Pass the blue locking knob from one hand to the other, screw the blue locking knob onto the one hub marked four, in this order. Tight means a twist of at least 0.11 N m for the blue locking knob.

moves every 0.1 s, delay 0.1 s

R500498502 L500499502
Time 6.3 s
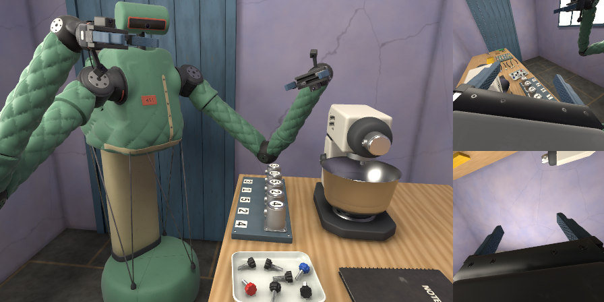C517 R453492430591509460540502592110e334590436 L564520507446507416423537552110e553615619

R500496502 L500496502
R500492502e502495500 L500491502e500493497
R499485502e502489501 L500485502e499486498
R499478502e502482501 L500478502e499480498
R499474502e503478499 L499474502e501477497
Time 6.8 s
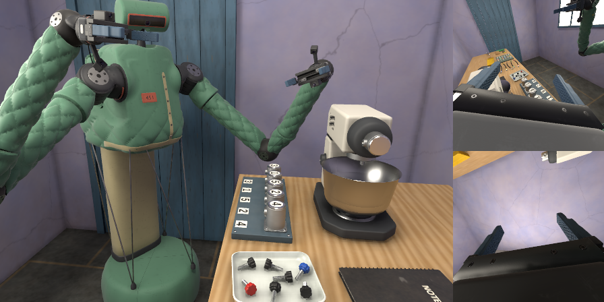C517 R453488430591509460540502592110e334587436 L564515507446507416423537552110e553612618

R500472502e504477497 L500473502e502476496
R500475502e504479499 L500476502e501478497
R500479502e502482501 L500480501e499481498
R500479501e502482501 L500479501e499480497
R500478502e502482501 L500478502e499479497
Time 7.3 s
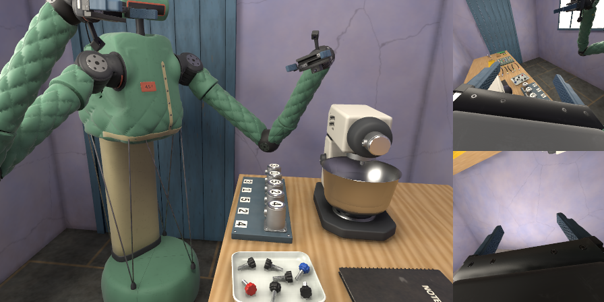C517 R453475430591509460540502592110e334574435 L564503507446507416423537552110e554600618

R499478502e503482500 L500478503e499479498
R499477502e503481500 L500478502e499479498
R500477502e503481500 L500478502e500479497
R500478502e503482500 L500479502e499480497
R500479502e502482501 L500479502e499480497
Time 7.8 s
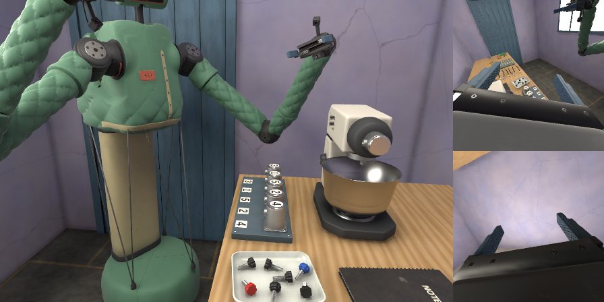C517 R453463430591509460540502592110e334563436 L564491507446507416423537552110e554588618

R500481502e502485502 L499481502e498481498
R499485502e501489504 L499485502e497484499
Le498492499
R500497502
hold
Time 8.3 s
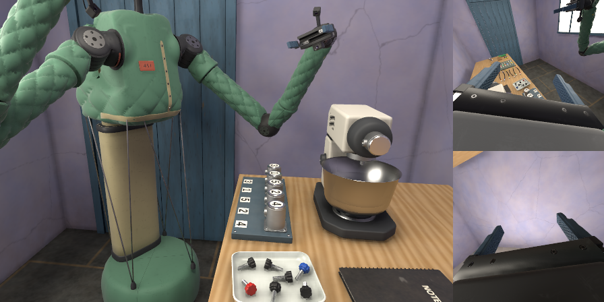C517 R452457430591509460540502592110e333555437 L564485507446507416423537552110e553580619

hold
hold
R510512497498498504495 L496502497499501495500
R523527491497495509488 L493508492499503490495
R531537485496493512500 L490513487499504487500
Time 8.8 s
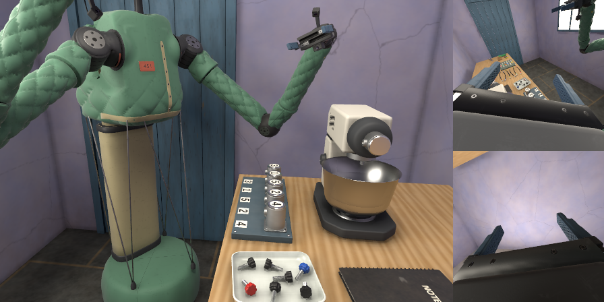C517 R456461429592513462538505592102e333555437 L563486506446509417426541553110e553580618

R536544482495493514493 L488515485499505485496
R537546482495492515500 L488516484499505484500
R536545483495492515494 L488517484499505483496
R536546483495492515500 L487517484499505482500
R535544483495493515493 L488516484499505482497
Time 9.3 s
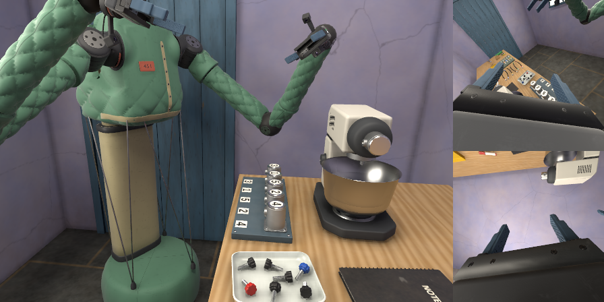C517 R476486418590534473521521596085e334553435 L557496496443524421446561558098e554577615

R535545482495493515500e529501493 L488516484499505483500
R536545482495492515493 L488517484499505483497
R537546482495492515500 L488518483499505482500
R535544481495492515493 L488516483498505482496
R534543482495493515500 L488516484498505483500
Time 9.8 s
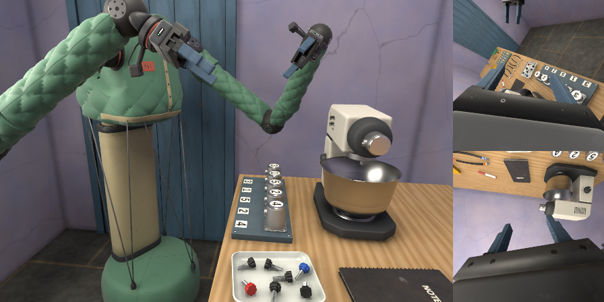C517 R495512407580557481499532595064e346552432 L550506486447541426475576560088e556574611

R535544481495493515493 L488516484499505483497
R535544482495492515500 L489516483499505483500
R534543481495492514493e547501499 L489516483499505482496
R535544481495493515500e550501500 L489517483499505482500e499495487
R534544481495493515493e551497500 L489516484498505483497
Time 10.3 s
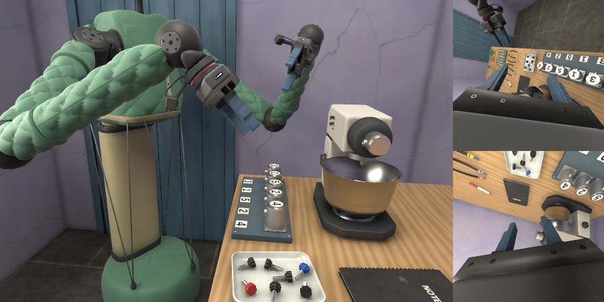C517 R515538395564576487475536590050e366551429 L544516475456556430507580559081e557570607

R534544481494493515500e552495501 L489516483498505483500
R533544481494492515493e554494503 L489515483499505482497
R531547482494492516500e555493505 L489515483499505482500
R525548484494492517500e552493507 L490515484499505483497
R518550488494491517500e548495509 L490514484499505484500
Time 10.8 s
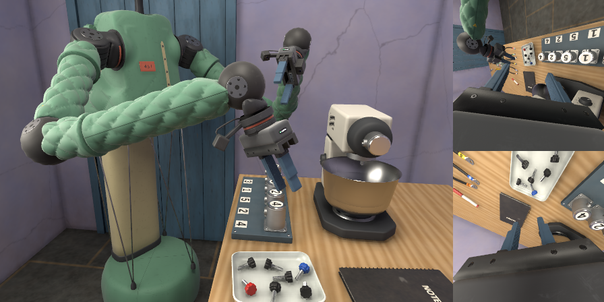C517 R532565384541590487451533581036e391548430 L538526465469567432539574555072e558567602

R511551491493491517500 L490512485498504485500
R504547494494492515500 L491511487498504487500
R499541496495494513500 L493510489499503488496
R498530498496495510500 L494507491499503490500
R499520500497496507500 L495505493499502492500
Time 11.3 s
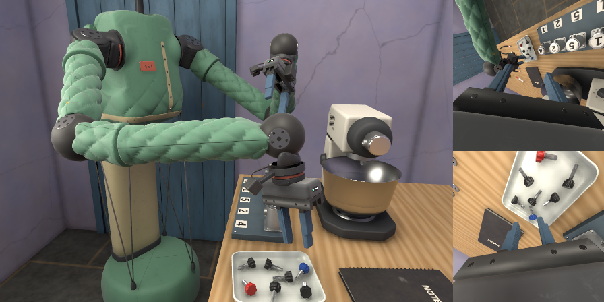C517 R536591379516597483432524569036e407546433 L534533457482571432561562549068e558564598

R500509501498498504500
R500501501 L499499501500500499500
hold
hold
L500499501
hold
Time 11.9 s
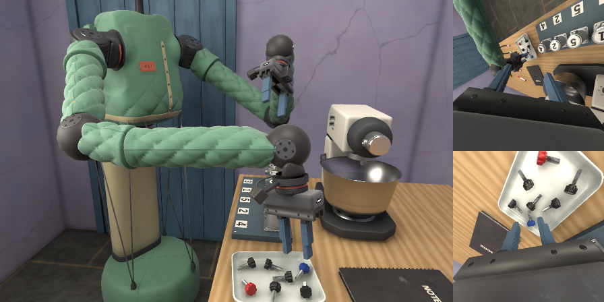C517 R536595379512597481429522567036e410546434 L533534455485572432565559548068e558564596

hold
R500498502
R500497503 L500498503
R500496504 L500497504
L499497503
hold
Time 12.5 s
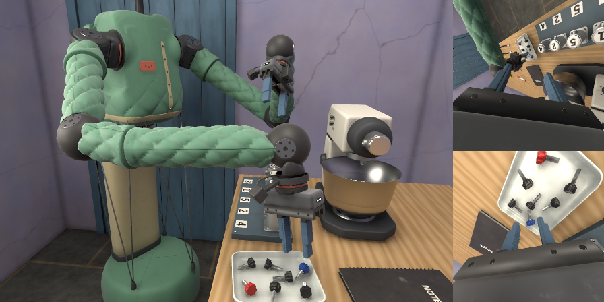C517 R536595379512597481429522567036e410546434 L533534455485572432565559548068e558564597

hold
R500499501500500500479
R500503501498501501500
R500508500496502502500 L500498502
R501511500496503502500
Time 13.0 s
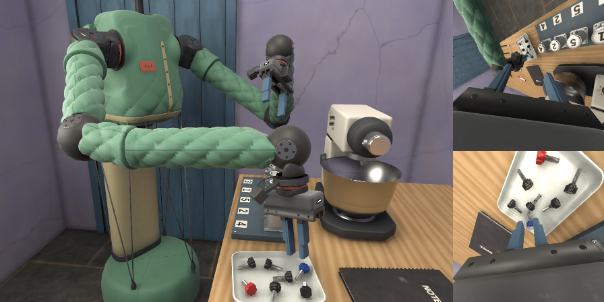C517 R536597379511597479429522567015e410547434 L533534455485572432565559548068e558564596

R501513499496504502500
R501514498
R500515498
R500512499
R500508500e516506509
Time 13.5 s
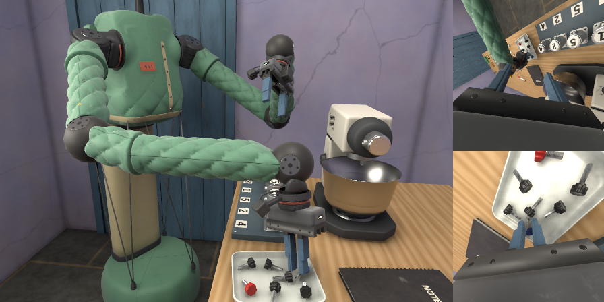C517 R537605377507597475432523569015e413548435 L533534455485572432565559548068e558564596

R500504501
R500501501
R500499500
R500499501499500501485
hold
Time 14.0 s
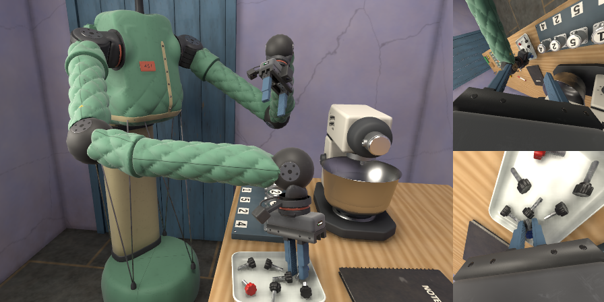C517 R537607377507596475431523569015e414550437 L533534456485572432565559548068e558563597

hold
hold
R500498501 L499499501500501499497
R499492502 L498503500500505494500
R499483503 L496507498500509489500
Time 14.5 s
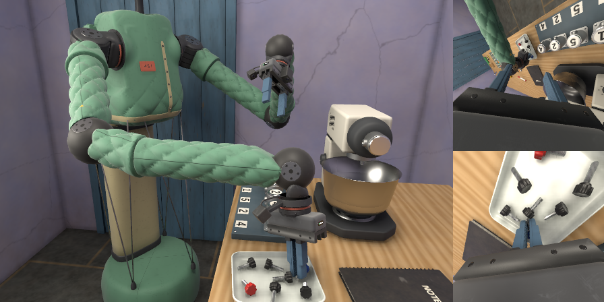C517 R537607377507596474431523569007e414550437 L533535455485572433566558547065e558563596

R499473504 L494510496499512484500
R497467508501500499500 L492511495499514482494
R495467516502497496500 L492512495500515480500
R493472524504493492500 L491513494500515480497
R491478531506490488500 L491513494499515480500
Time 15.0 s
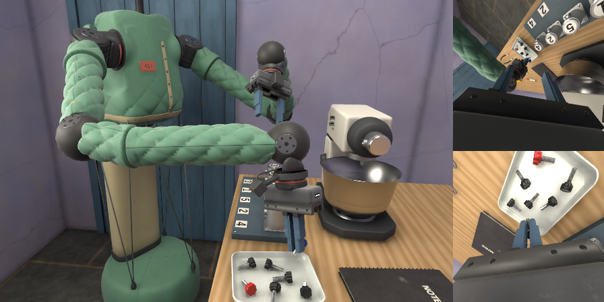C517 R536593382512596476430525567007e409547434 L529542452492576435590533527056e560559596

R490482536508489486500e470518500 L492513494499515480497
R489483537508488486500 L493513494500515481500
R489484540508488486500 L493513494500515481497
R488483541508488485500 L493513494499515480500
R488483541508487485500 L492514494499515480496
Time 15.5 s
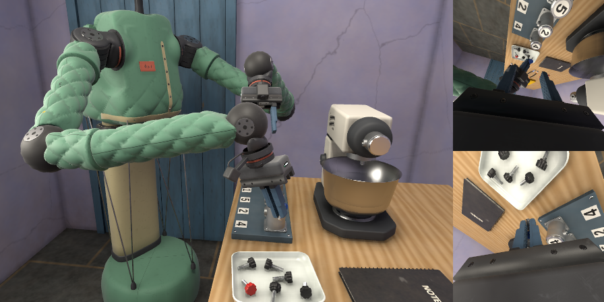C517 R530584401539592494425536556007e388554432 L525550448502576435600497499050e563554594

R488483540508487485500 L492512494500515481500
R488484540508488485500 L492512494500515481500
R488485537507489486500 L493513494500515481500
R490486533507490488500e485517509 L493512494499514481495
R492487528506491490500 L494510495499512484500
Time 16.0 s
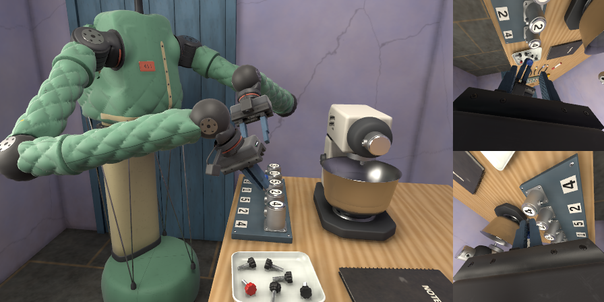C517 R523576421561578515425549545007e370561434 L521557443511573432588461472041e564549592

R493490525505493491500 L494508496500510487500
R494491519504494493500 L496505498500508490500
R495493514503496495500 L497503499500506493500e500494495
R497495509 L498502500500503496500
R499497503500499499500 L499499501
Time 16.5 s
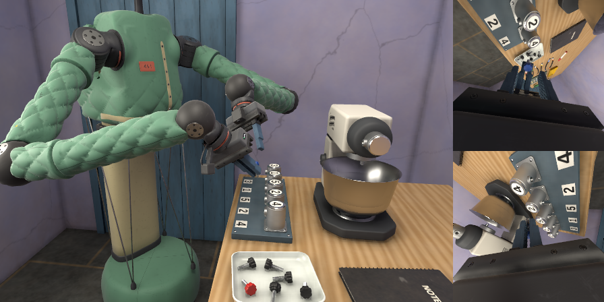C517 R520572431568568528428556541007e363566437 L518561441515570430573444460041e565545591

hold
hold
hold
L499501498503498498489
L498503494506495496500
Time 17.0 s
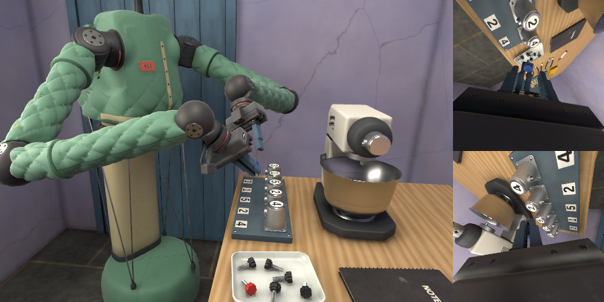C517 R520571431568568528428556540007e362566437 L518562441515570431572444460041e565545591

L497503492507494496500
L498504493507495497500
L500507494505497498500
L503508494
L503506496
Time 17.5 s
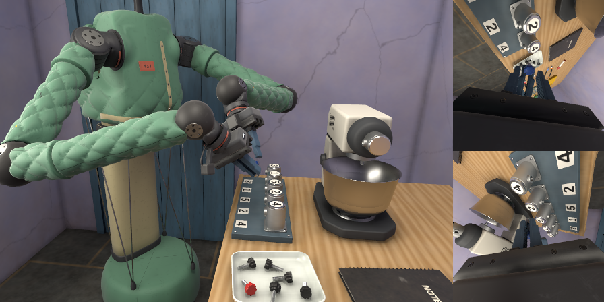C517 R520571431568568528428556540007e362566437 L518566436525576440572444459030e562542581

L502503498
R500498502
L500499501499500500484
hold
R500498501
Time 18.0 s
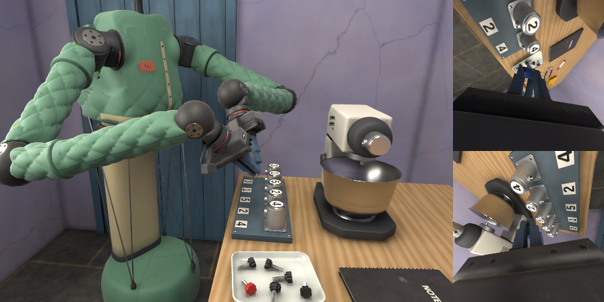C517 R520572432568568528428556540007e362566437 L519568435525576440572444459021e561543580

hold
R500498501500500500517
L499499502500500500490
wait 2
R499497501500500500515 L500498501
R494492499
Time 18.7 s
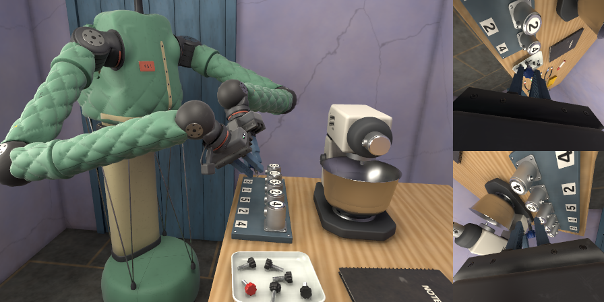C517 R520571431568568528427556540024e362566437 L519568435525576440572444459021e561543580

R487486496500500500525 L500498501500499499500
R480480494 L498501500499497496500
R477476493500500500528 L495506497498494493500
R476475491 L492511495496489489500
R477475491500500500518 L490515493495486485500
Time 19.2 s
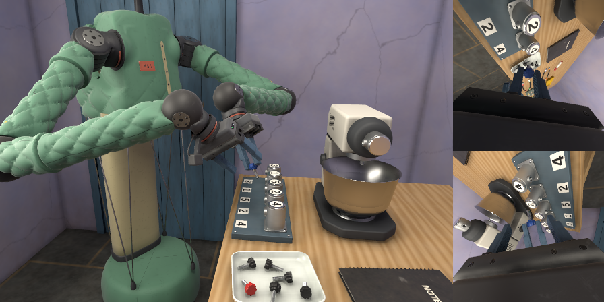C517 R512564428568568528428556540085e355561435 L518569434532574440571440464021e559544577

R480478493 L489518492494483482500e473509467
R484482495500500500507 L488518492494482480500
R489487497 L487517493494482480500
R492490498 L487517493494482480500
R498493502500500500500 L487517494494481480500
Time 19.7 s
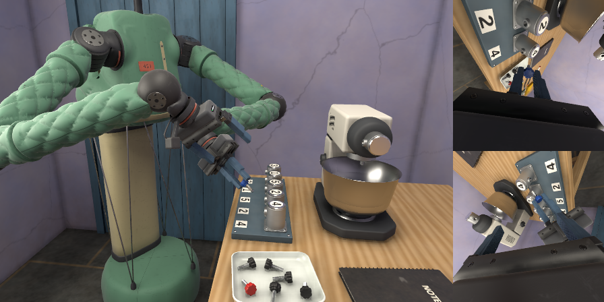C517 R502554423568568528427556540110e347555433 L512579429568551448555417491021e546549562

R502495505 L486518494496480478500
L488514495494481480500
L491512497494483482500e453506466
L496514497495485484500
L502516497496488487500
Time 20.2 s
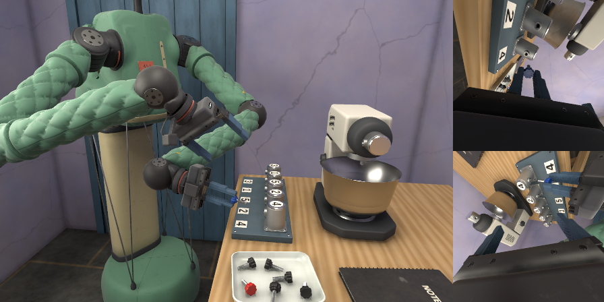C517 R501553423568568528427556540110e347555433 L506589425595517472521403514021e523553544

L508514499497492491500
L513510501498494494500
L510503502498497497500
L503500502
L500498501500500500500
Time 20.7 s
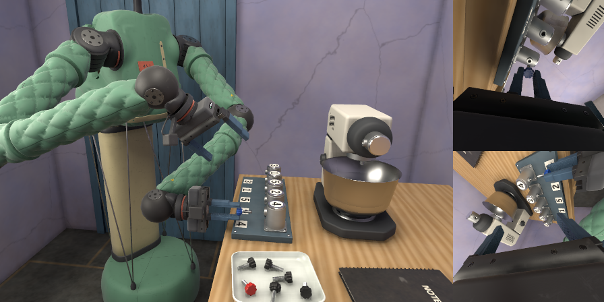C517 R502553424568568528427556540110e347555433 L510595424599500487503402521021e512556538

hold
hold
hold
R500498502 L505498501
L510498501
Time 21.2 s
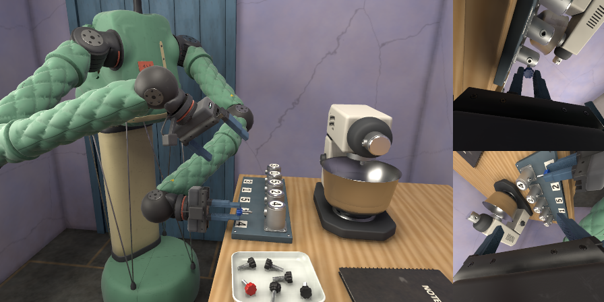C517 R501553424568568528427556540110e347555433 L510595424599500487503402521021e512556538

L512497501
L510497501
L507497501
L505497501
L503497501
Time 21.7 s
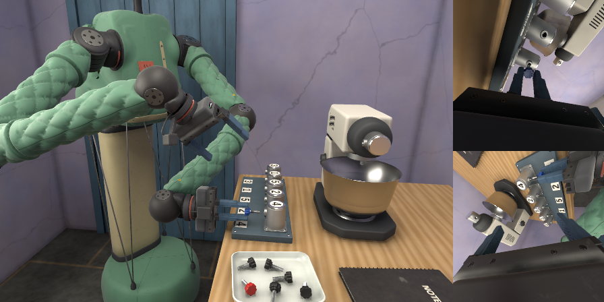C517 R502553424568568528427556540110e347555433 L515595423599500487503402521021e514556539

L502498501
L502498501
L502498501
hold
L501498502
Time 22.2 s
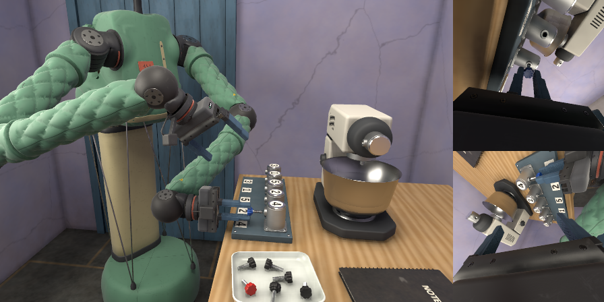C517 R502553424568568528427556540110e347555433 L516595423599500487503402521021e515556540

L501498502
L501498501
L501498501
L501498501
L502498501
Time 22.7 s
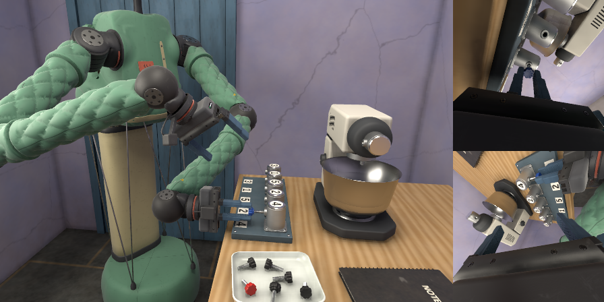C517 R502553424568568528427556540110e347555433 L517595423599500487503402521021e515556540

hold
L501499502
hold
R500498501 L501499501
hold
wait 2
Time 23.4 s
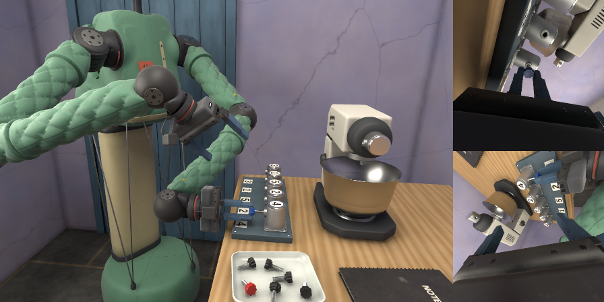C517 R501553424568568528427556540110e347555433 L518595423599500487503402521021e515556540

L501499501523500497500e494490490
L501499501546500494500
L501499501554500493500
L501499501555500493500e493478484
L501499501555500493500
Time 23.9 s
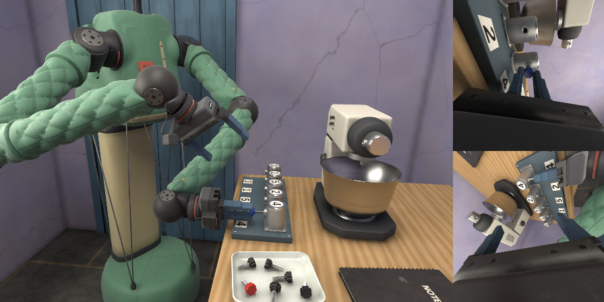C517 R502553424568568528427556540110e347555433 L518595423599500487495409459021e516549536

L501499501555500493500
L501499501555501493500
L501499501555501493500e490479486
L501499501555501493500
L501499501556501493500
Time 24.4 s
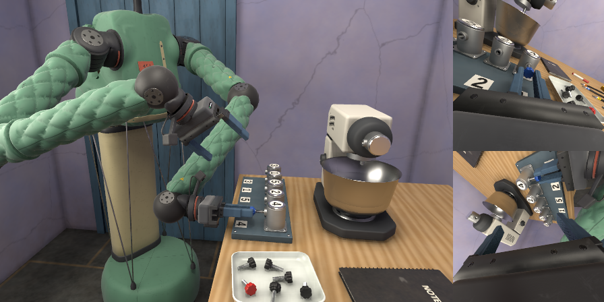C517 R502553424568568528427556540110e347555433 L518595423599500487487489401021e515536530

L501499501555501493500e485480485
L501499501555501493500
L501498501556501493500
L501498501554501493500
L501498501555501493500
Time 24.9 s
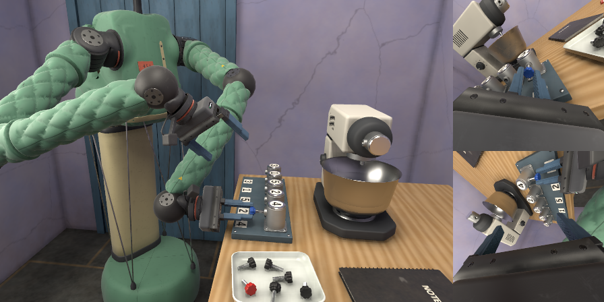C517 R502553424568568528427556540110e347555433 L518595424599500487492580441021e511522524

L501499500552501494500
L501499500531501496500
L501499500512501499500e489501495
hold
hold
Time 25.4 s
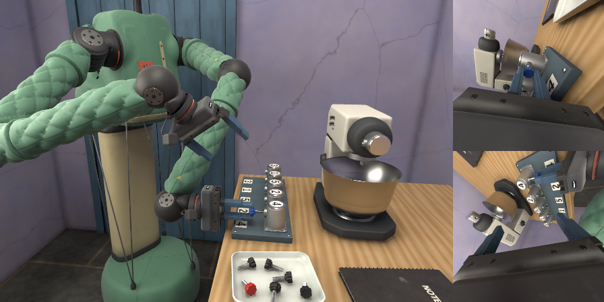C517 R502553424568568528427556540110e347555433 L518595424599500487500600496021e507515520

L499499501
L497499501e497515500
hold
hold
hold
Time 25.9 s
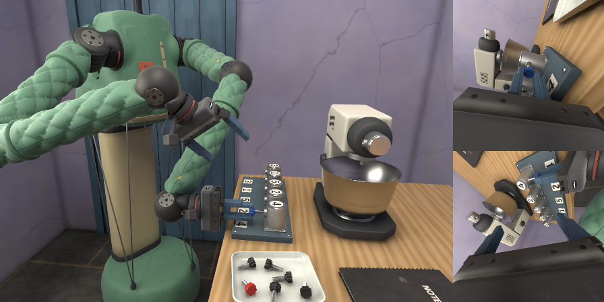C517 R502553424568568528427556540110e347555433 L518595424599500487500600496021e508516521

hold
hold
hold
L500498502500500500500
hold
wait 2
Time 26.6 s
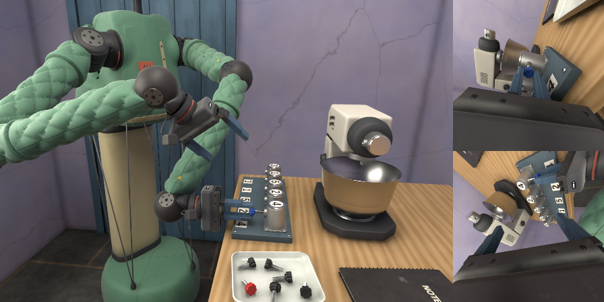C517 R501553423568568528427556540110e347555433 L518595424599500487500600496021e508516521

hold
R500498502
hold
hold
L500498502500500500510
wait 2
L500498502
L499499502494500501500e497515502
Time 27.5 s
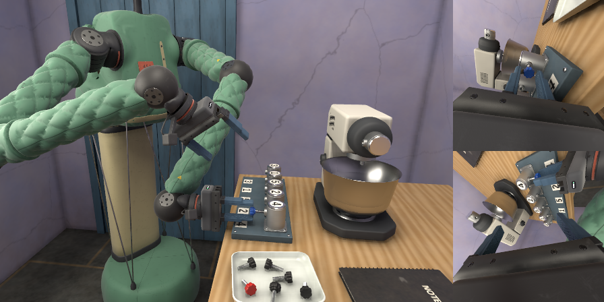C517 R502553424568568528427556540110e347555433 L518595424599500487500600496031e508515521

L497500500473501504500e510543514
L498500500452500506500e515562524
L502500503443499507500
R501498502 L502499502440500507500
L500498501441501506500
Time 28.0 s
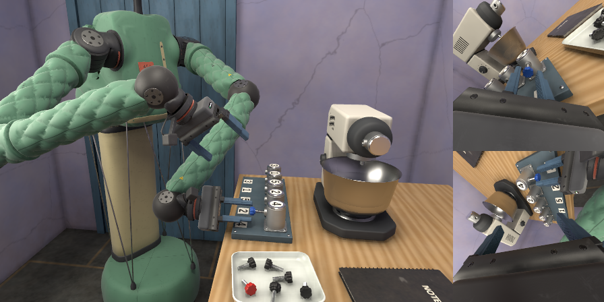C517 R502553423568568528427556540110e347555433 L517595423599501487490572432031e515532529

L500498502441500506500
L500498502440500507500
L501499502440500507500
L501499502441500507500
L501499501442500506500e486527507
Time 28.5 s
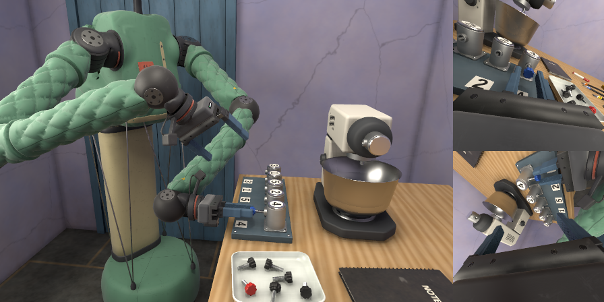C517 R501553424568568528427556540110e347555433 L518595423599500487488470405031e517548537

L500498501441500506500
L500498502441500507500
L500499502442500507500
L500498502442500507500e484523505
L500499502441500507500
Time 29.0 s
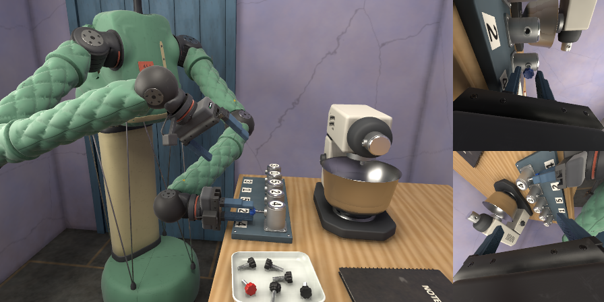C517 R502553424568568528427556540110e347555433 L518595423599500488498401485031e513563543

L500499502440500507500
L499499501442500506500e480519504
L499498501441500507500
L500497501442500507500
L500499502440500507500e481516503
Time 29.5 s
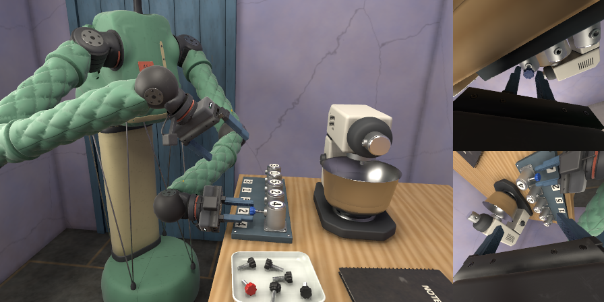C517 R502553424568568528427556540110e347555433 L518595423599501488511444582031e507574548

L499498502442500506500
L499498502447500506486
L499499501468501504500
L500498501488501501500
hold
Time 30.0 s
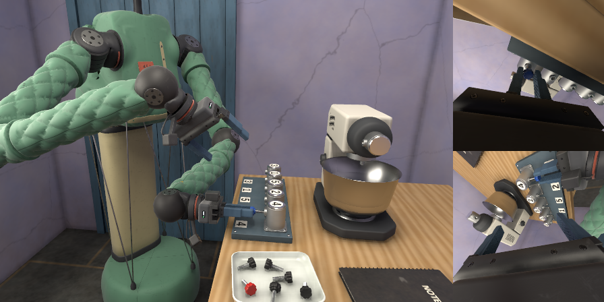C517 R502553424568568528427556540110e347555433 L518595423599501487512524596021e500583552

L500497502506500499500
L500497502526500496494e502488490
L500497502546500494500
L500497502553500493500
L500497501554500493500e508480487
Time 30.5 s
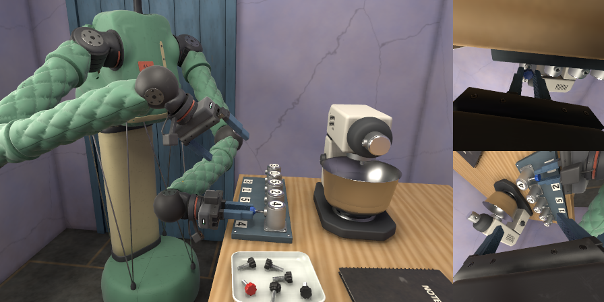C517 R502553424568568528427556540110e347555433 L518595423599501487513477596021e503580551

L500497501555500493500
L500497501556500492500
L500498501555501492500e505479486
L500498500556501493500
L500498500556500493500
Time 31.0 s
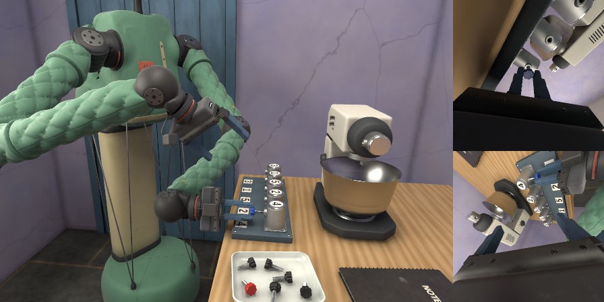C517 R502553424568568528427556540110e347555433 L518595424599500487504404528021e510570546

L500498500555500493500e502478485
L500499500555501493500
L500499500555501493500
L500499500556501493500e500476485
L500499500555501493500
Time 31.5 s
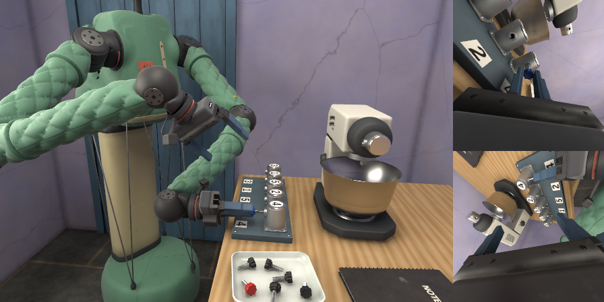C517 R502553424568568528427556540110e347555433 L518595424599500488491428431021e515558541

L500500500557501493500
L500500500555501493500
L500500501556501493500
L500500501556501494500e493477485
L500500501555500494500
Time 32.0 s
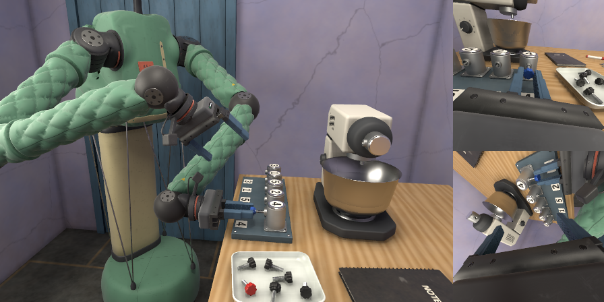C517 R502553424568568528427556540110e347555433 L518595423599499487487525404021e517544534

L500499501556500493500
L500499501555501493500
L500499501550500494500
L500499501530500497500
hold
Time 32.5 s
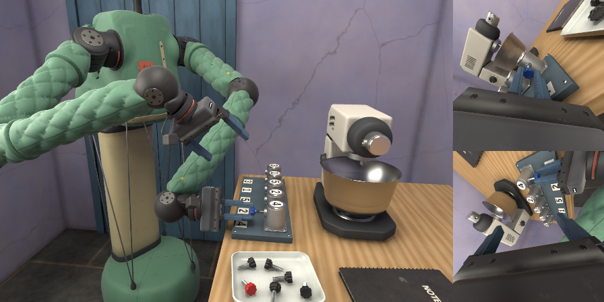C517 R502553424568568528427556540110e347555433 L518595423599500487496595468021e515531528

L500499501501501500500
hold
L500499501500500500510
L500499501499500500509
hold
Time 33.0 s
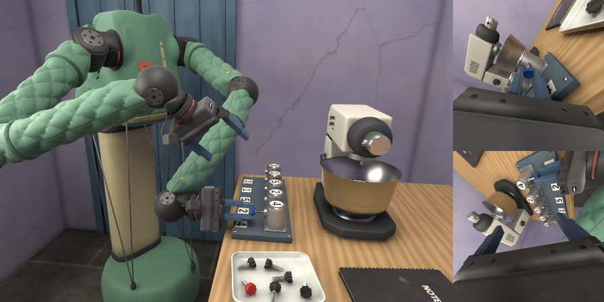C517 R502553424568568528427556540110e347555433 L518595423599500487497596471030e514530528

hold
L500498502494500501500
L500498502473500504500
L500498502452500506500e497524507
L500498502443500507500
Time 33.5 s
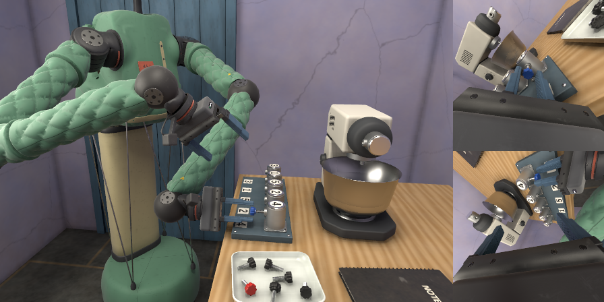C517 R502553424568568528427556540110e347555433 L518595423599500487492584446030e515532529

L500498502442500507500
L501499502442500507500
L500499502442500507500
L500498502441500507500e491528509
L500498502440500506500
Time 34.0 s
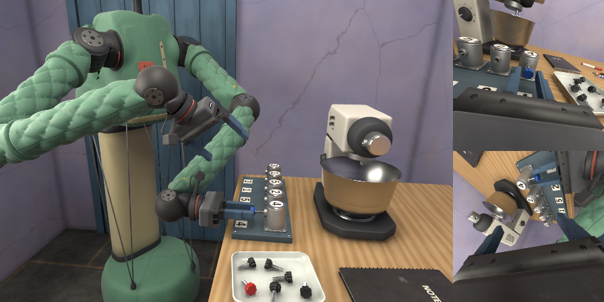C517 R502553424568568528427556540110e347555433 L518595423599501487487490401030e517546536

L500499502440500506500
L500500502442500507500
L500499502441500507500e485525507
L500498502443500506500
L500498501442500506500
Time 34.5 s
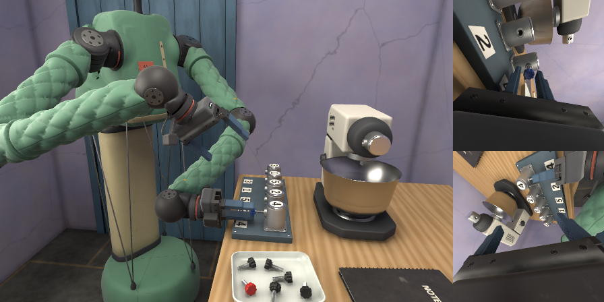C517 R502553424568568528427556540110e347555433 L519595423599500488496406467030e514560542

L500499502442500507500e482522505
L499499502442501507500
L499498502442500507500
L500499501442500507500e480518503
L500498501443500506500
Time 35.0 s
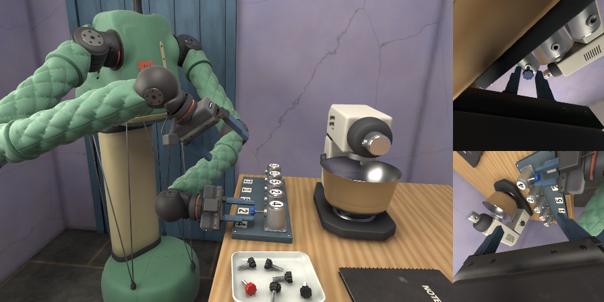C517 R502553424568568528427556540110e347555433 L519595423599501488509428569030e508573548

L500498501442500506500
L499499502442500507500e481514502
L499498502441501507500
L499498501446501506487
L499499501469500504500
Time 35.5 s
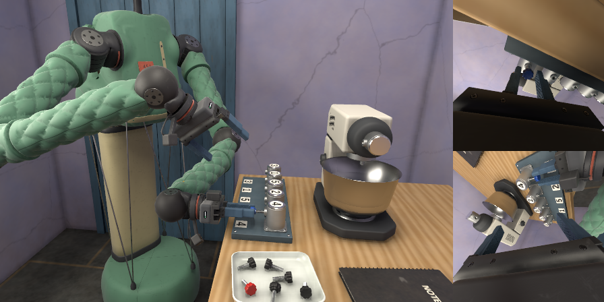C517 R502553424568568528427556540110e347555433 L519595423599501487512529595030e501582552

L499498501489500501500
hold
L500498502506500499500
L500498502527500497494e504489491
L500498502548500494500
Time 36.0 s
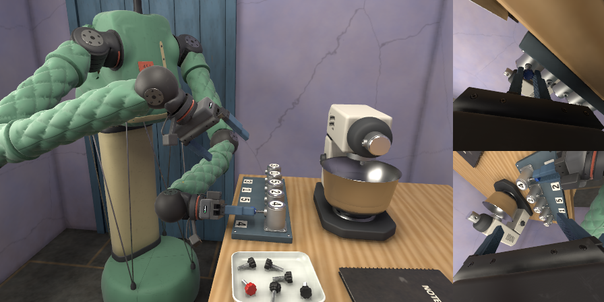C517 R502553424568568528427556540110e347555433 L519595423599501487512538592021e498584553

L500498502557500492500
L500498502559500492500e509481487
L500498502558500493500
L500498502558500493500
L500498502558500492500e507478486
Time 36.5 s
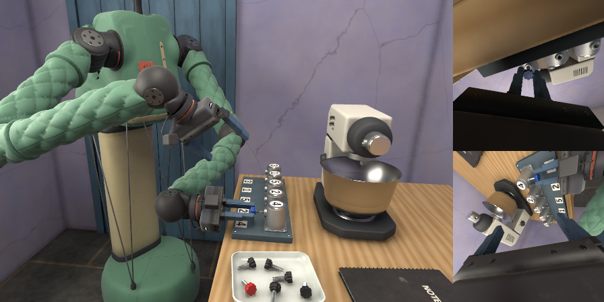C517 R502553424568568528427556540110e347555433 L519595423599501487510437577021e506576549

L500498502558500492500
L500498502558500492500
L500498501558500493500e502478485
L500498501559500493500
L500498501559500492500
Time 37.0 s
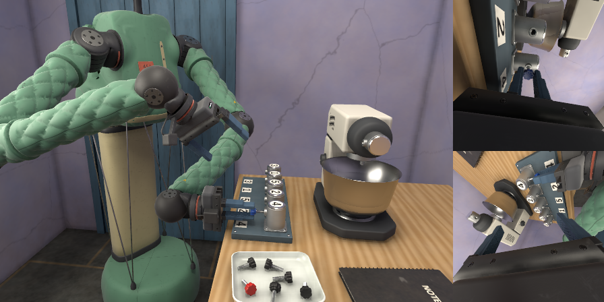C517 R502553424568568528427556540110e347555433 L519595423599500487497402478021e513564544

L500499501558500492500e499476484
L500499501558501492500
L500499501559501493500
L500499502558500493500
L500499502557500493500e494476484
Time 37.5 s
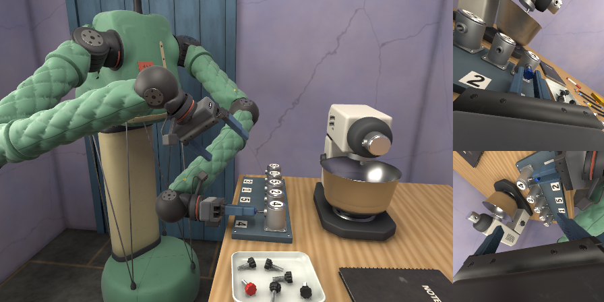C517 R502553424568568528427556540110e347555433 L519595423599500487487477404021e517550538

L500499502558500493500
L500499502559500493500
L500499502558500493500
L500498502558500493500
L500498502553500493500
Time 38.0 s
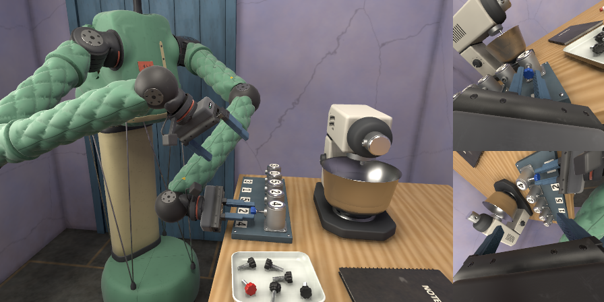C517 R502553424568568528427556540110e347555433 L519595423599500487491576436021e517536531

L500498502532500496500
L500498502510500499500
hold
L500498502500500500500
hold
hold
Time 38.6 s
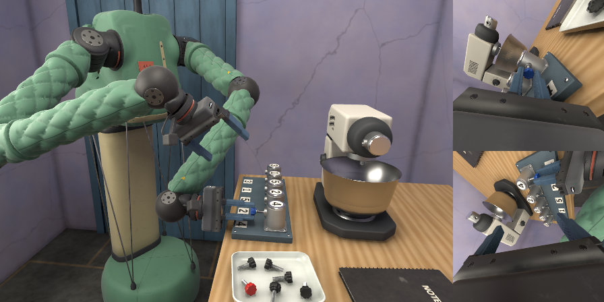C517 R502553424568568528427556540110e347555433 L519595423599500487496596471021e515530528

hold
hold
hold
L500498502499500500510
L500498502499500500509
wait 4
L499498501496500501500
L499498501477500503500
L499499501455500505500
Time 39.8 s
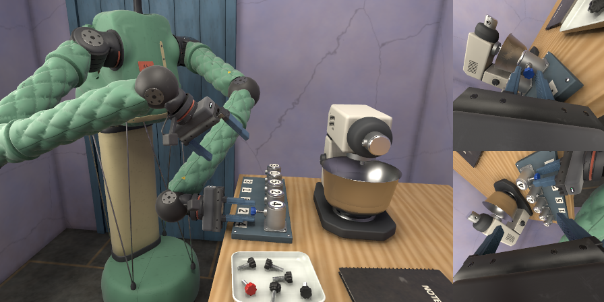C517 R502553424568568528427556540110e347555433 L519595423599500487495595469030e515530528

L500499501445500507500
L500498501441500507500
L500498501441500507500
L499498501441500507500e490529507
L500498502442500506500
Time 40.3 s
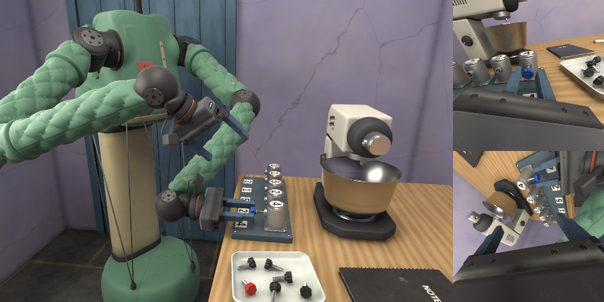C517 R502553424568568528427556540110e347555433 L519595423599501487487525404030e517544535

L500498502441500506500
L500499502441500507500
L499498501441500507500e485526506
L499498501441500507500
L500498502441500507500
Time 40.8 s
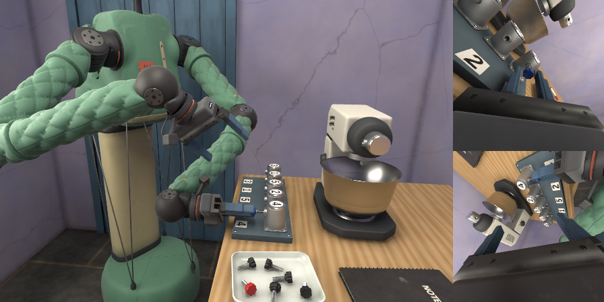C517 R502553424568568528427556540110e347555433 L519595423599500487492425434030e515558541

L500499502442500507500e484523506
L500498502442500506500
L500498501441500507500
L500499502442500507500e480519504
L499499502441500507500
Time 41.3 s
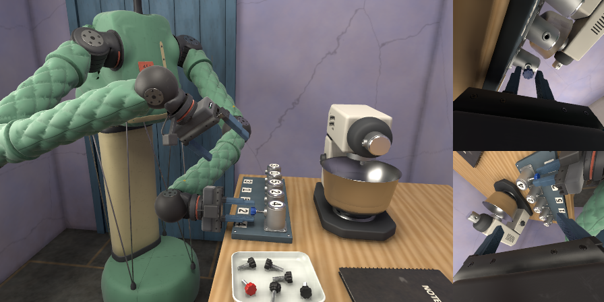C517 R502553424568568528427556540110e347555433 L519595423599501487505407538030e509571547

L499498501442500507500
L499499501442500507500e481515502
L500498502441500507500
L500498501441500506500
L499498501443500506487e480510500
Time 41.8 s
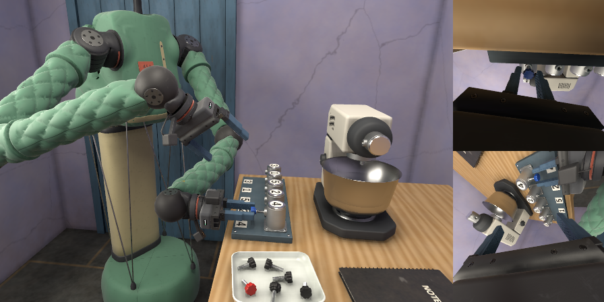C517 R502553424568568528427556540110e347555433 L519595423599501487513492599030e502580551

L499498502465501504500
L500498502486501501500
hold
L500498501503500500500
L500498501523500497500
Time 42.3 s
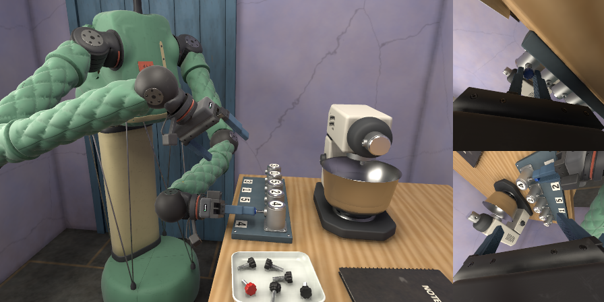C517 R502553424568568528427556540110e347555433 L519595423599500487512547587021e498584553

L500498501545500494494
L500498501557500493500e509482488
L500498501558500493500
L500498501558500492500
L500498501558500492500e508480488
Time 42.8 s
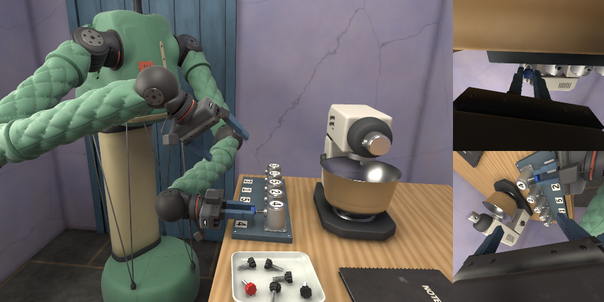C517 R502553424568568528427556540110e347555433 L519595423599501487512470595021e503579550

L500498501559500493500
L500498501559500493500e508477486
L500498501558501492500
L500498501558501492500
L500498501558500492500e502477485
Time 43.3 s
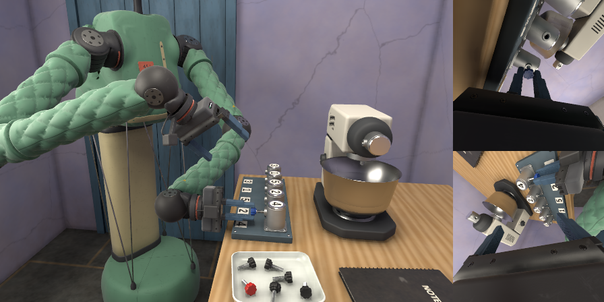C517 R502553424568568528427556540110e347555433 L519595423599500487502401515021e511568546

L500498501557500492500
L500498501559500492500
L500498501559500492500e499475484
L500498501558500493500
L500498501558501493500
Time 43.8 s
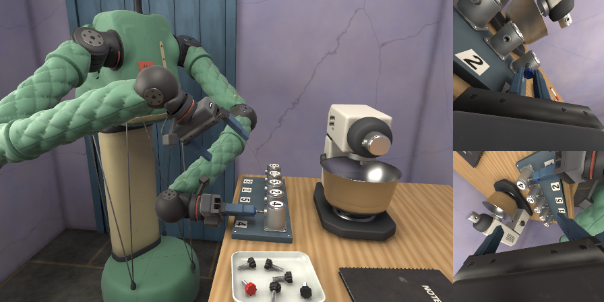C517 R502553424568568528427556540110e347555433 L519595423599500487490442419021e515555540

L500498501558501493500
L500498501559500492500e493475484
L500498501558501492500
L500498501559501492500
L500498501559500493500
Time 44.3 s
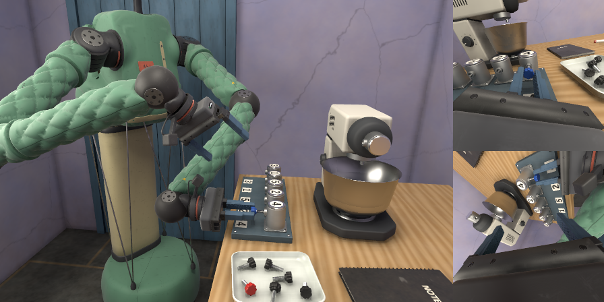C517 R502553424568568528427556540110e347555433 L519595423599500487489547412021e517541533

L501498501556500493500
L501498501536501495500
L501498501513501498500
hold
hold
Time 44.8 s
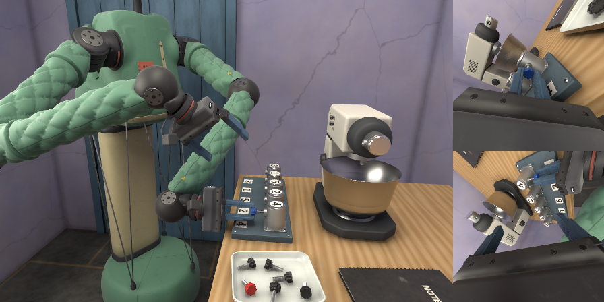C517 R501553424568568528427556540110e347555433 L519595423599500487496595470021e515531529

L500498502500500500500
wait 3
L500498502499500500510
L500498502499500500509
hold
L500498502500500500500
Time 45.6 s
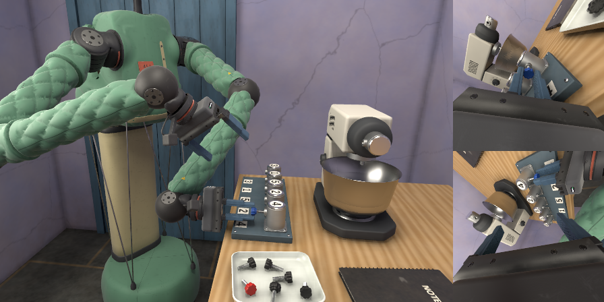C517 R502553424568568528427556540110e347555433 L519595423599500487496595470030e516531529

L500498501499500500500
L499498501482500502500
L499498501459500506500
L501499501446500507500
L501499502443500507500
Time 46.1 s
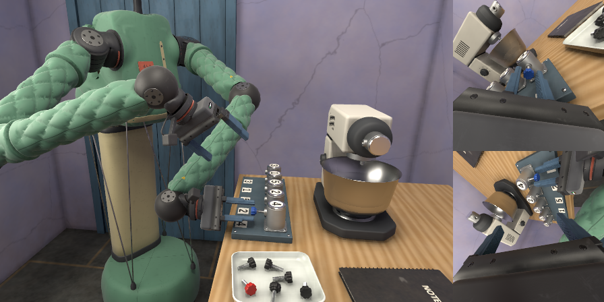C517 R501553424568568528427556540110e347555433 L519595423599501487491575435030e516535531

L500498502442500507500
L500498502441500507500e491529508
L500499502442500507500
L499498501442500506500
L499499502442500506500
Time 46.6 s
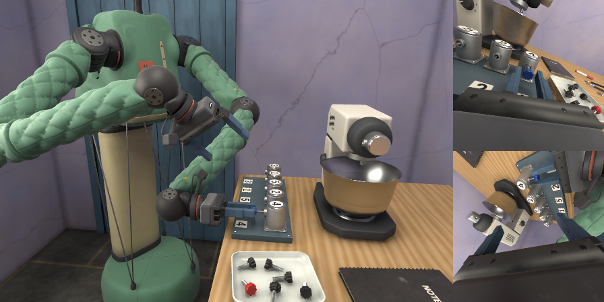C517 R502553424568568528427556540110e347555433 L519594423599501487488474404030e517549538

L499499502443500507500e486525507
L500499502442500507500
L500498502442500506500
L500499502442500507500
L500498501441501507500e483521505
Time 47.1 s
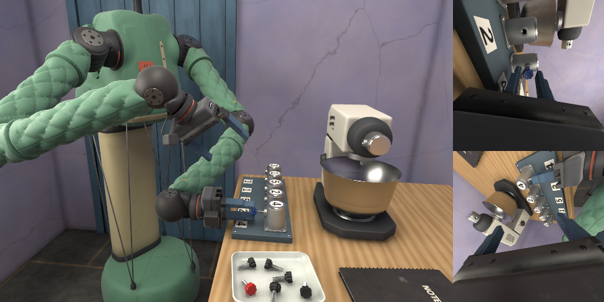C517 R502553424568568528427556540110e347555433 L519594423599500487498402480030e513564544

L499498501442500506500
L499498502442500507500
L499499502442500507500e481518503
L500499502441500507500
L500498501442500507500
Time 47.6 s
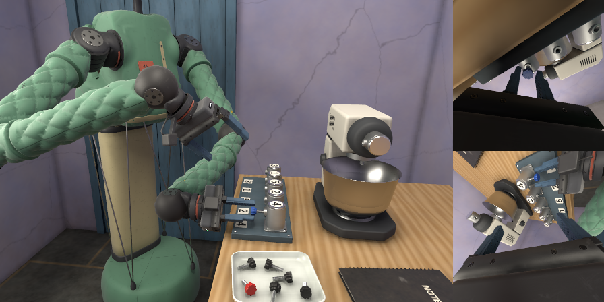C517 R502553424568568528427556540110e347555433 L519594423599500487510439578030e506575549

L500499502443500507500e480513501
L499498501442500506500
L499498501441500506487
L499498502459501505500
L500498502483501502500e494499496
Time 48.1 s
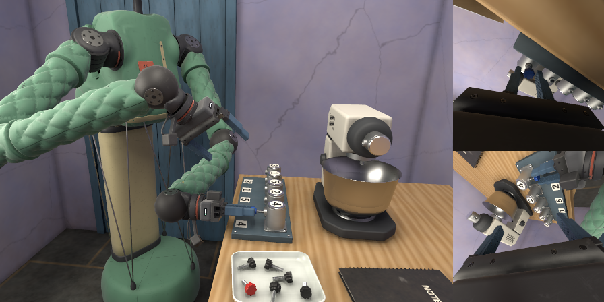C517 R502553424568568528427556540110e347555433 L519595423599500487511540591030e498584552

L501498501497500500500
hold
L501498501518500497494
L501498501542500494500
L501498501555500493500e510483489
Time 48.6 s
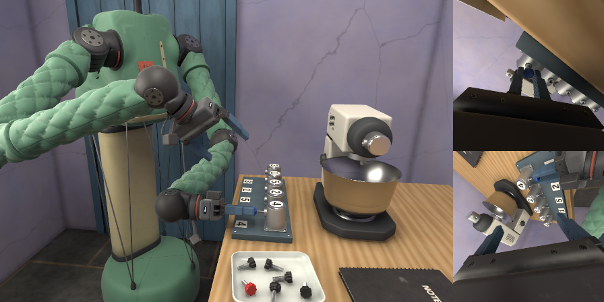C517 R502553424568568528427556540110e347555433 L519595423599500487512528595021e498584553

L501498501557500493500
L501498501559500493500
L501498502560500492500e510480488
L501498502559501492500
L501498502559500492500
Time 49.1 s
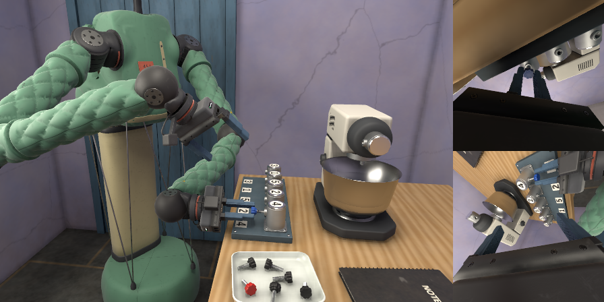C517 R502553423568568528427556540110e347555433 L519595423599500487509428569021e506576549

L501498502559500492500e507477485
L501497502559500492500
L501497502557500492500
L501497502557500492500
L501497502558500492500e502475483
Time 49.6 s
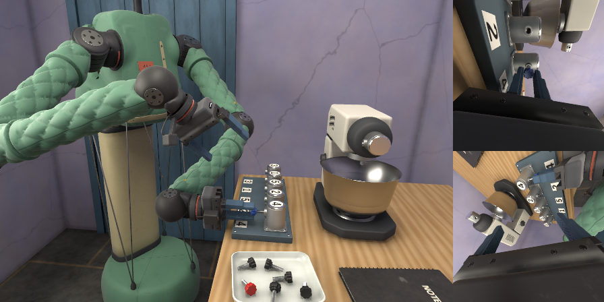C517 R502553424568568528427556540110e347555433 L519595423599500486496406467021e513565545

L501497502559500492500
L501497501558500492500
L501497501559500491500
L501497501558500492500e495474483
L501497502558500492500
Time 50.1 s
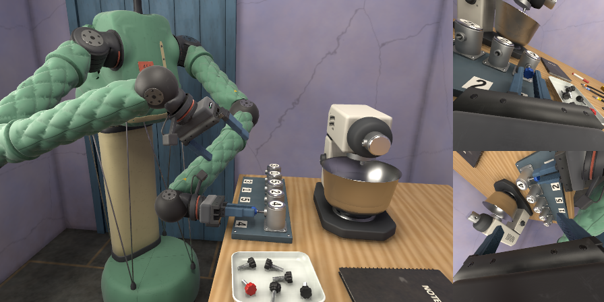C517 R502553424568568528427556540110e347555433 L519595423599500487487489401021e517551538

L501497501558501492500
L501497501558501492500
L501497501558500492500
L501497501558500492500
L501497501540500495500
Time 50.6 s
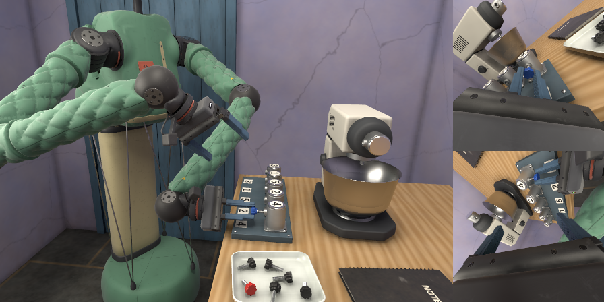C517 R502553424568568528427556540110e347555433 L519595423599500487493584446021e517537531

L501497501518500498500
hold
hold
L500498502
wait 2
L500498502500500500500
L500498502500500500510
L500498502500500500509
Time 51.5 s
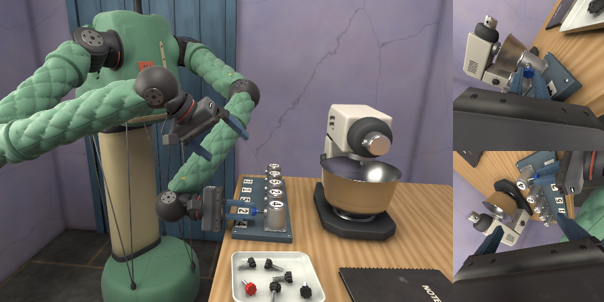C517 R502553424568568528427556540110e347555433 L519595423599500487496595471021e516532529

hold
hold
L500498501495500501500
L500498501475500503500
L501498501453500505500
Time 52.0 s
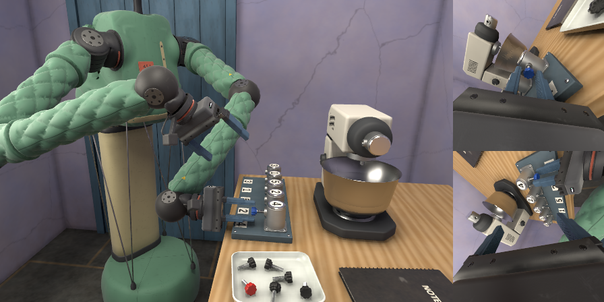C517 R502553424568568528427556540110e347555433 L519595423599501487495595468030e516532529

L501499502443500507500
L501498502441500507500
L500498502442500506500
L500499502441500506500e490528508
L499499502441500507500
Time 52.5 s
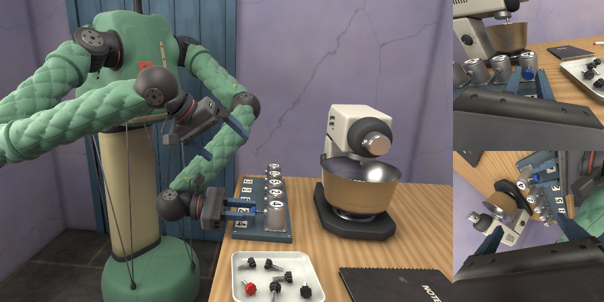C517 R502553424568568528427556540110e347555433 L519594423599500487488523404030e517546536

L499498502442500507500
L500499502442500506500
L500499502441500506500
L500499502440500507500e484524506
L500498501441500507500
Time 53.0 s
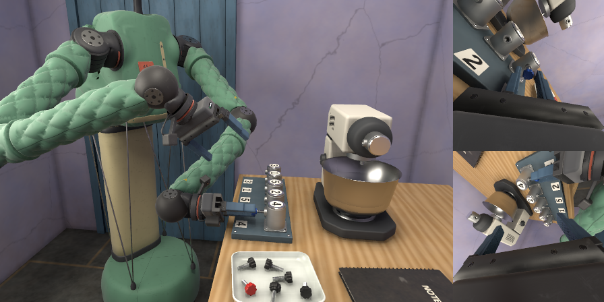C517 R502553424568568528427556540110e347555433 L519595423599500488492423436030e514561542

L499498501442500507500
L499499502442500507500
L500498502443500506500e482518504
L499498501442500506500
L499498501442500507500
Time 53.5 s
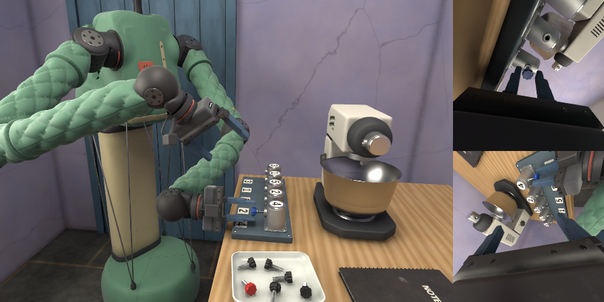C517 R502553424568568528427556540110e347555433 L519595423599501488506409540030e509573548

L499499502441501507500e481516503
L500499502441501507500
L500498501441500507500
L499498502441500507500e480512500
L499498501446500506487
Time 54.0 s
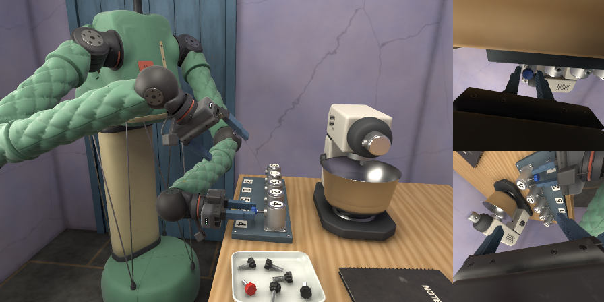C517 R502553424568568528427556540110e347555433 L519595423599501487513496599030e500583552

L500498501465500504500
hold
hold
L500498502504500499500
L500498502524500497494
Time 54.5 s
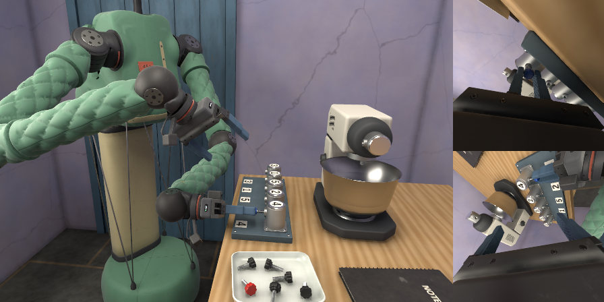C517 R502553423568568528427556540110e347555433 L519595423599501487511546588021e496586553

L500498502546500494500e509485490
L500498502556500493500
L500498502558500492500
L500498502559500492500e510480488
L500498502558500493500
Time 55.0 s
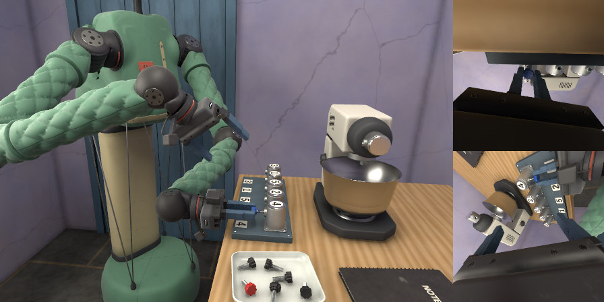C517 R502553424568568528427556540110e347555433 L519595423599500487512468594021e502580551

L501498502558500493500
L501498502559500492500e507479487
L501497502558500492500
L501497502558500493500
L501497502559500492500e504477485
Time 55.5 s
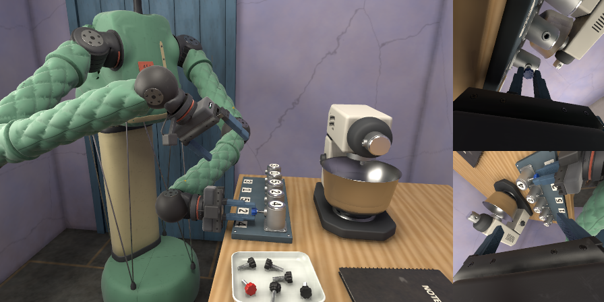C517 R501553424568568528427556540110e347555433 L519595423599500487502401514021e510570547

L501497502559500492500
L501497502557500492500
L501497502558500492500e501475484
L501497502559500492500
L501497502559500492500
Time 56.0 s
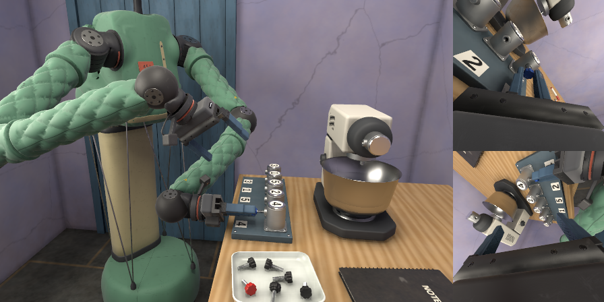C517 R502553424568568528427556540110e347555433 L519595423599500487490443418021e516557541

L501497502558500492500
L501497502557500492500
L501497502559500492500e493474484
L501497502558500492500
L501497502558500492500
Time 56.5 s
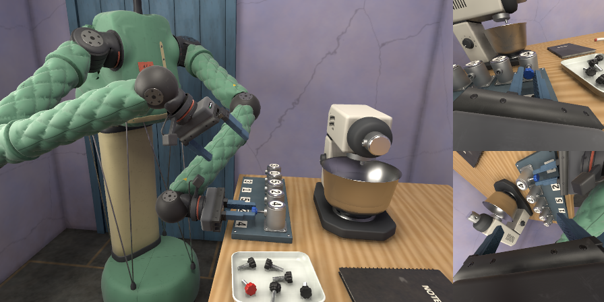C517 R502553424568568528427556540110e347555433 L519595423599500487489549414021e517543534

L501497502554500493500
L501497502533500496500
L501497502512500498500
hold
hold
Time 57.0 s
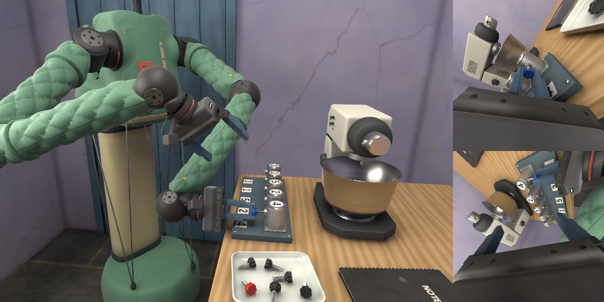C517 R502553424568568528427556540110e347555433 L519595423599500486496595470021e517533530

L500498502500500500500
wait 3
L500498502499500500510
L500498502499500500509
hold
hold
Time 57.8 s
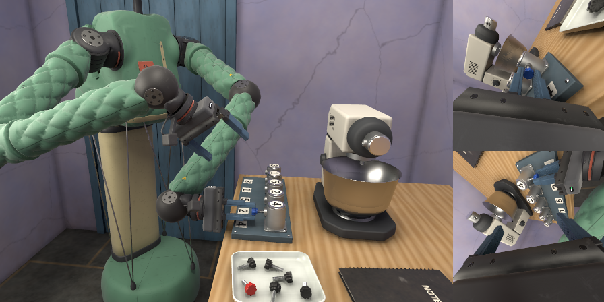C517 R502553424568568528427556540110e347555433 L519595423599500486496596472022e516533530

L499498501497500500500
L499498501480500502500
L500498501460500505500
L501499502448500507500
L500498502444500507500
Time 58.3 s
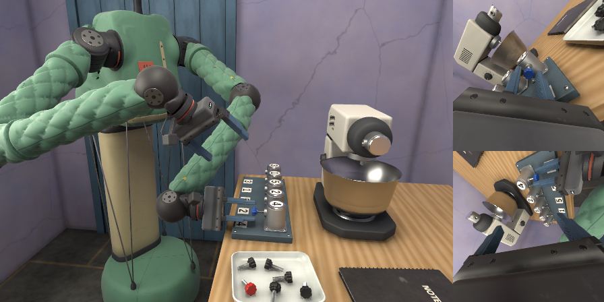C517 R501553424568568528427556540110e347555433 L519595423599500487493582444030e517537532

L499498502442500507500
L500498501442500507500
L499499501442500507500e488527507
L499499502442500506500
L499498502442500506500
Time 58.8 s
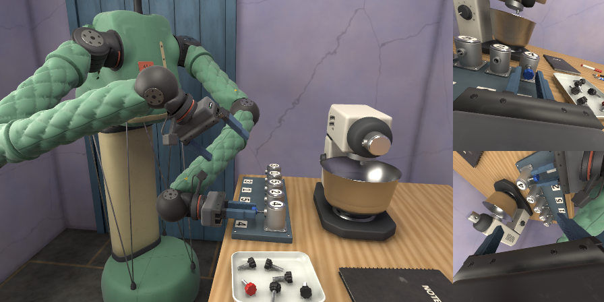C517 R502553424568568528427556540110e347555433 L520595423599501487488487402030e517552538

L500498502442500507500
L500498501441500507500e484524506
L500499501442500506500
L499498501440500507500
L499499502441501507500e482522505
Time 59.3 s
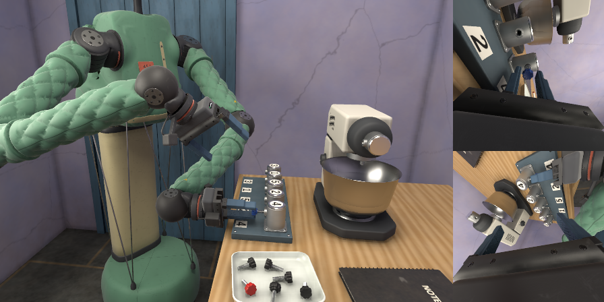C517 R502553424568568528427556540110e347555433 L520594423599500488496406466030e513565544

L499498502442500507500
L500498502441500507500
L499498501442500507500e481516502
L500499501442500506500
L500498502442500506500
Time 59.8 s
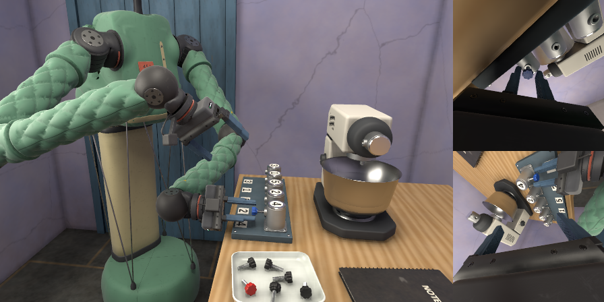C517 R502553424568568528427556540110e347555433 L519595423599501487510429570030e506577550

L500498502443501507500e481513502
L499498501443501507500
L499498501443500507500
L499498502456500505487e484506497
L500498502479500502500
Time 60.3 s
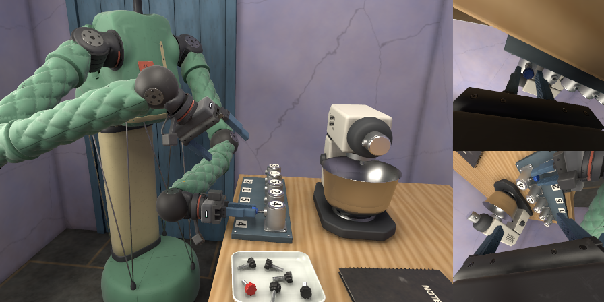C517 R502553424568568528427556540110e347555433 L519595423599501487513530595030e497585553

hold
hold
L500499501513500498500
L500499501535500496494
L500499501551500494500e509485489
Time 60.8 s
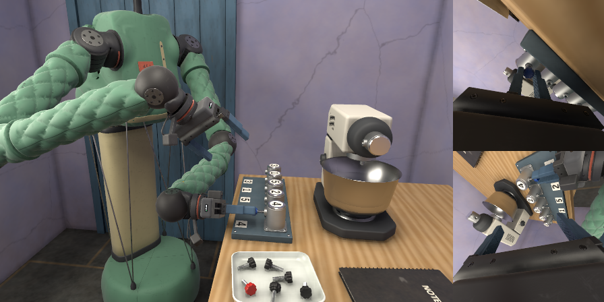C517 R502553424568568528427556540110e347555433 L519594423599500487512541591021e497586553

L501499501557500493500
L501499502559500492500
L501499502559500492500e510481488
L501499502558500493500
L501498503560500493500
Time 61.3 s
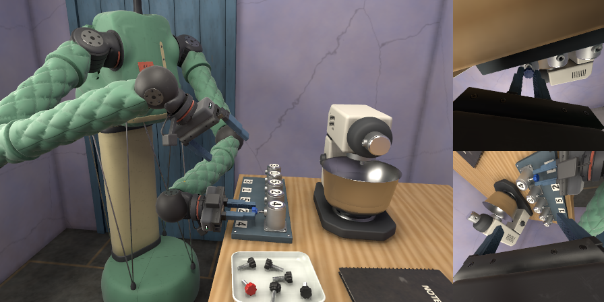C517 R502553423568568528427556540110e347555433 L519595423599500486511442581021e505578550

L501498503559500492500e507479486
L501498503558499492500
L501497503559499492500
L501497503558500492500e505477485
L501497503558500492500
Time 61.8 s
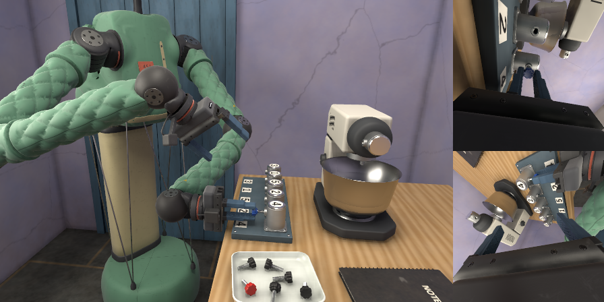C517 R502553424568568528427556540110e347555433 L519595423599501487498401483021e512568546

L501497503558500492500
L501497502559500492500
L501497502559500491500e498474482
L501496502559500491500
L501496502557500492500
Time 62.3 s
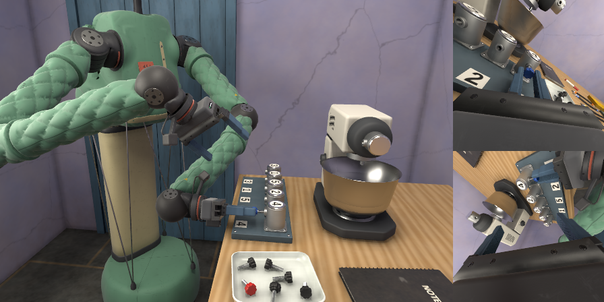C517 R502553424568568528427556540110e347555433 L519595423599501487487472405021e517554540

L501496502559500492500
L501496502559500492500
L501497502558500492500e490474483
L501497502558501492500
L501497501547501493500
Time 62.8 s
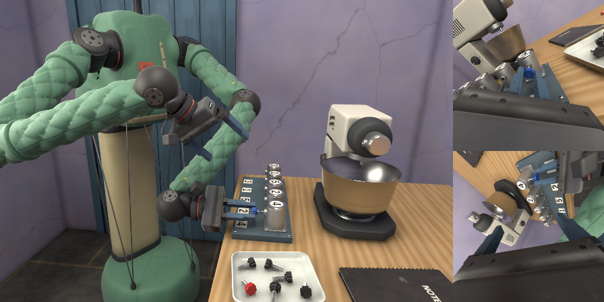C517 R502553424568568528427556540110e347555433 L520595423599501487491573432021e517540533

L501497501523500496500
hold
hold
hold
L500498502500500500500
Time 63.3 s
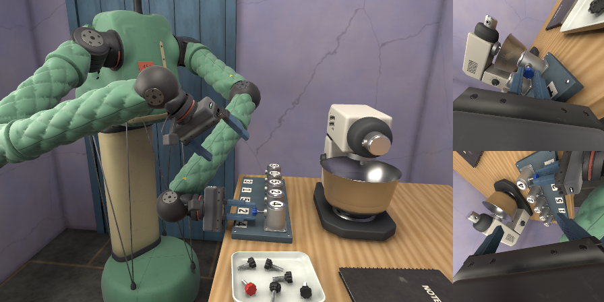C517 R502553424568568528427556540110e347555433 L520595423599500487496595470021e517534530

hold
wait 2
L500498502499500500510
L500498502499500500509
hold
hold
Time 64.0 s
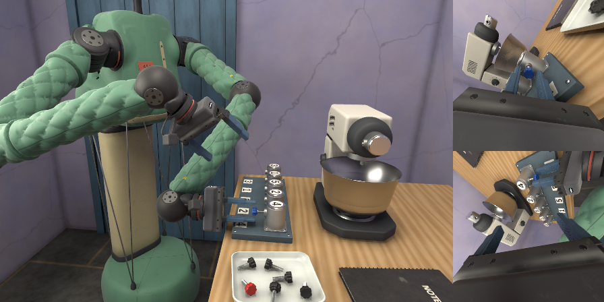C517 R502553424568568528427556540110e347555433 L520595423599500487496595470030e517534530

L499498501493500501500
L500498501471500503500
L501498501451500506500
L501498501442500507500
L500498502442500507500
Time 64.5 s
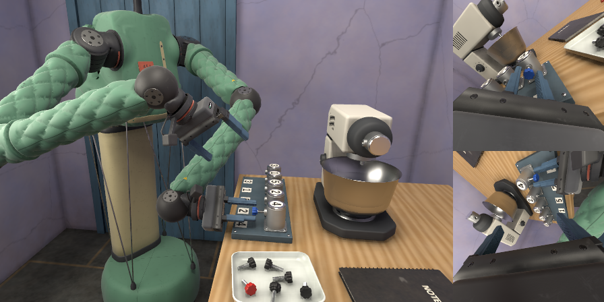C517 R502553424568568528427556540110e347555433 L520595423599500487490568427030e518539533

L500499502442500507500
L499498502441500507500e489527507
L499498502441500507500
L499498501442500507500
L500499501442500507500
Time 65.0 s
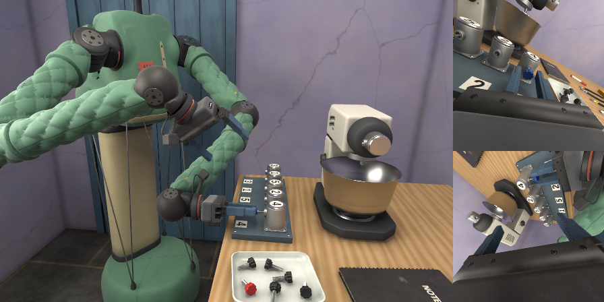C517 R502553424568568528427556540110e347555433 L520594423599501487488464407030e517553539

L500499502441500507500
L500498502442500507500e484522505
L499498502441500507500
L499498501442500506500
L499499501443500507500
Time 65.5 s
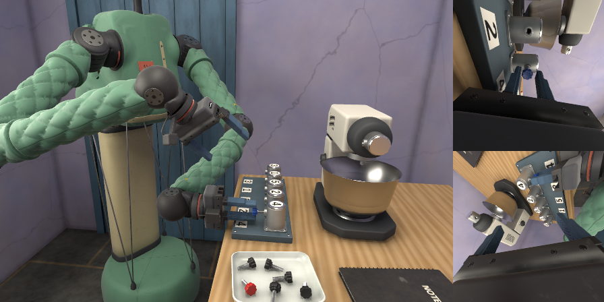C517 R502553424568568528427556540110e347555433 L520594423599501487500400491030e512567546

L499498501442500507500e481518503
L500498502442500507500
L500499502442500507500
L499499502442500507500e480514501
L499498501442500506500
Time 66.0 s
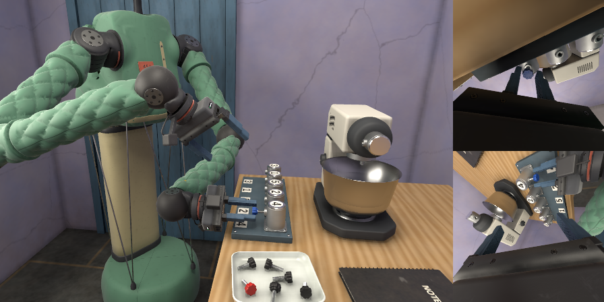C517 R502553424568568528427556540110e347555433 L520595423599501487512448584030e504579551

L500498501442500507500
L499499502443501507500e481511500
L499498502449500506487
L500498501470500503500
hold
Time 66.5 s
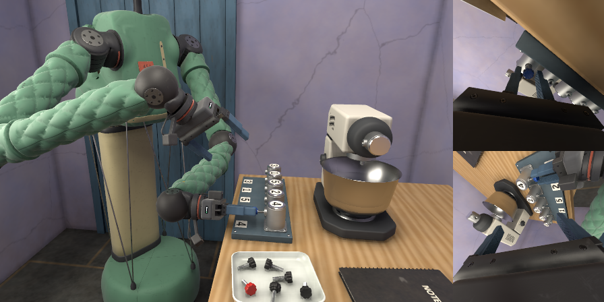C517 R502553424568568528427556540110e347555433 L520595423599500487512544589030e497586553

hold
hold
L500498501500500500500
L500498501505500499494
L500498501526500497500
L501498501546500494500e510485491
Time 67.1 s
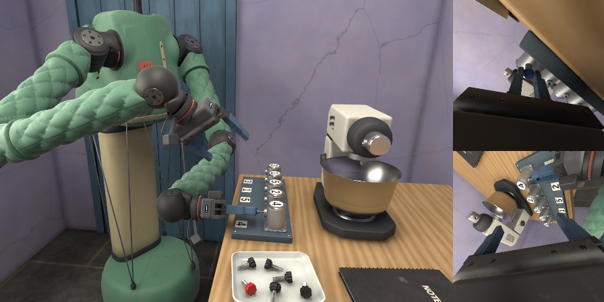C517 R502553424568568528427556540110e347555433 L520595423599500487512540591021e496586554

L501498502556501493500
L501498502559500493500
L501498502559500492500e510481487
L500498502559500492500
L501498502559500492500
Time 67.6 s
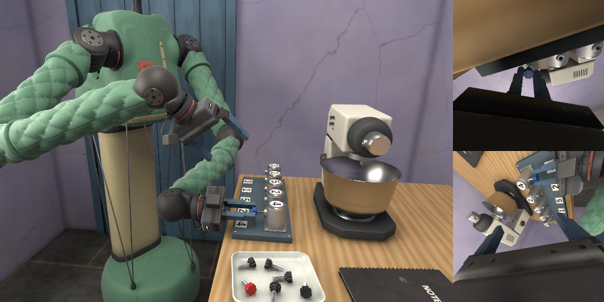C517 R502553423568568528427556540110e347555433 L520595423599500486511439579021e504579551

L501498502558500492500e507479486
L501497502558500492500
L501497502559500492500
L501497502559499492500e504477484
L501497502558500492500
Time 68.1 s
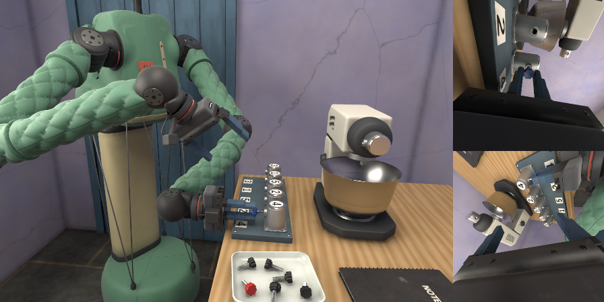C517 R502553424568568528427556540110e347555433 L520595423599501487498402481021e511569547

L501497502558500492500
L501497502558500492500e500475484
L501497502558500492500
L501497502557500492500
L501497502558500492500
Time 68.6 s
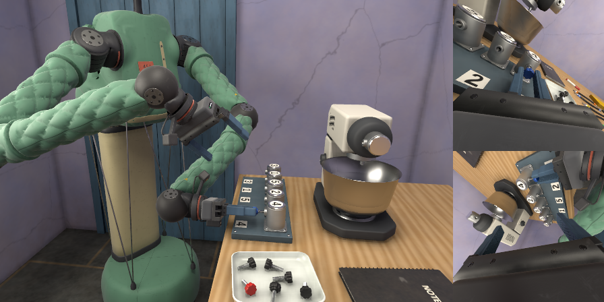C517 R502553424568568528427556540110e347555433 L520595423599501487488474404021e516555540

L501497502557500492500
L501497502558500492500e493474483
L501497502558500492500
L501497502558500492500
L501497502553500493500
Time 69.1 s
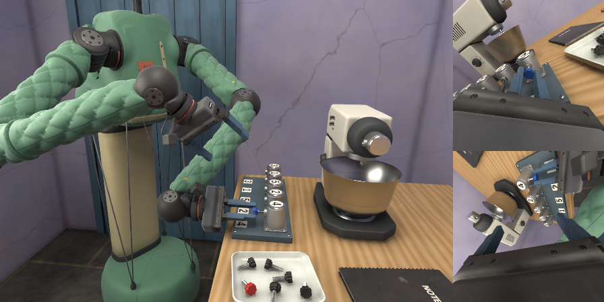C517 R502553424568568528427556540110e347555433 L520595423599500487491575434021e517541534

L501497502534500495500
L501497502512500498500
hold
hold
L500498502500500500500
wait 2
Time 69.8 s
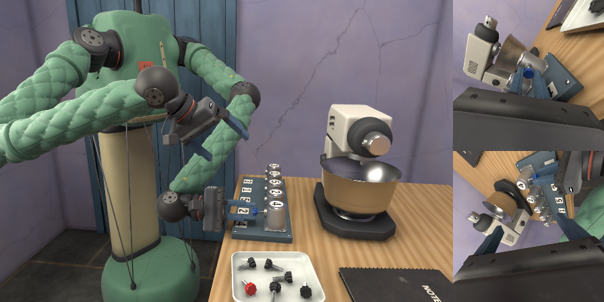C517 R502553424568568528427556540110e347555433 L520595423599500487496596471021e517534530

hold
L500498502499500500510
L500498502499500500509
hold
hold
L499498501498500500500
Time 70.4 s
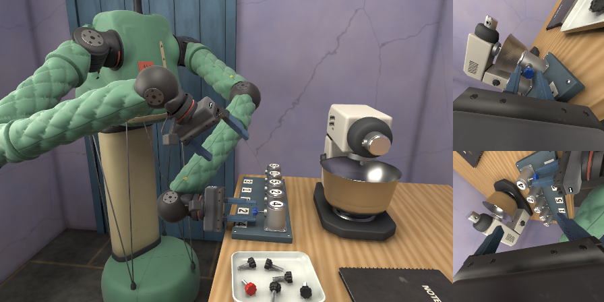C517 R502553424568568528427556540110e347555433 L520595423599500487496596471030e517534531

L500498501479500503500
L500498501456500506500
L501498502444500507500
L500498502441500507500
L500498502441500507500
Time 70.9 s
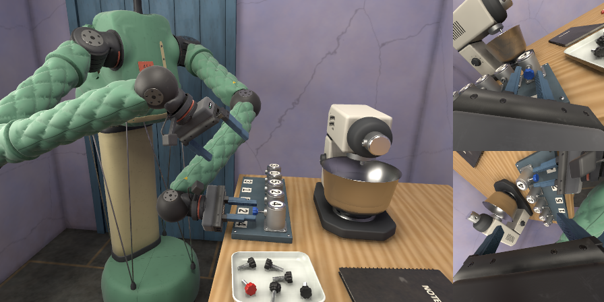C517 R502553424568568528427556540110e347555433 L520595423599500487489558419030e518542534

L499499501441500507500e488528507
L499499501442500506500
L499498501441500506500
L500498502443500507500
L500498502443500507500
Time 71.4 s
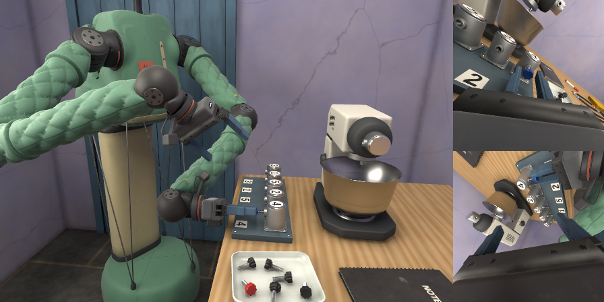C517 R502553424568568528427556540110e347555433 L520595423599501487489452413030e516556541

L500499502442500506500e484523505
L499499501442500506500
L499498501442500507500
L499498502442500507500e481519504
L499498502442500506500
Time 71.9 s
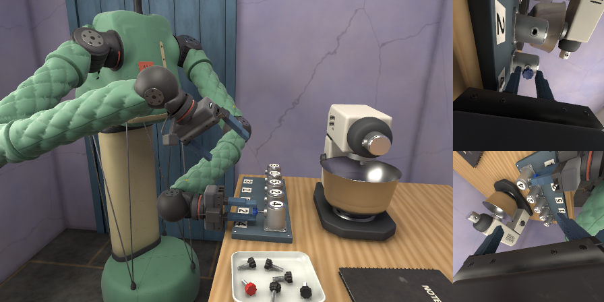C517 R502553424568568528427556540110e347555433 L520595423599501487502400504030e511569546

L499498501442500507500
L500499501441501507500e480517503
L500498502441501507500
L500498502441500507500
L499499502441500507500e480512499
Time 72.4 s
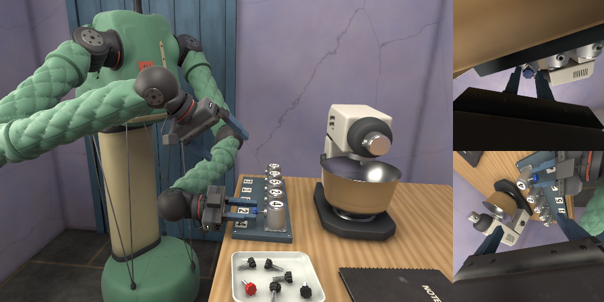C517 R502553424568568528427556540110e347555433 L520595423599501487513459590030e503579551

L499498501442500507500
L500498501445500507487
L499498501462500504500
L500498502484500501500
hold
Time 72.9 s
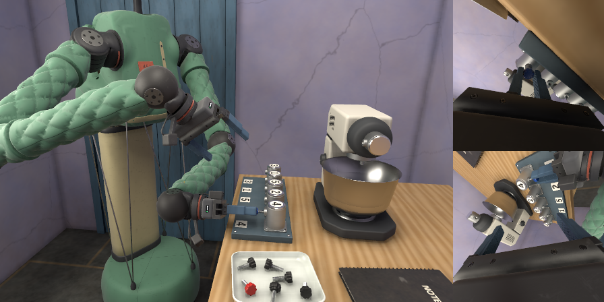C517 R502553424568568528427556540110e347555433 L520595423599500487511546588021e495587554

hold
L500498501517500498494e503490493
L500498501539500495500
L500498501552501493500
L500498501558501493500e510484489
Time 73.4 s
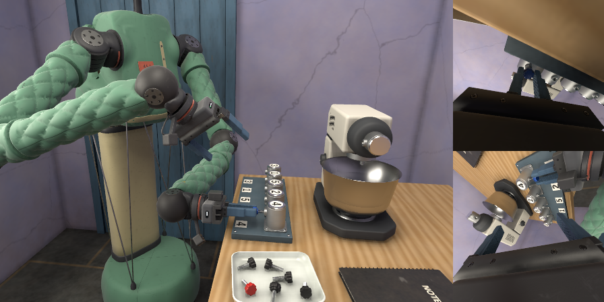C517 R502553424568568528427556540110e347555433 L520595423599500487513510599021e498585553

L500498502558500492500
L500498502557500492500
L500498502558500492500e509480487
L500498502558500493500
L500497502558500493500
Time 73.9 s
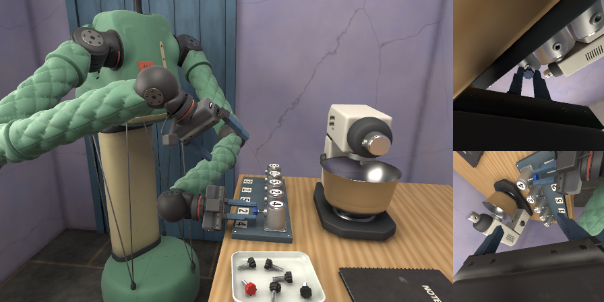C517 R502553424568568528427556540110e347555433 L520595423599500487508415553021e506576550

L500497502558500492500e506478486
L500497502558500492500
L500497502557500492500
L500497502557500492500e503477485
L500497502558500492500
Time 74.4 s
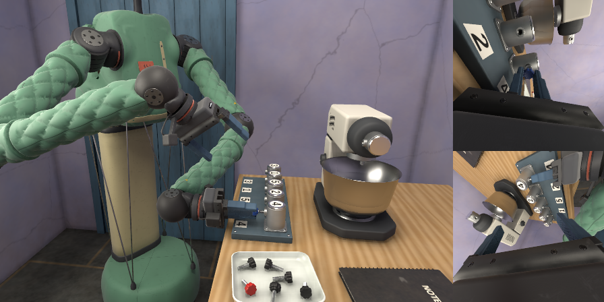C517 R502553424568568528427556540110e347555433 L520595423599501487494414449021e513566545

L500497502559500492500
L500497502559500492500
L500497502557501492500e498476484
L500497502559501492500
L500497502559500492500
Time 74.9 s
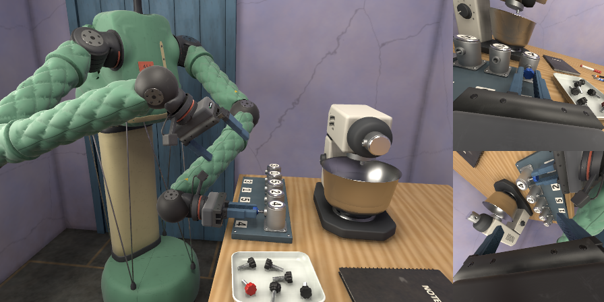C517 R502553424568568528427556540110e347555433 L520595423599500487487509401021e517552539

L500497502558500492500
L500497502557500492500
L500497502557500492500e489476483
L500497502543500494500
L500497502519500497500
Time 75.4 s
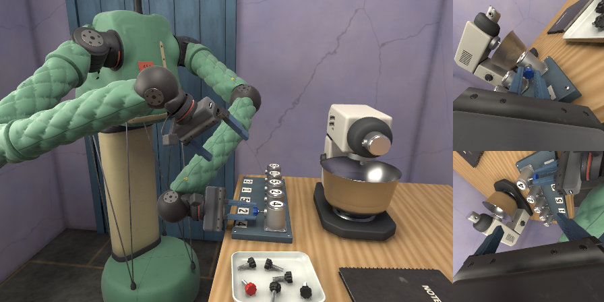C517 R502553424568568528427556540110e347555433 L520595423599500487495592462021e517537532

hold
hold
L501497502499500500510
L501497502499500500509
hold
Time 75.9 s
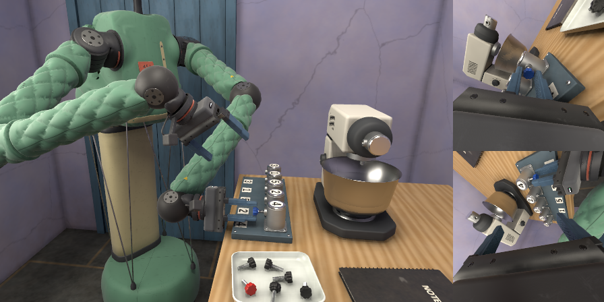C517 R502553424568568528427556540110e347555433 L520595423599500487496596471031e517534531

L499498501
L499499500494500501500
L499499501475500503500
L500498502455500505500
L500498502447500506500
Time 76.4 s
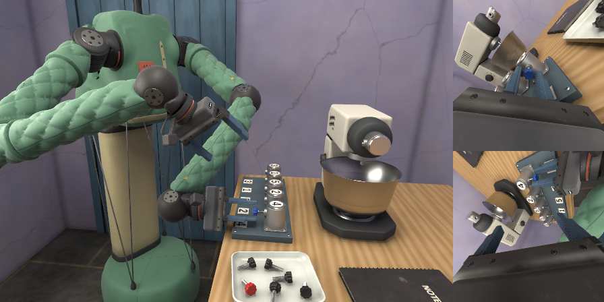C517 R501553423568568528427556540110e347555433 L520595423599500487493585448030e517537532

L500498502445500507500
L500499502445500507500
L499499501446500506500e488526506
L499499501446500506500
L500498501446500506500
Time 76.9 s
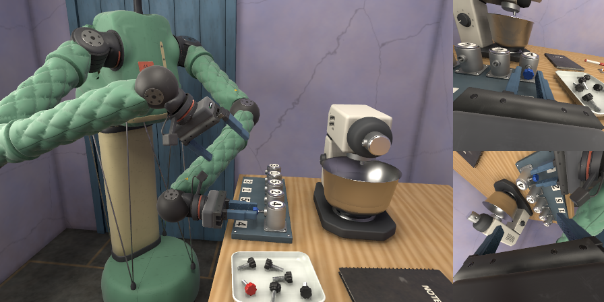C517 R502553424568568528427556540110e347555433 L520594423599500487487497401030e517551538

L500499502446500506500
L500498502446500506500
L500498502447500506500e485520505
L500498502451500506485
L500498501470500503500
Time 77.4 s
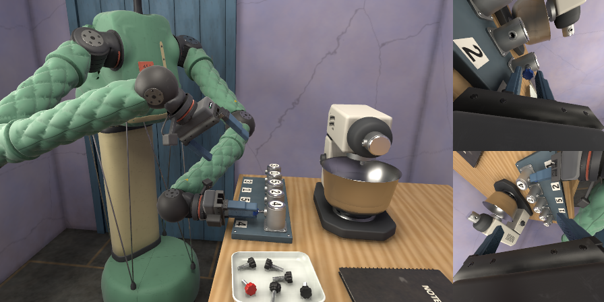C517 R502553424568568528427556540110e347555433 L520594423599501487494414449030e514563544

L499499501490500501500
hold
L499497501505501499500
L499497501523501497500
L499497501541500495490
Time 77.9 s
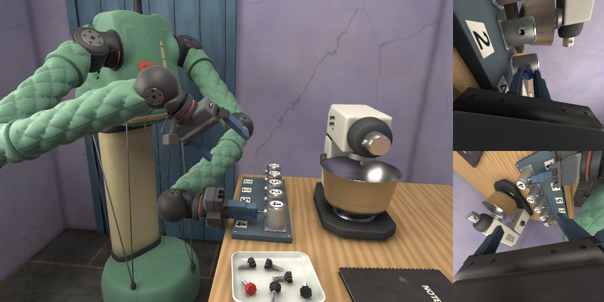C517 R502553424568568528427556540110e347555433 L520595423599501487495409458021e513566545

L499497501548500493500e499479485
L499497501549501493500
L499498501550500494500
L499498501551500494500
L499498501550501494500
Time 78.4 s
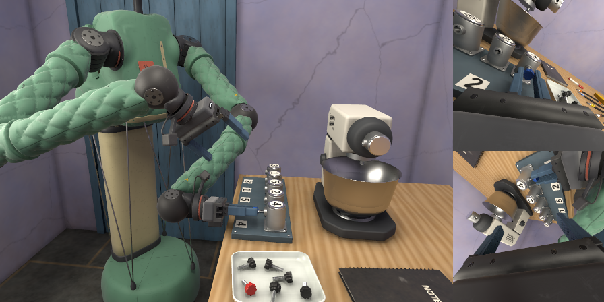C517 R502553424568568528427556540110e347555433 L520595423599500488488478403021e516556540

L499498501548501494500e495479485
L499498501546500494500
L499498501543500494500
L499498501540501495500
L499498502536501495500
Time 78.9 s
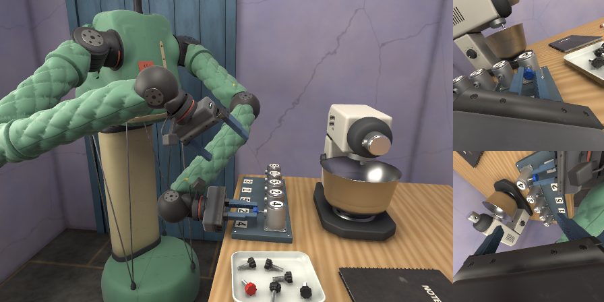C517 R502553424568568528427556540110e347555433 L520595423599500488490561421021e517544535

L499497502531501496500
L499497502528500497500
L499497502524500497500
L499497502520500497500
L499497502511500498500
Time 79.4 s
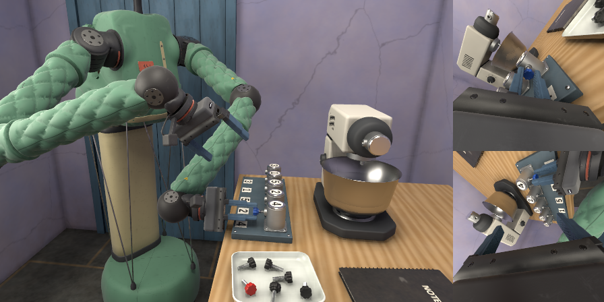C517 R502553424568568528427556540110e347554433 L520595423599500487495593463021e517537532

hold
hold
L500498502
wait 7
L500498502500500500524
hold
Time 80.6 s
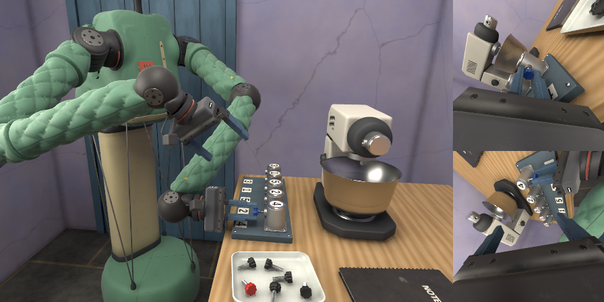C517 R502553424568568528427556540110e347554433 L520595423599500487496595469021e517536531

hold
hold
hold
L491498502
L480497504500500500506
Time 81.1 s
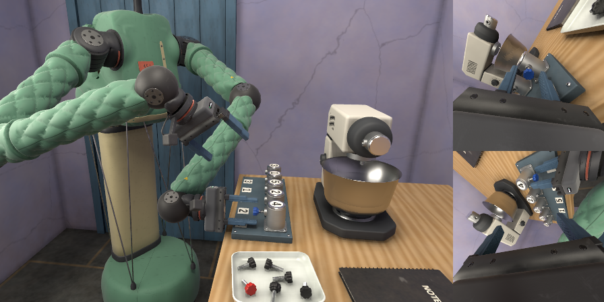C517 R502553424568568528427556540110e347554433 L520595423599500487496595469045e517536531

L476495505
L478494505
L480492504
L480491503500500500506e480477481
L478488504e472453471
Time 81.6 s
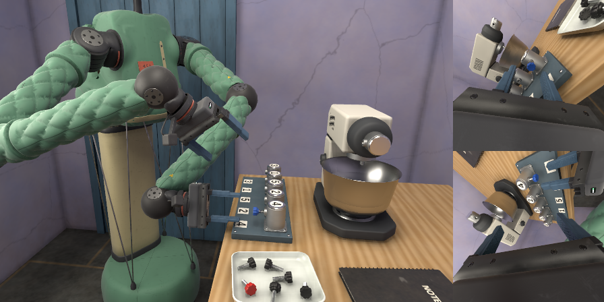C517 R502553424568568528427556540110e347554433 L509593425599500487496595470056e514536529

L477482504500500500503e469449471
L479483504e472462479
L485487504e477479485
L493491503e485491492
Le489501495
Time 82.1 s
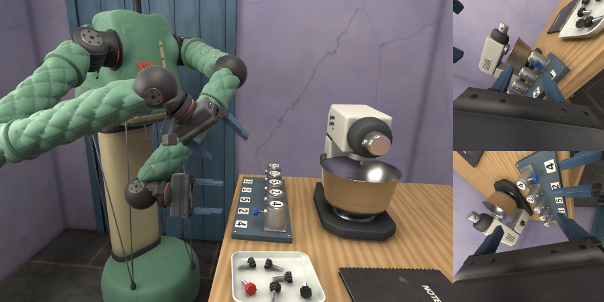C517 R501553424568568528427556540110e347554433 L498586426599500486496595470060e503512518

L500498502500499500500
hold
hold
hold
hold
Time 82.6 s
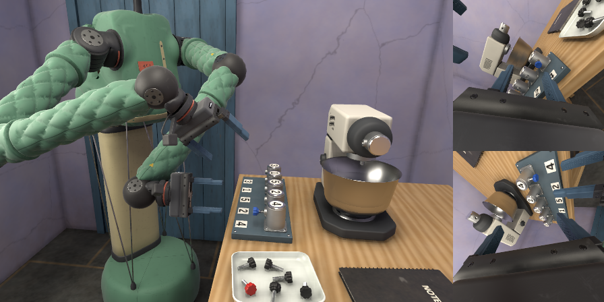C517 R502553423568568528427556540110e347554433 L498586426599500487496595470060e502510517

hold
hold
hold
hold
hold
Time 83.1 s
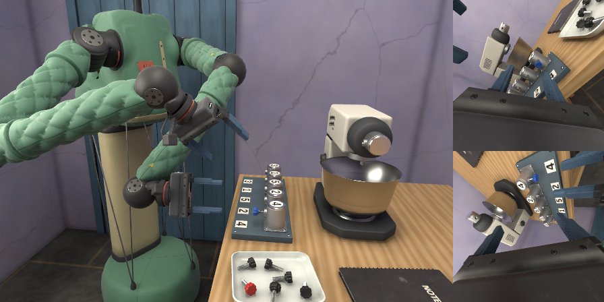C517 R502553424568568528427556540110e347554433 L498586426599500487496595470060e502510517

hold
hold
hold
hold
hold
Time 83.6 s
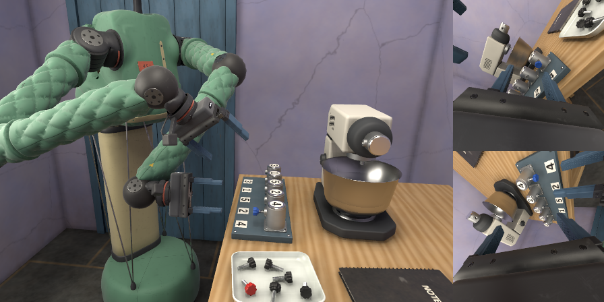C517 R502553424568568528427556540110e347554433 L498586426599500487496595470060e502510517

done
